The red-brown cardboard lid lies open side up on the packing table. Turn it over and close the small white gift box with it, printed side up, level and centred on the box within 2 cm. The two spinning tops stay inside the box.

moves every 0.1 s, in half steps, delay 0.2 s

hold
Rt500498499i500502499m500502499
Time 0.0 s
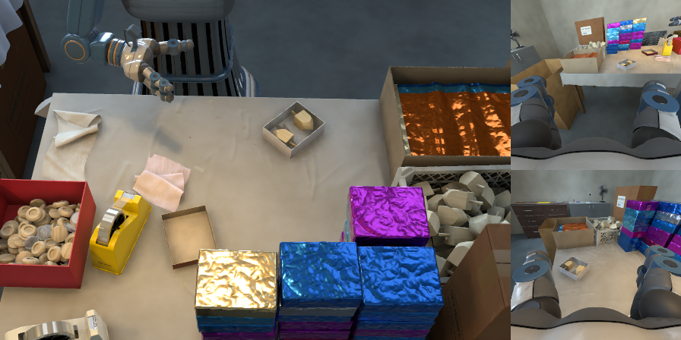C555 R462748489597507475475503403115t500428616i515570617m485570617e433675528 L553746674525507403403508476115t500572616i515429617m485429617e508673739

Rt500493496i500508496m500508496
Rt500486490i500515491m500515491
Rt500483486i500517487m500517487
Rt500486487i500514488m500514488
hold
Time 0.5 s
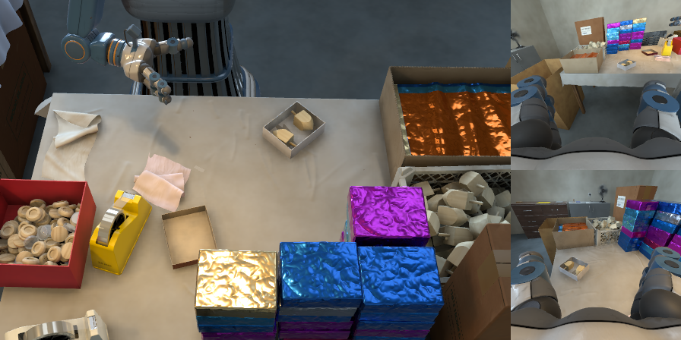C555 R462748489597507475475503403115t500417608i515582611m485582611e433675528 L553746674525507403403508476115t500572616i515429617m485429617e508673739

hold
Rt500496496
Rt500497498i500503497m500503497
R508506489t500504504i500497502m500497502
R522514470502502502500t500510508i500491506m500491506
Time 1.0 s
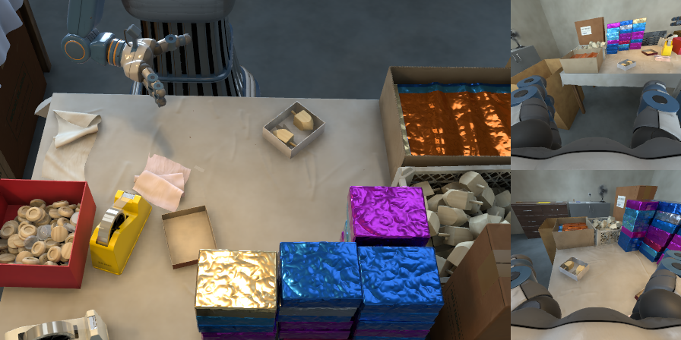C555 R462748489597507475475503403115t500413604i515588606m485588606e433675528 L553746674525507403403508476115t500572616i515429617m485429617e508673739

R532522457505508505500t500511509i500492506m500492506
R537528448510514511500t500510508i500495503m500495503
R537528448512518512500t500505504i500497502m500497502
R530524455510518513500t500501500i500495502m500495502
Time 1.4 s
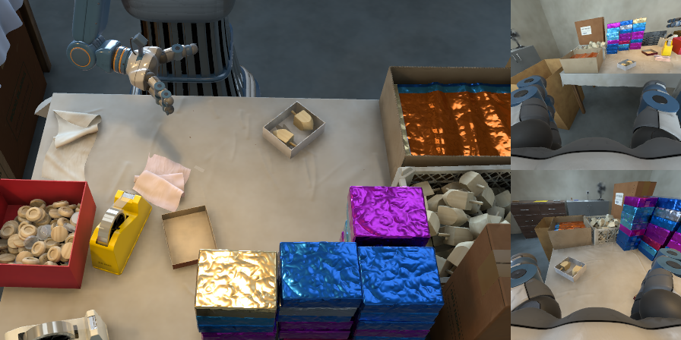C555 R467752481595510472471506404115t500420610i515579613m485579613e436678525 L553746674525507403403508476115t500572616i515429617m485429617e508673739

R518516469508514511500t500502502
R506506487
Ri500500499m500500499
hold
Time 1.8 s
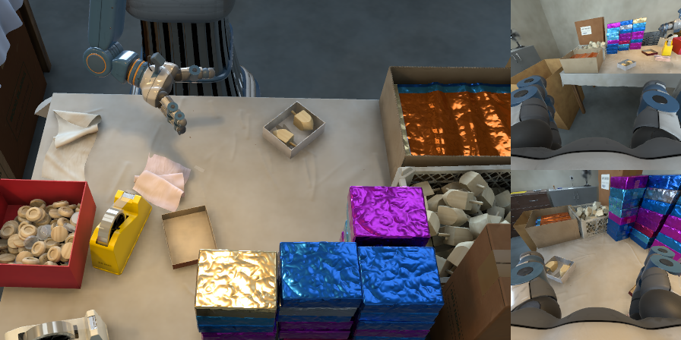C555 R472757473591520463460509409115t500424613i515572617m485572617e440677525 L553746674525507403403508476115t500572616i515429617m485429617e508673739

R500500500
R508508489505504503500i500503498m500503498
R518518471509512509500
R524528456512518514500
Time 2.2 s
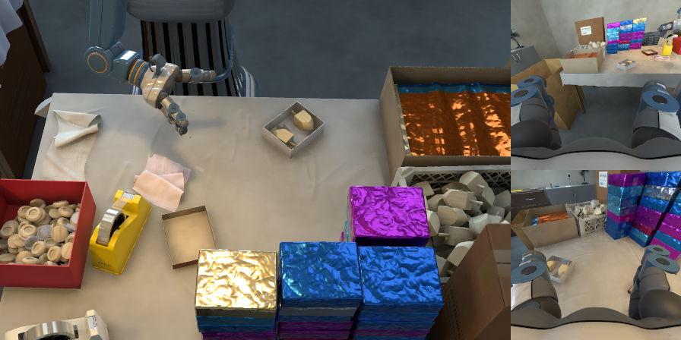C555 R473757472590522462459510409115t500425614i515570618m485570618e440677525 L553746674525507403403508476115t500572616i515429617m485429617e508673739

R525534448515522518500
R522536446517526518500
R519538449517526518500
R515538451517526520500
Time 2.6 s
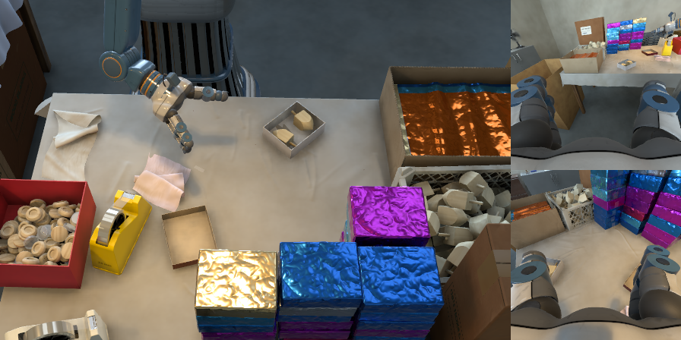C555 R478765461579537451444514419115t500425614i515570618m485570618e446677524 L553746674525507403403508476115t500572616i515429617m485429617e508673739

R511538452515526520500
R507538454515526520500
R502540457517526520500
R496538460517526520500
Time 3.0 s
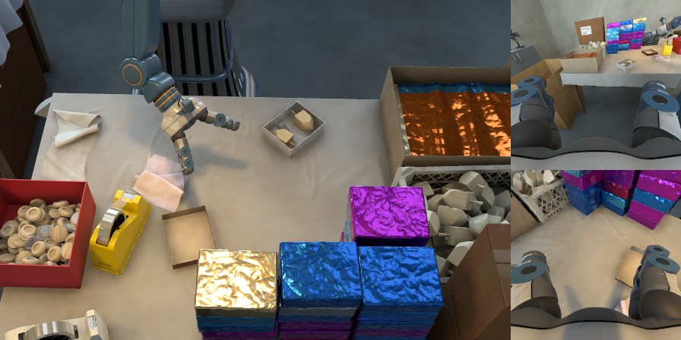C555 R481773450562554443427514433115t500425614i515570618m485570618e453679522 L553746674525507403403508476115t500572616i515429617m485429617e508673739

R492540463517524520500
R488540463517526518500
R485540466517526518500
R481540470517524520500i500503498m500503498
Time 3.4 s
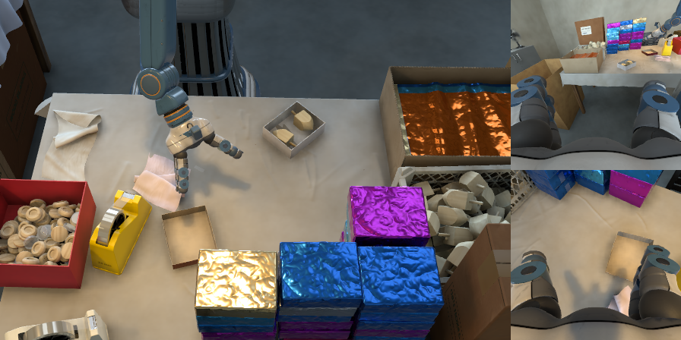C555 R479782442542569441414511451115t500425614i515570618m485570618e458683520 L553746674525507403403508476115t500572616i515429617m485429617e508673739

R476540473517524520500i500503498m500503498
R470540474515522516500i500503498m500503498
R462544473512520514500
R462542477508516511500
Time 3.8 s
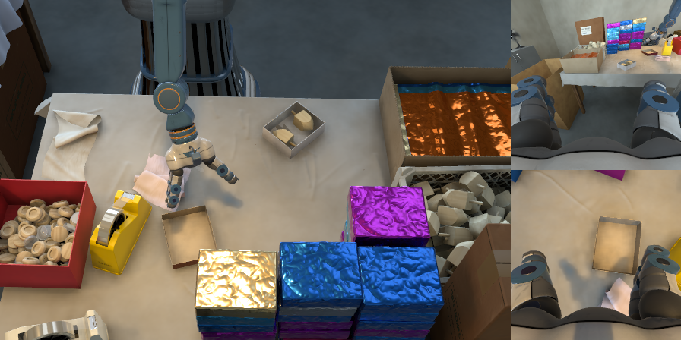C555 R474792435522581445405504468115t500425614i515570618m485570618e463691518 L553746674525507403403508476115t500572616i515429617m485429617e508673739

R465538481505508505500
R470528488
R485512496
R496502501
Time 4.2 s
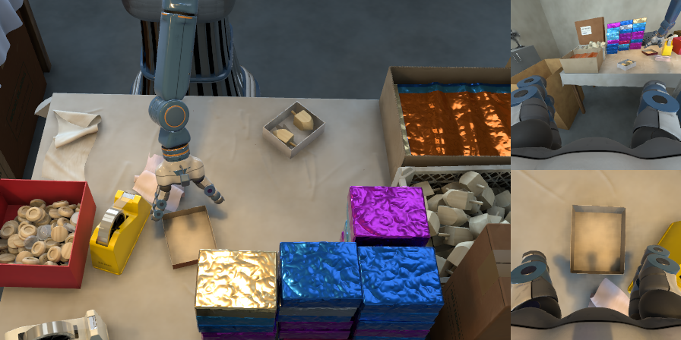C555 R466800431514584448403500474115t500425614i515570618m485570618e467702516 L553746674525507403403508476115t500572616i515429617m485429617e508673739

hold
hold
R504522485
R508544474500498500500
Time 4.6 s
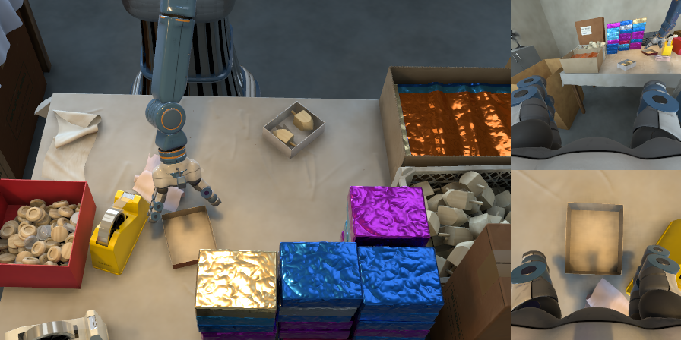C555 R466800431514584448403500474115t500425614i515570618m485570618e466702516 L553746674525507403403508476115t500572616i515429617m485429617e508673739

R511552476
R507548481
R504538487
R503526491498500500500
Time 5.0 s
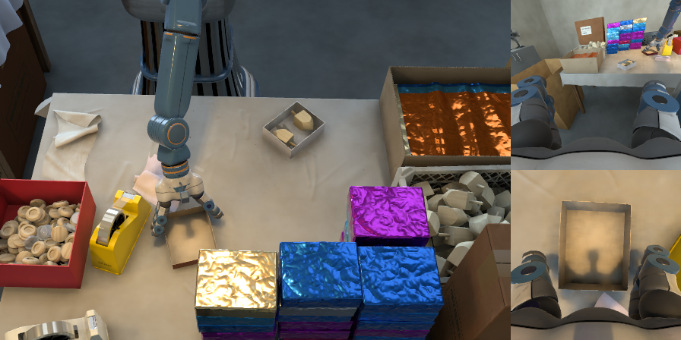C555 R468811426515584448404500473115t500425614i515570618m485570618e468718516 L553746674525507403403508476115t500572616i515429617m485429617e508673739

R501514496
hold
Rm500504497
Rt500502501i500498499m500501499
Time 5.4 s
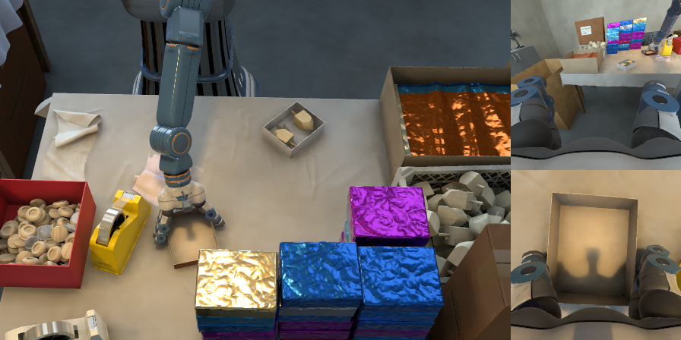C555 R468814425515584447404500473115t500425614i515570618m485570618e467724516 L553746674525507403403508476115t500572616i515429617m485429617e508673739

Ri500492499
Ri500488499m500500499
hold
Rt500499500i500491499
Rt500502501i500503500m500500499
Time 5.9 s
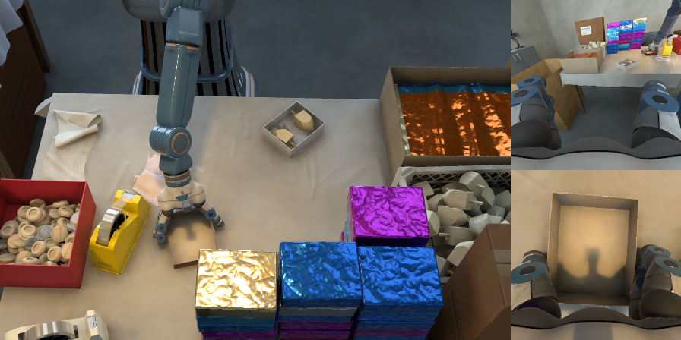C555 R468814425515584447404500473115t500426614i515561618m485569619e467723516 L553746674525507403403508476115t500572616i515429617m485429617e508673739

Rt500505503i500503501m500498500
Rt500508504i500501501m500497500
Ri500498501
Rt500507504i500497501m500497500
Rm500497500
Ri500498500m500497500
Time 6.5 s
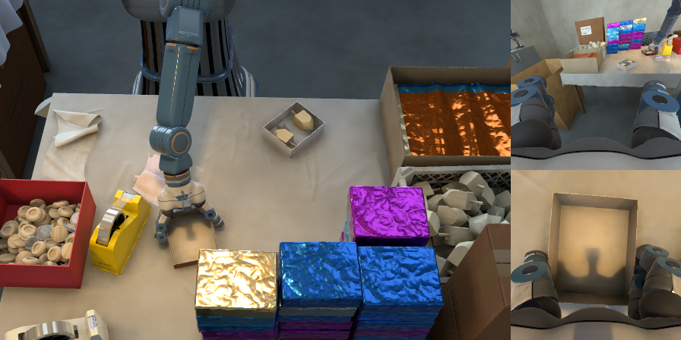C555 R468814425515584447404500473112t500428615i515558619m484567620e467723516 L553746674525507403403508476115t500572616i515429617m485429617e508673739

Rm501497500
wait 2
R500480500
R500460500502498502500
R503450506510490502500m500498499
R504452514517484506500t500503501m500500498
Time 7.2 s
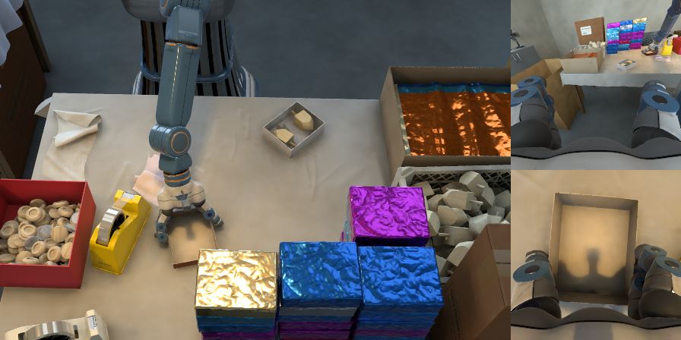C555 R468811425515584448404500473107t500431617i515557619m485564621e468719516 L553746674525507403403508476115t500572616i515429617m485429617e508673739

R503456518522480509500i500499500m500500498
R503460522526478512500t500498498i500499499m500504496
R504462530528476514500t500504498m500499497
R503464534526476514500t500507498i500498499m500494498
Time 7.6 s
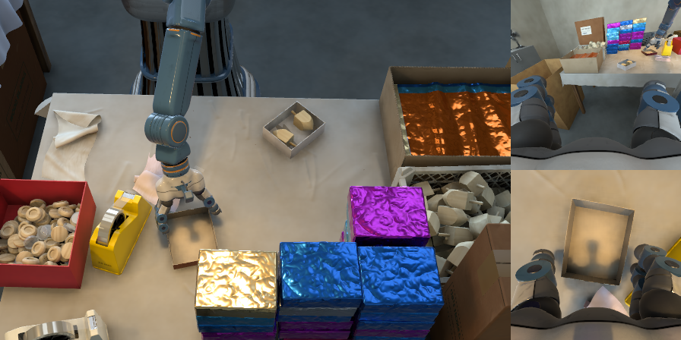C555 R469801428516591462408500461102t500435619i515557619m485561620e470713516 L553746674525507403403508476115t500572616i515429617m485429617e508673739

R504468540526476514500t500508498i500497499m500492498
R506474540522478515500t500508498m500497499
R504486524513488508500t500502499m500496500
Rt500502500m500499500
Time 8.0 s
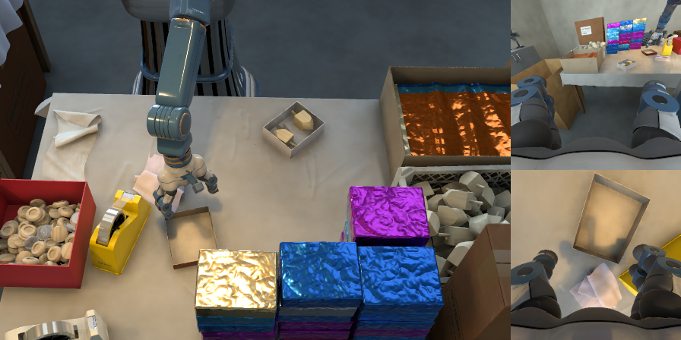C555 R470793436511598483417500445091t500441616i515554618m485556618e472710516 L553746674525507403403508476115t500572616i515429617m485429617e508673739

Rt500502500i500498500m500496500
R500498500t500499500i500504500m500502500
R500488498493506497500t500492500i500510500m500508500
R499478494487514494500t500486500i500513500m500511500
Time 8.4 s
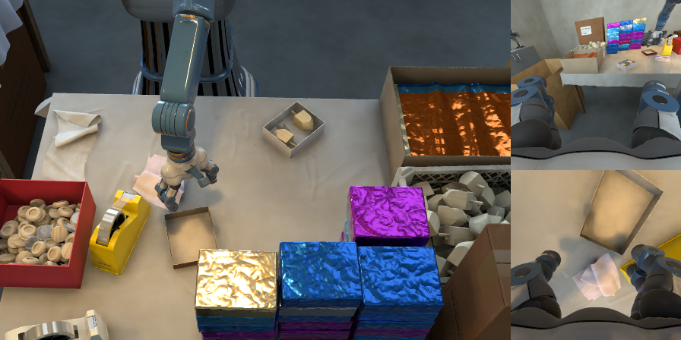C555 R470792438509599487418500442086t500444616i515552617m485554617e472710516 L553746674525507403403508476115t500572616i515429617m485429617e508673739

R497482490480518491500t500486499i500515499m500515499
R494496487478522489500t500489498i500511499
R493510483476524489500t500493498i500509498m500509498
R493520479476524489500
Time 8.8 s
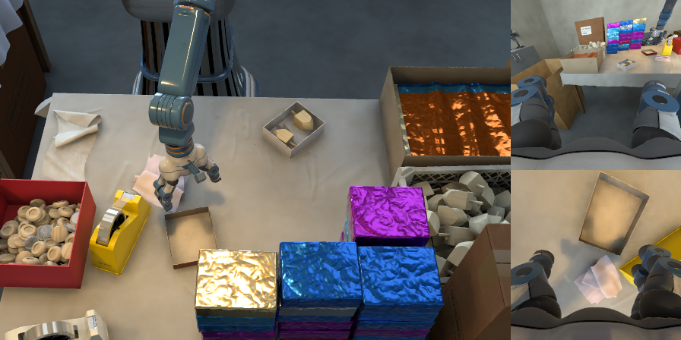C555 R470789436512596475413499452113t500431616i515567617m485567617e474701518 L553746674525507403403508476115t500572616i515429617m485429617e508673739

R495528481478522491500m500503499
R496528484480520491500
R494524489483516492500
R497520490487512494500
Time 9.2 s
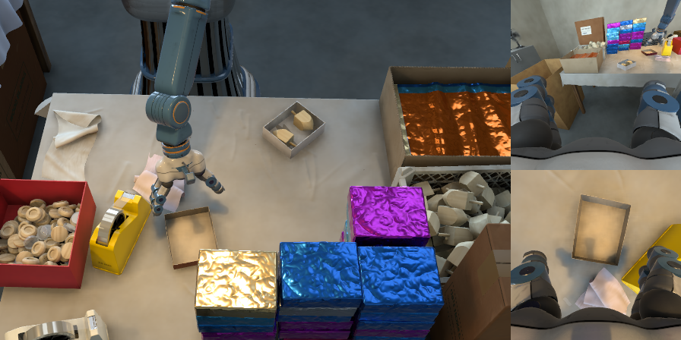C555 R469794432513589457405499468115t500426614i515573616m485573616e472701517 L553746674525507403403508476115t500572616i515429617m485429617e508673739

R499520492491510495500
R499518492493506497500
R499510496
R500502498
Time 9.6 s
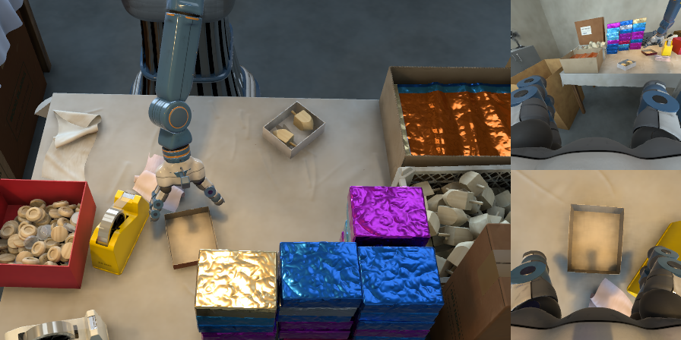C555 R468799430513585448403500477115t500426614i515573616m485574616e469703516 L553746674525507403403508476115t500572616i515429617m485429617e508673739

hold
hold
R504524489
R507548479
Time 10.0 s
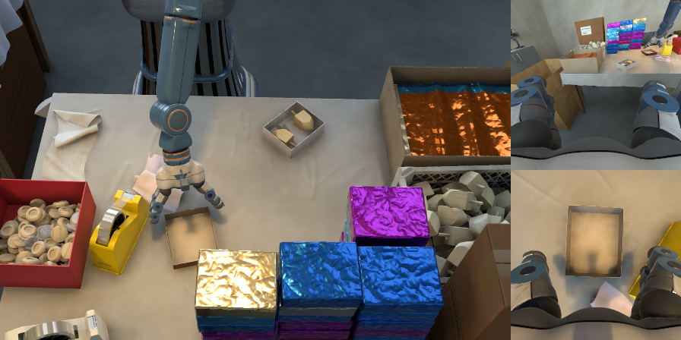C555 R468800430513584447403500477115t500426614i515573616m485574616e469703516 L553746674525507403403508476115t500572616i515429617m485429617e508673739

R507556479
R506548483
R502536490
R501526494
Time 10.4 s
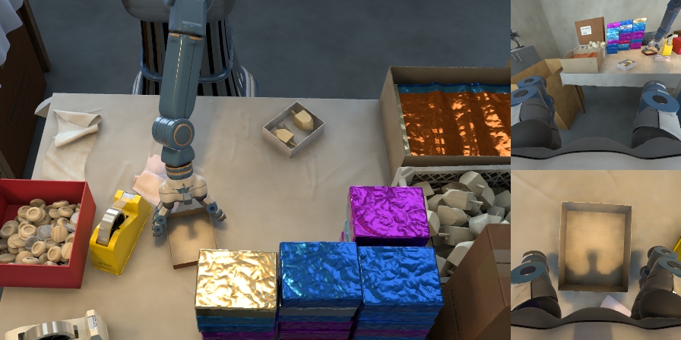C555 R469811425513584447403500477115t500426614i515573616m485574616e470719516 L553746674525507403403508476115t500572616i515429617m485429617e508673739

R501514496
R500504498
hold
Rt500503502i500498502m500497502
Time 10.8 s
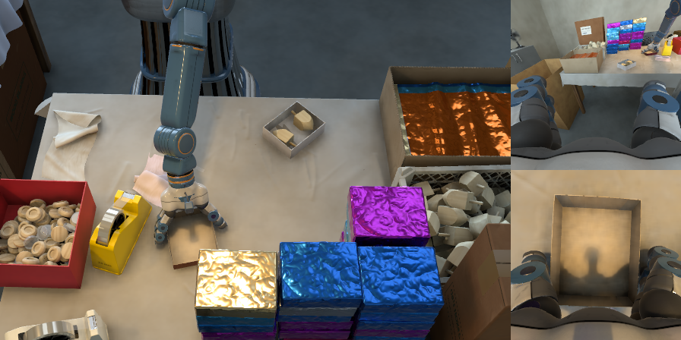C555 R470814425513584447403500477115t500426614i515573616m485574616e469725517 L553746674525507403403508476115t500572616i515429617m485429617e508673739

Rt500508502i500492502m500492502
Rt500512502i500487502m500488502
Rt500511501i500487501m500488501
Ri500490499m500495500
Rt500499500i500502499m500500501
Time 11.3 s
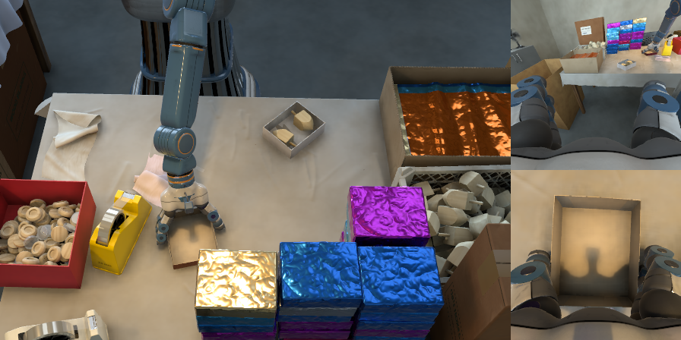C555 R469814425513584447403500477109t500434616i515564618m485566618e469725517 L553746674525507403403508476115t500572616i515429617m485429617e508673739

Rt500502501i500500501m500499501
Rt500505503i499498502m500496502
Rt500507503i500496502
Ri500495501m500494501
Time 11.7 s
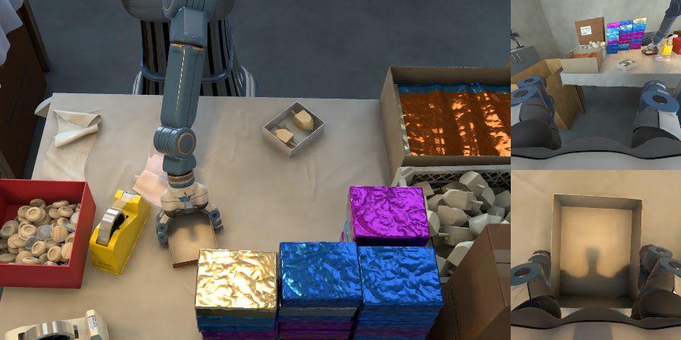C555 R470814425513584447403500477107t500434616i516563617m485565618e469724517 L553746674525507403403508476115t500572616i515429617m485429617e508673739

Rt500506501m500494501
hold
hold
hold
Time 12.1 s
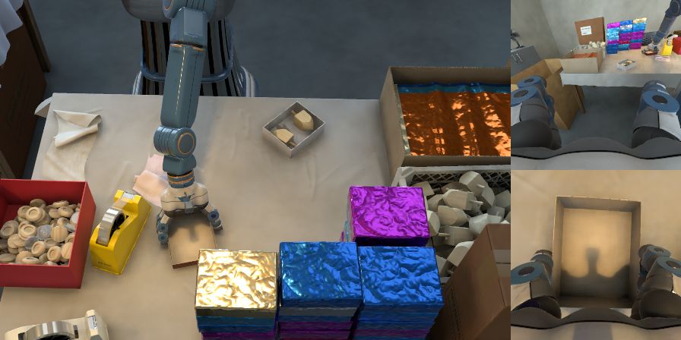C555 R469814425512584447403500477104t500436617i515562618m485564618e469724517 L553746674525507403403508476115t500572616i515429617m485429617e508673739

hold
R500482500
R500464500502498500500
R501454504506494501500
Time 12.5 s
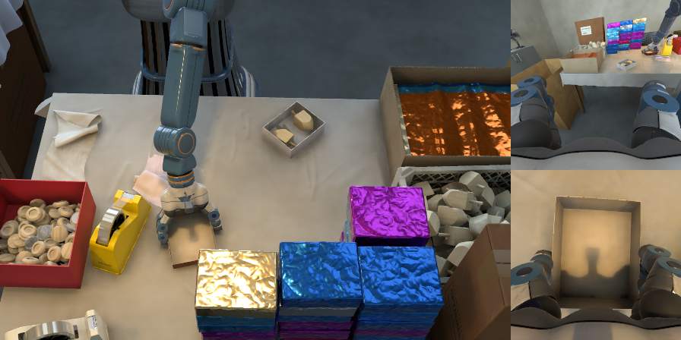C555 R469813425512584447403500477104t500436617i515562618m485563617e469723516 L553746674525507403403508476115t500572616i515429617m485429617e508673739

R502454512515488504500t500506501i500496501m500495501
R502456516521482507500m500494501
R501460518524478509500
R501462522524478511500
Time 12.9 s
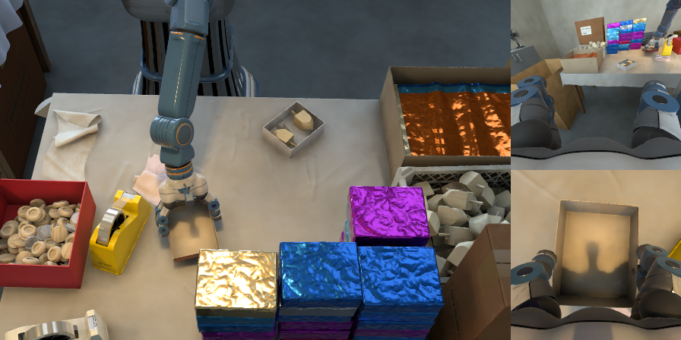C555 R470803427514589457405500468100t500438617i515559619m484563618e471715516 L553746674525507403403508476115t500572616i515429617m485429617e508673739

R504464528526478512500m501493501
R505468534526476512500
R506474540524476513500
R506476544524476515500
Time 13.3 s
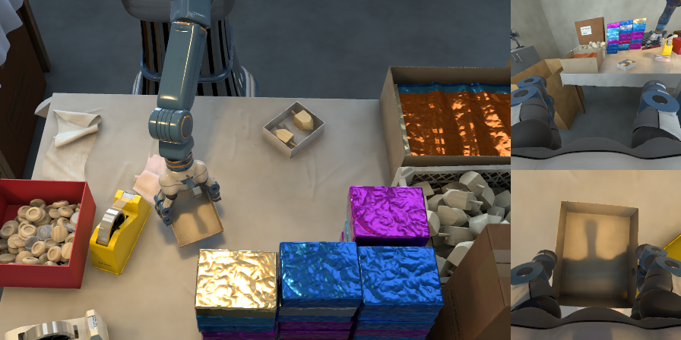C555 R471795433512597477412500452099t500438617i515559619m484562617e471713516 L553746674525507403403508476115t500572616i515429617m485429617e508673739

R507478546525476517500
R507480547523476517500
R507484547521478517500
R507486549521476519500
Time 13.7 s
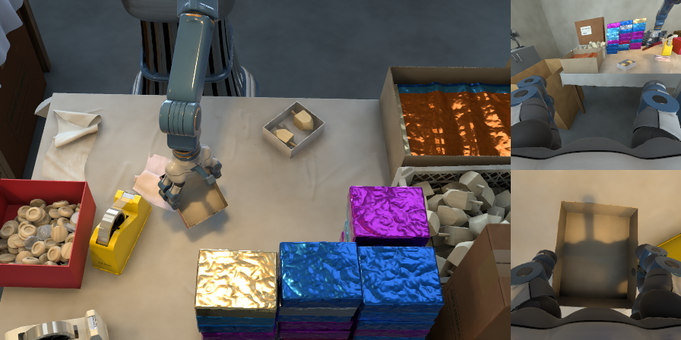C555 R472790442503600496422500437099t500438617i515559619m484562617e475709517 L553746674525507403403508476115t500572616i515429617m485429617e508673739

R507488549521476519500
R507488547519476521500t500505501i499498500m502494502
R507490547517478522500
R507490549517478522500
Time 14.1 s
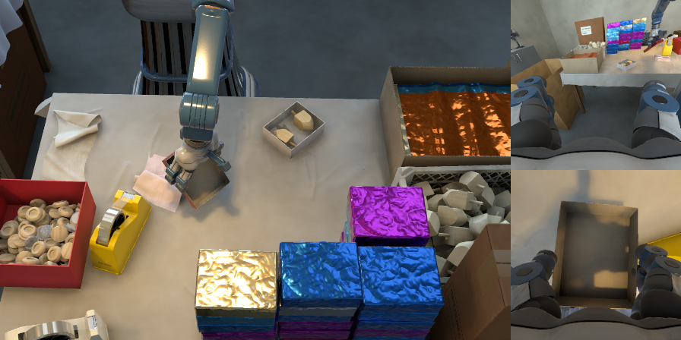C555 R474788453487599511435500424099t500438617i515559619m484562617e483706519 L553746674525507403403508476115t500572616i515429617m485429617e508673739

R507492549516476524500e554492524
R507494547514476524500
R507494549514476524500
R507496549514476526500
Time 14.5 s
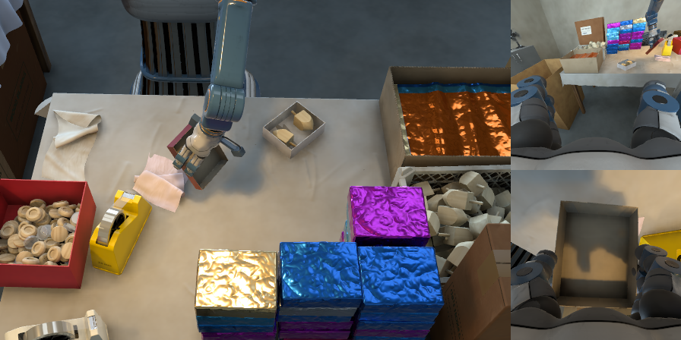C555 R476786464468593518450500413099t500439617i515558619m485562618e495703524 L553746674525507403403508476115t500572616i515429617m485429617e508673739

R507500547512478527500
R507504547510478527500
R507506546510476527500
R506510540508476527500
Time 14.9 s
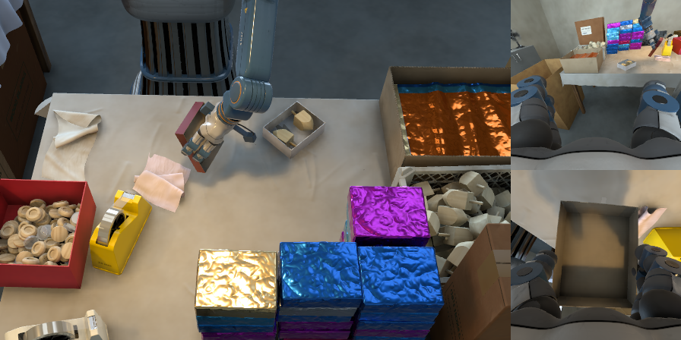C555 R478786475447583519466500406099t500439617i515558619m485562618e506702532 L553746674525507403403508476115t500572616i515429617m485429617e508673739

R505514536506476527500
R505516532506478527500
R506518525504478526500
R503520520502478524500
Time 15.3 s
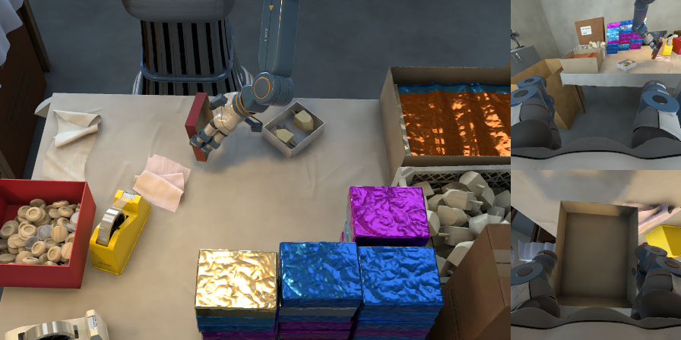C555 R479789483428569512484500401099t500439617i515558619m485562618e516707540 L553746674525507403403508476115t500572616i515429617m485429617e508673739

R503522518501482522500
R502532512500488516500
R501536506499492510500
R499524504m502493501
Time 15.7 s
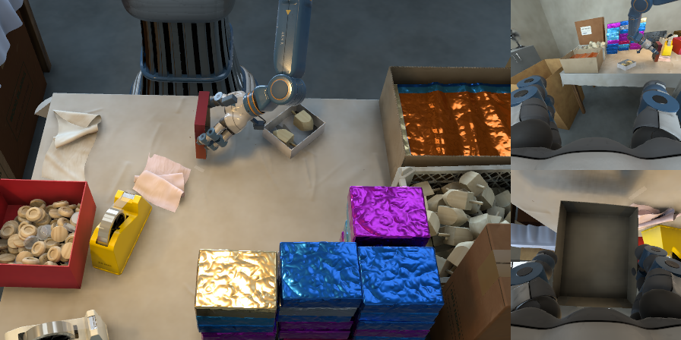C555 R480794487417556502498500400099t500439617i515558619m485562618e522716546 L553746674525507403403508476115t500572616i515429617m485429617e508673739

hold
R498500500500500500500
hold
Rt500504501i499500500m502494501
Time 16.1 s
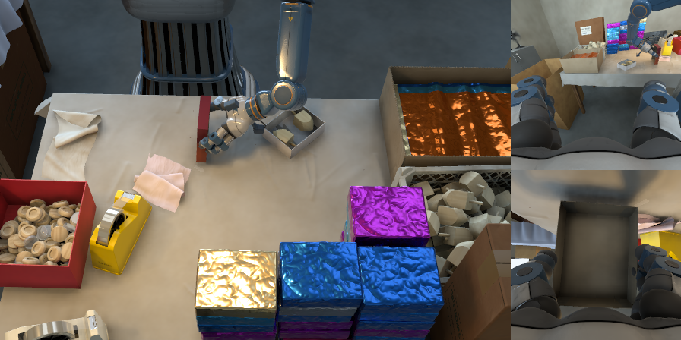C555 R480797487416554500500500400099t500438617i515558619m485562618e522719547 L553746674525507403403508476115t500572616i515429617m485429617e508673739

R498502498501500496500t500503500i499501500m502495501
R494506499502500490500t500502500m502496501
R492508499502500490500t500502500i499501500
R494510499502500490500t500501501m501497501
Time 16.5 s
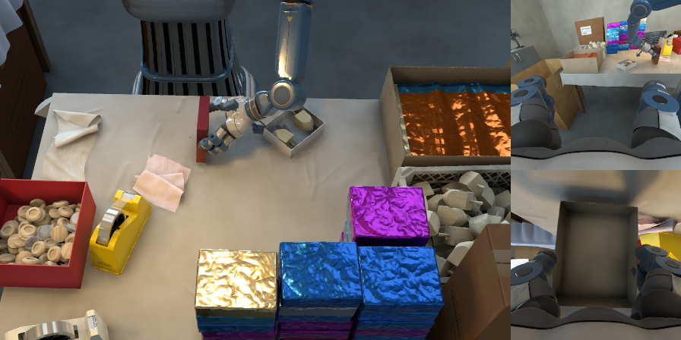C555 R479798487418557501500501400100t500438616i515559619m485562618e522718546 L553746674525507403403508476115t500572616i515429617m485429617e508673739

R496510499t500501500i500501499
R498508500i500502499
R500506500
R500504500t500501500i500501500m500498500
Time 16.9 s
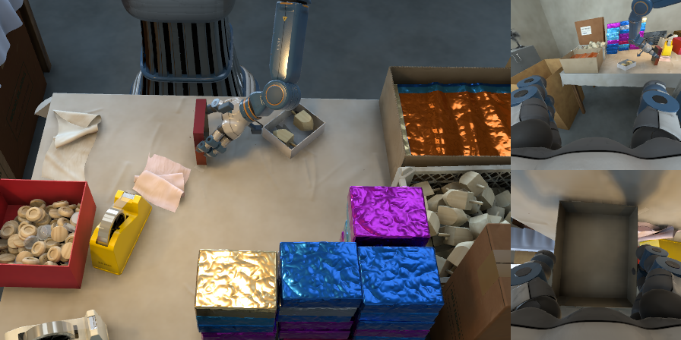C555 R479800487421561501500502400102t500437616i515560618m486562618e521717545 L553746674525507403403508476115t500572616i515429617m485429617e508673739

Ri500499500m500499500
Rt500500501i500499500m500501500
Rt500499500i500501500m500502500
Rt500498500i500502500m500502500
Rt500497500i500503500m500503500
Rt500494500i500507500m500505500
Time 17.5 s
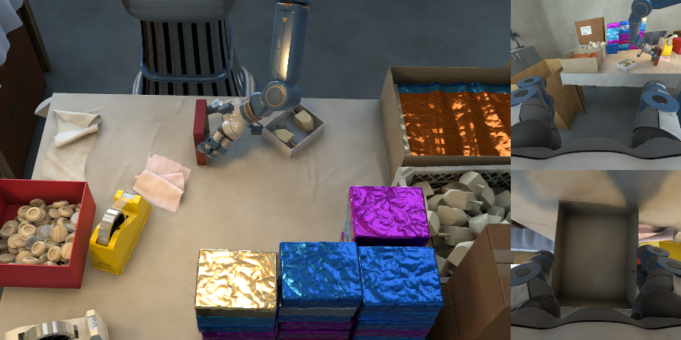C555 R479801487421561501500502400105t500435616i515561618m485564617e521718545 L553746674525507403403508476115t500572616i515429617m485429617e508673739

Rt500494500m500506500
Ri500507499m500505499
Rt500497499i500505499
Rt500498499
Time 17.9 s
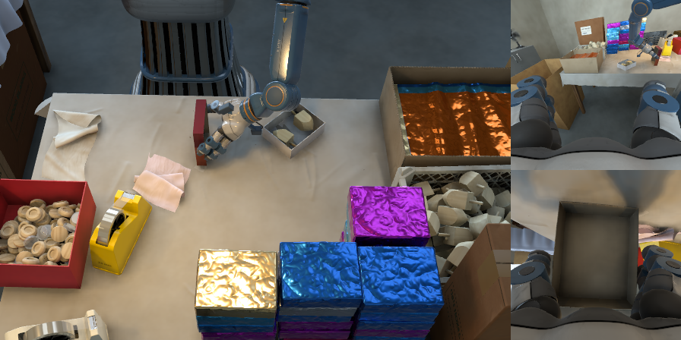C555 R479801487421561501500502400115t500429616i515568618m485571617e521718545 L553746674525507403403508476115t500572616i515429617m485429617e508673739

hold
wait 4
R512488500t500495497i500505497m500505497
R526476500500500498500t500493496i500507496m500507496
R526468500499500492500
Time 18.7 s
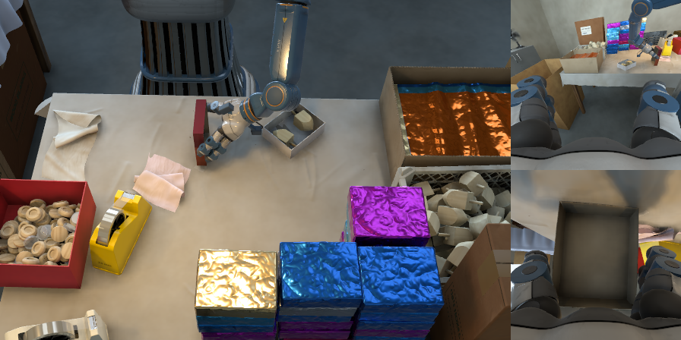C555 R479801487421561502499502400115t500427615i515572617m485572616e521717545 L553746674525507403403508476115t500572616i515429617m485429617e508673739

R516464500500500484500
R508466499500500474500
R502470500501500467500
R498474500501502464500
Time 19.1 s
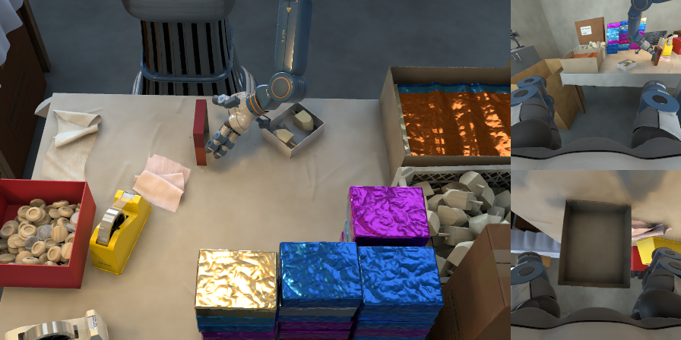C555 R484794487427568501500501400115t500421611i515578613m485578613e521705546 L553746674525507403403508476115t500572616i515429617m485429617e508673739

R494476501501502464500e468422489
R490478499501500464500e457424484
R488480500498500462500
R484484500500502462500
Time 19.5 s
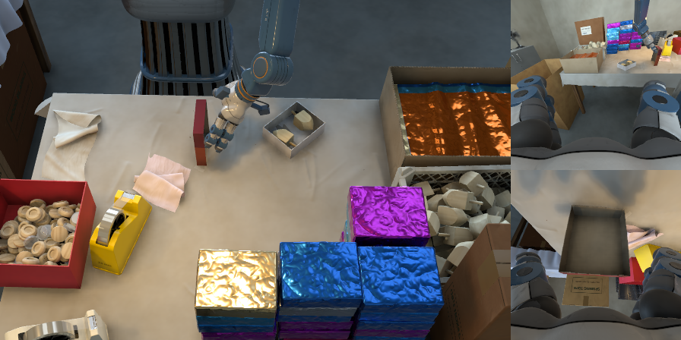C555 R483788487448585502500502400115t500420611i515578613m485578613e514687543 L553746674525507403403508476115t500572616i515429617m485429617e508673739

R482486501500502462500
R480488499500500462500
R478490499501500464500
R478492501501502464500
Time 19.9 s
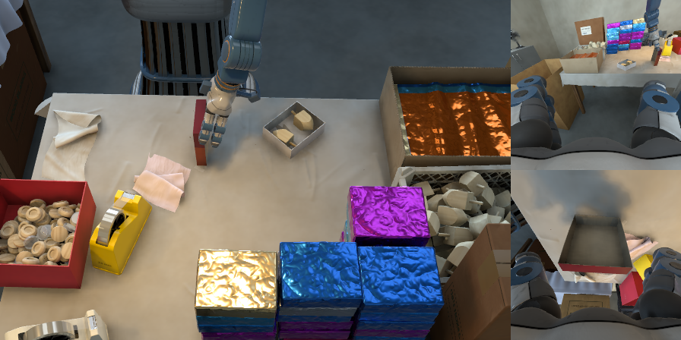C555 R480785487475597501499501400115t500420611i515578613m485578613e497673537 L553746674524507403403508476115t500572616i515429617m485429617e508673739

R476494502500502462500
R476494500500500462500
R476496500500500462500
R474500500500500462500
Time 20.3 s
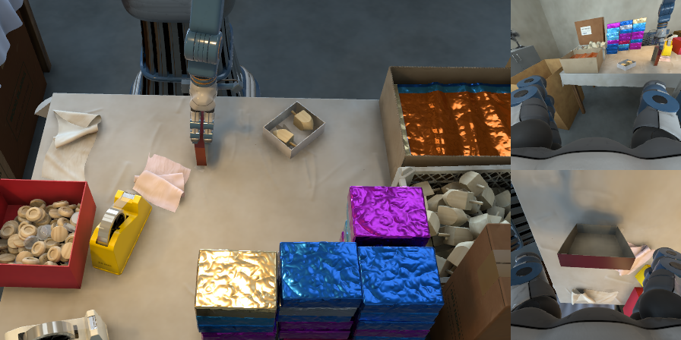C555 R474783487503600501499501400115t500420611i515578613m485578613e477666532 L553746674524507403403508476115t500572616i515429617m485429617e508673739

R474504500500500462500
R476506500498500462500
R476508500498502462500
R478510499500502462500
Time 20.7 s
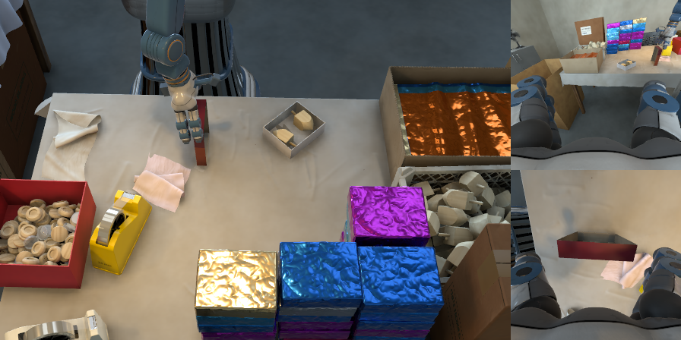C555 R469783487531595500499501400115t500420611i515578613m485578613e459668528 L553746674524507403403508476115t500572616i515429617m485429617e508673739

R480512501500500462500
R482512499498500462500
R482514501500500462500
R486518502500500462500
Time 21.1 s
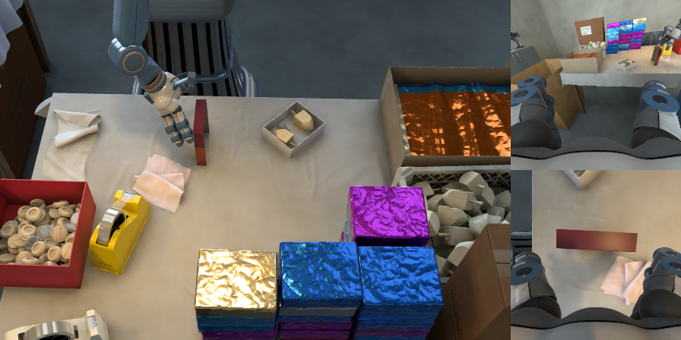C555 R464786487557582499499500400115t500420611i515578613m485578613e445676524 L553746674524507403403508476115t500572616i515429617m485429617e508673739

R490520501501502464500
R492518499499502468500
R496518501500500472500
R500522500501500478500
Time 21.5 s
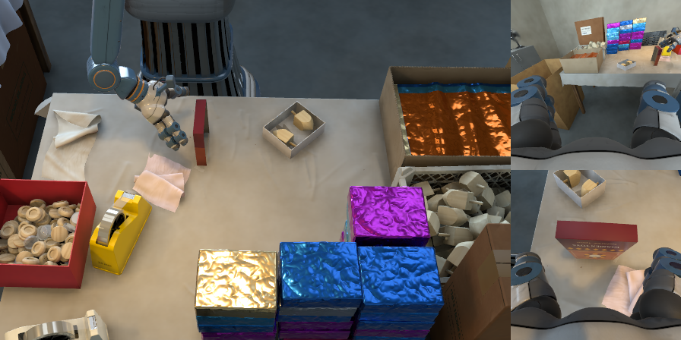C555 R461789487578563499498500400115t500420611i515578613m485578613e434689521 L553746674524507403403508476115t500572616i515429617m485429617e508673739

R504524499500500484500
R502516500499500490500
hold
R500500502
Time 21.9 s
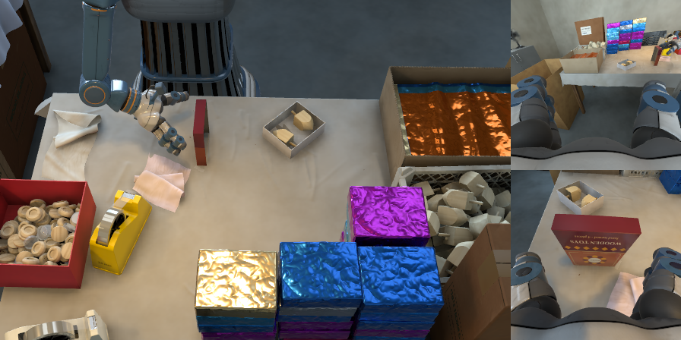C555 R462794487587550498498500400115t500420611i515578613m485578613e430699520 L553746674525507403403508476115t500572616i515429617m485429617e508673739

hold
R504502499t500503501i500496502m500498501
R512512500t500505503i500495503m500496503
R522522501
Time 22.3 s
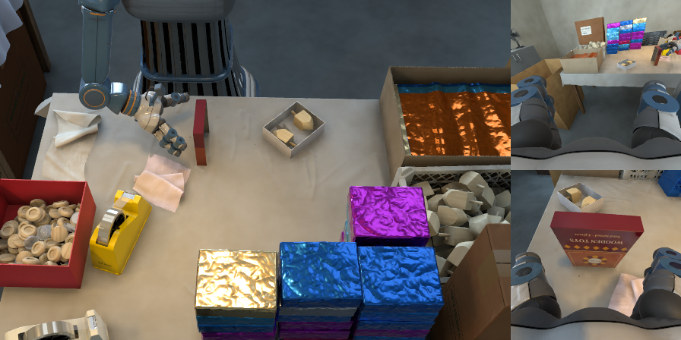C555 R462794487587549498498500400115t500420611i515578613m485578613e430699520 L553746674525507403403508476115t500572616i515429617m485429617e508673739

R528524500t500500501i500499501m500501500
R526520500t500502501i500497501m500499500
R520516501t500501500i500499500m500497501
R516510500t500502501
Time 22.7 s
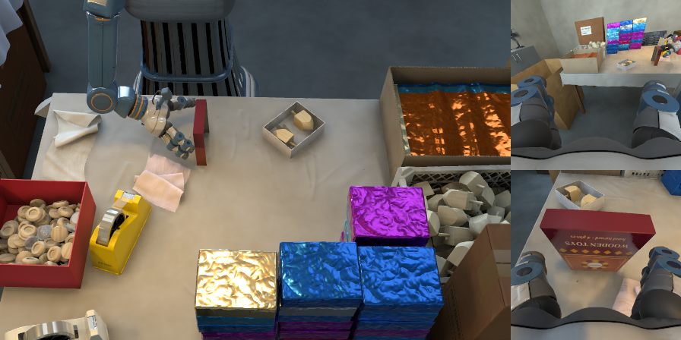C555 R467799487587549498498500400115t500424613i515575615m485576614e432703519 L553746674525507403403508476115t500572616i515429617m485429617e508673739

R510504501
hold
hold
R498500500t500505502i500499501m500493502
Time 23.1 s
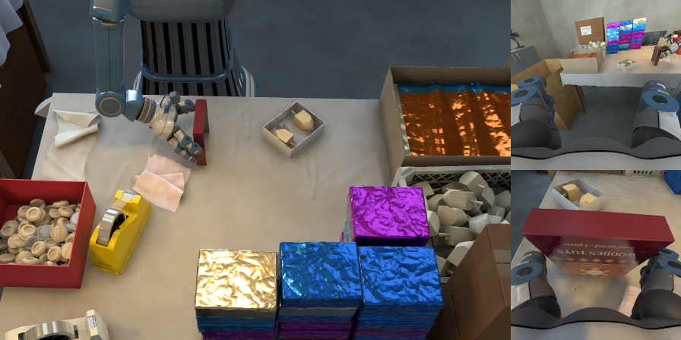C555 R470801487587549498498500400115t500426614i515573615m485573615e433704519 L553746674525507403403508476115t500572616i515429617m485429617e508673739

Rt500510502i500493502m500487502
Rt500513502i500489502m500485502
Rt500513500i500489501m500487500
Rt500510500i500488500m500493500
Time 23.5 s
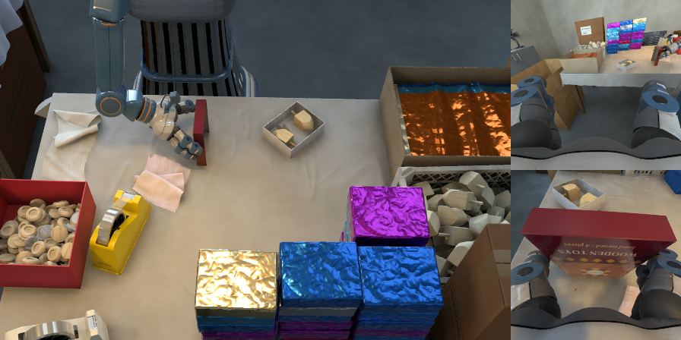C555 R470801487587550498498500400109t500434616i515568617m485563617e433704519 L553746674525507403403508476115t500572616i515429617m485429617e508673739

Rt500498500i500491500m500499500
Rt500502502i500500501m500497502
Rt500506502i500500502m500495502
Rt500510502i500499501m500494501
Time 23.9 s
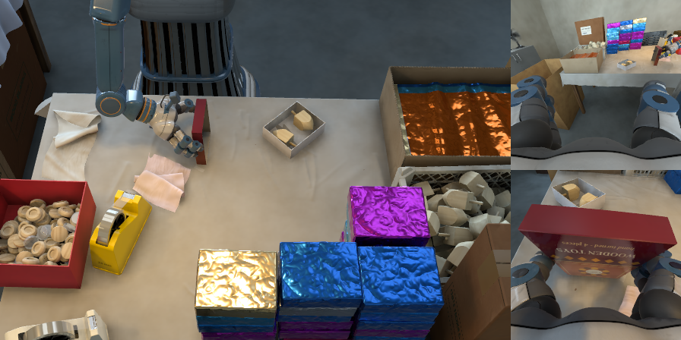C555 R470801487587550498498500400103t500435615i515561617m485560617e433704519 L553746674525507403403508476115t500572616i515429617m485429617e508673739

Rt500508501i500496501
Rm500493501
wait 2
R500480500
R502458500500498502500
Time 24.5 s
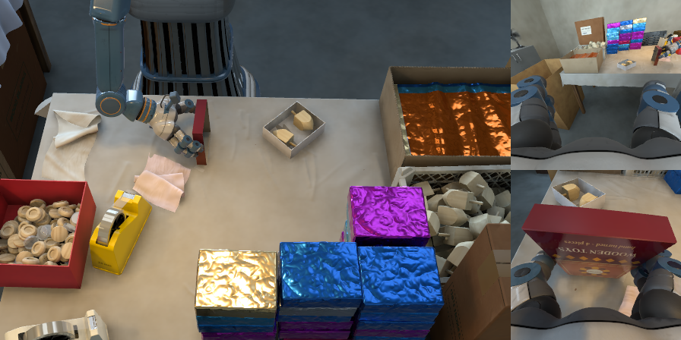C555 R470801487587550498498500400100t500438616i515562618m485560617e433704519 L553746674525507403403508476115t500572616i515429617m485429617e508673739

R506448501499496508500
R513448504498492516500
R521454505500488526500
R527464506498486531500
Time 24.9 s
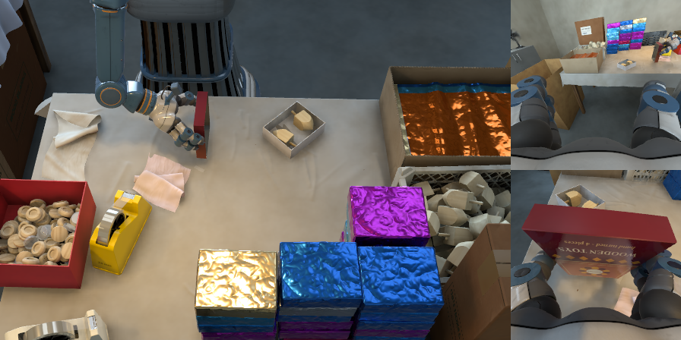C555 R471791487583555501501499400100t500438616i515562618m485560617e436692520 L553746674525507403403508476115t500572616i515429617m485429617e508673739

R536474509497484533500
R542480512495484533500
R550484513493484533500
R555490514493484533500
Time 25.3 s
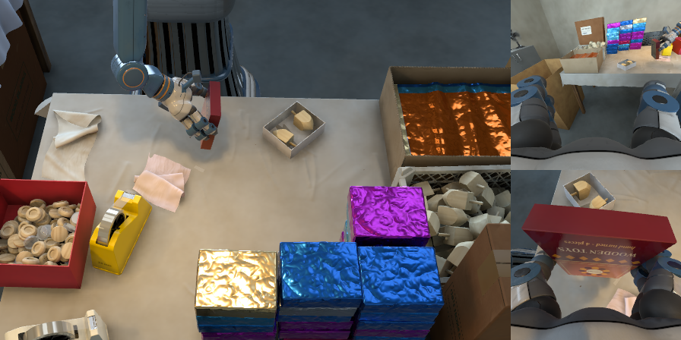C555 R479784489567574508513499401100t500438616i515562618m485560617e449677523 L553746674525507403403508476115t500572616i515429617m485429617e508673739

R557496516493486531500
R559502516491486532500
R559504516489484532500
R561506517489484532500
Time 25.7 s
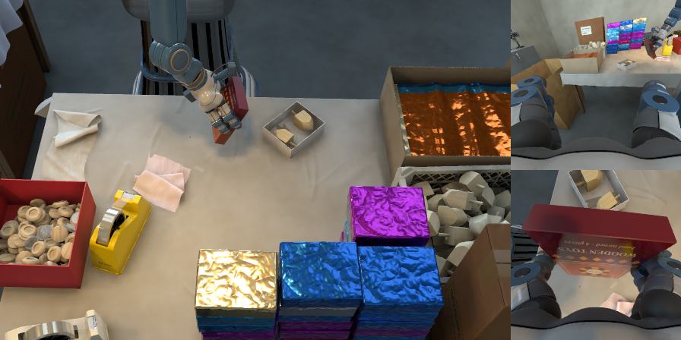C555 R491783492545589509525497403100t500438616i515562618m485560617e463669527 L553746674525507403403508476115t500572616i515429617m485429617e508673739

R559508517486484530500
R559510516484484531500
R559510516484484529500
R561512517484484529500
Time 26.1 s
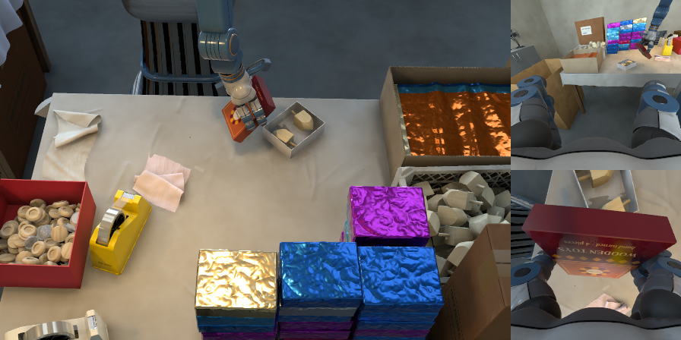C555 R505785496522597504537495407100t500438616i515562618m485560617e481667533 L553746674525507403403508476115t500572616i515429617m485429617e508673739

R559514517482484529500
R559514517480484527500
R555516516480484527500
R551518515479484525500
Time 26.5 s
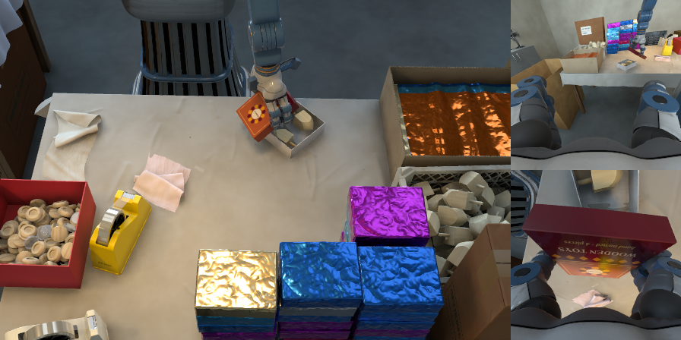C555 R518788499501600492550493414100t500438616i515562618m485560617e503669543 L553746674525507403403508476115t500572616i515429617m485429617e508673739

R544520514478484526500
R538520511477484524500
R527518508481484521500
R519518507482486517500
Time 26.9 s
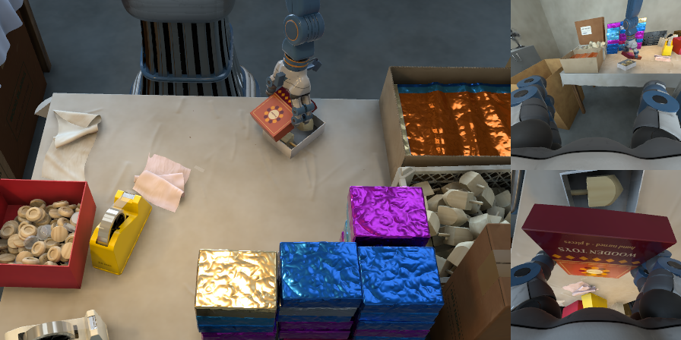C555 R528793502484596475562490422100t500438616i515562618m485560617e523679560 L553746674525507403403508476115t500572616i515429617m485429617e508673739

R513518506484490513500
R510514502487492510500
R506508501
hold
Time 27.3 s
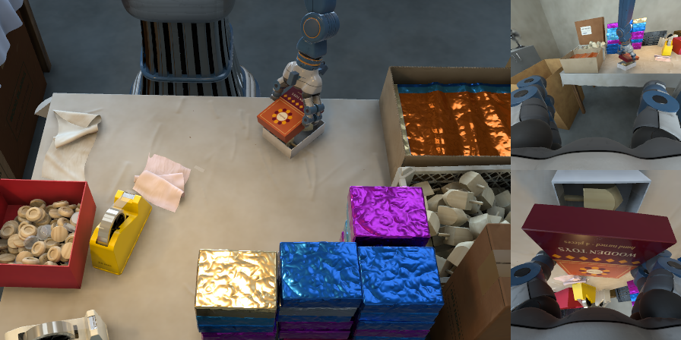C555 R532796503477590463569489429100t500438616i515562618m485560617e532688571 L553746674525507403403508476115t500572616i515429617m485429617e508673739

hold
hold
hold
R498512500503498504500
R498524498503496508500
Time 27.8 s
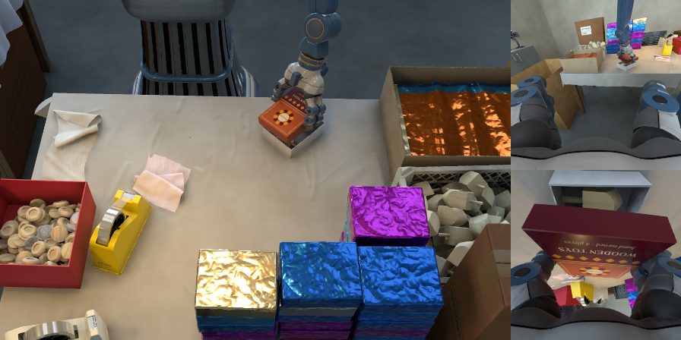C555 R532797503476590462569489429100t500438616i515562618m485560617e532688571 L553746674525507403403508476115t500572616i515429617m485429617e508673739

R500526498503498506500
R500522500
R508514501
R516506500
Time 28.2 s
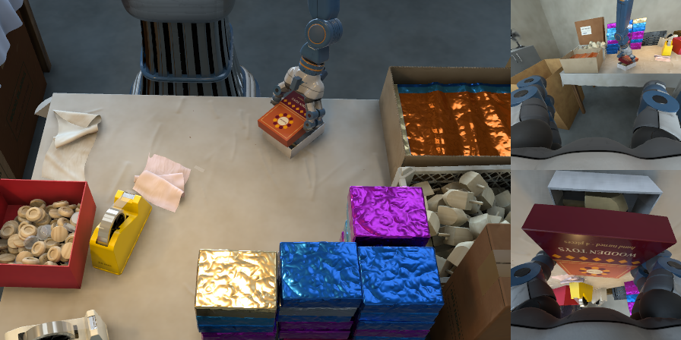C555 R532801503473589464571493430100t500438616i515562618m485560617e533694570 L553746674525507403403508476115t500572616i515429617m485429617e508673739

R522502501
R524502500
R518504499501500508500
R510510499502500516500
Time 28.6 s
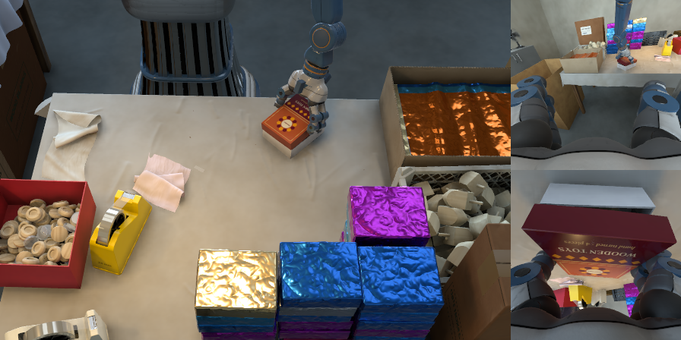C555 R536803503473589464571493430100t500438616i515562618m485560617e534696570 L553746674525507403403508476115t500572616i515429617m485429617e508673739

R506516499501500518500
R502518500500500516500
R500518500501500510500
R500518500
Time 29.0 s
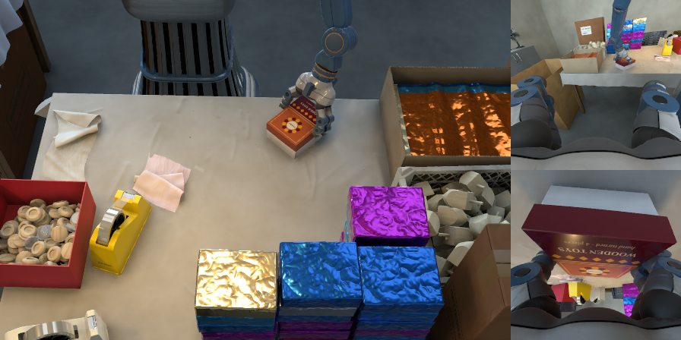C555 R538806503463586465571502430100t500438616i515562618m485560617e535705571 L553746674525507403403508476115t500572616i515429617m485429617e508673739

R500516500
R498514500
R500508500
hold
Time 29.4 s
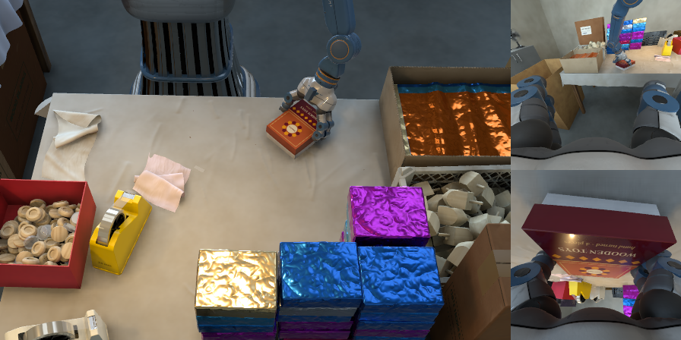C555 R538810503461585466571504430100t500438616i515562618m485560617e536709570 L553746674525507403403508476115t500572616i515429617m485429617e508673739

hold
Rt500505501i500497501m501495501
Rt500502500i500499500m500498500
Rt500499500i500501500m500501500
Rt500499500i500501500m500501500
Rt500498500i500502500m500502500
Rt500498500i500503500m500502500
Rt500494500i500506500m500507500
Rt500491499i500509498m500509499
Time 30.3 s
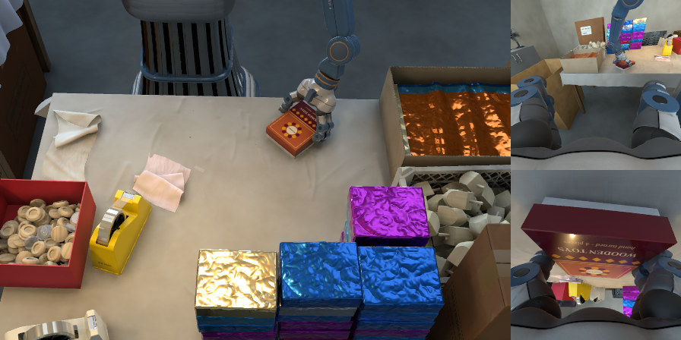C555 R538810503461585465571504430106t500435615i515565617m485563617e536709570 L553746674525507403403508476115t500572616i515429617m485429617e508673739

Ri500506499
Ri500502500m500504500
Rt500499500
hold
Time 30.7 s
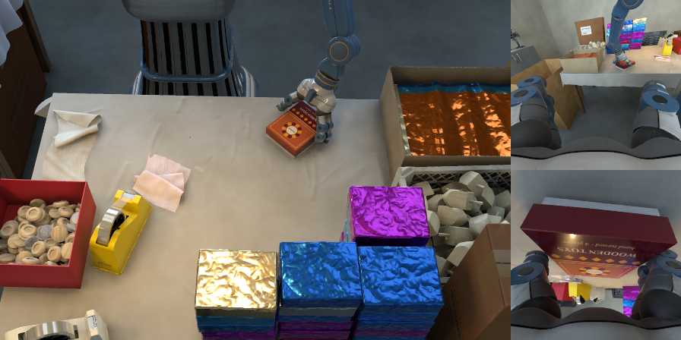C555 R538810503461585466571504430115t500427615i515573616m485572616e536709570 L553746674525507403403508476115t500572616i515429617m485429617e508673739

R500496500
R498480502e503488510
R499462506
R500448514
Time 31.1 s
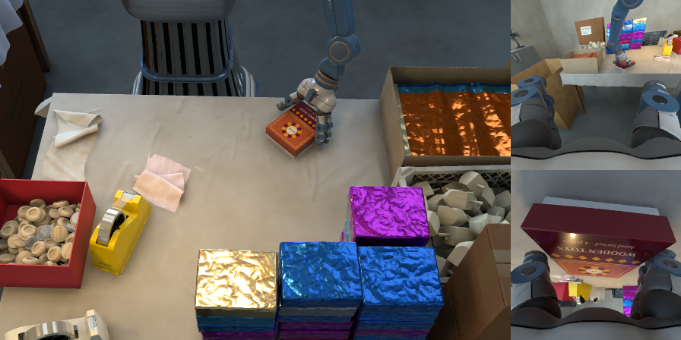C555 R538809503461585466571504430115t500427615i515572617m485572617e536708571 L553746674525507403403508476115t500572616i515429617m485429617e508673739

R499440520
R498434525
R498436531
R499446533
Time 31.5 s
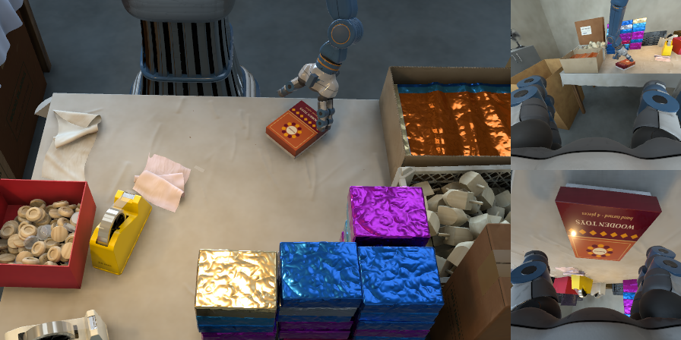C555 R538796507461585465571504430115t500427615i515572617m485572617e536696577 L553746674525507403403508476115t500572616i515429617m485429617e508673739

R498458527
R498476514
hold
R500500500
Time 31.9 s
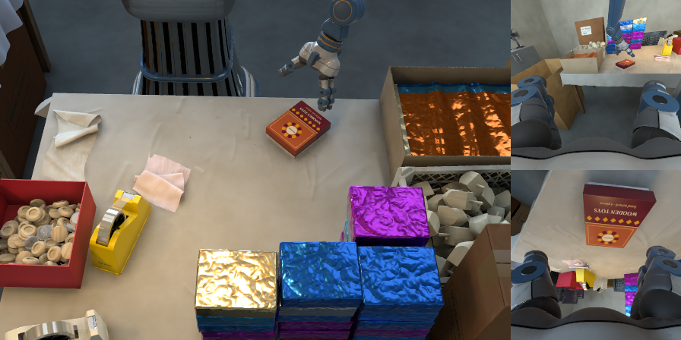C555 R538787513461586465571504430115t500427615i515572617m485572617e535687582 L553746674525507403403508476115t500572616i515429617m485429617e508673739

hold
hold
hold
hold
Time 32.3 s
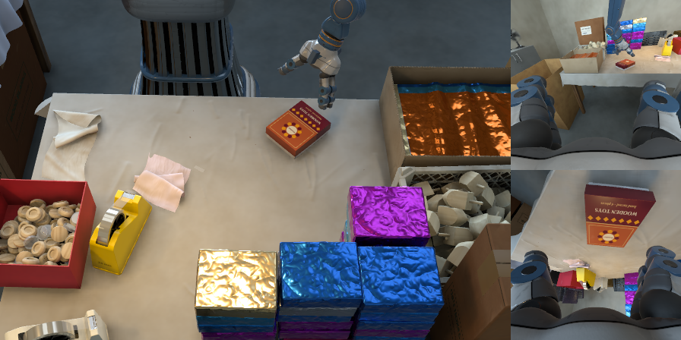C555 R538787513461585465571504430115t500427615i515572617m485572617e535687582 L553746674525507403403508476115t500572616i515429617m485429617e508673739

hold
hold
hold
hold
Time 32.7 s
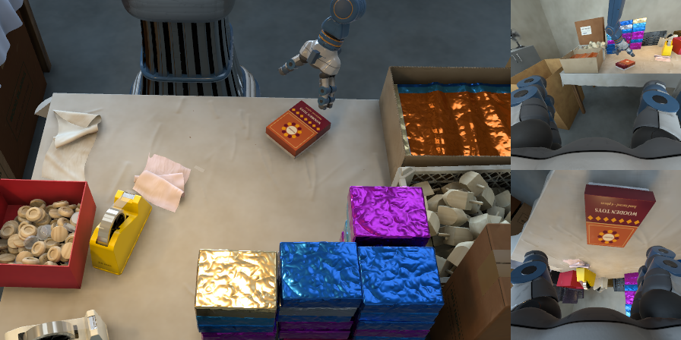C555 R538787513461585465571504430115t500427615i515572617m485572617e535687582 L553746674525507403403508476115t500572616i515429617m485429617e508673739

hold
hold
hold
hold
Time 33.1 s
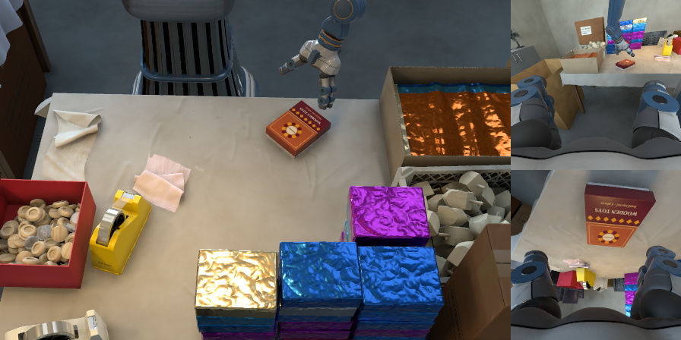C555 R538787513461585465571504430115t500427615i515572617m485572617e535687582 L553746674525507403403508476115t500572616i515429617m485429617e508673739

done
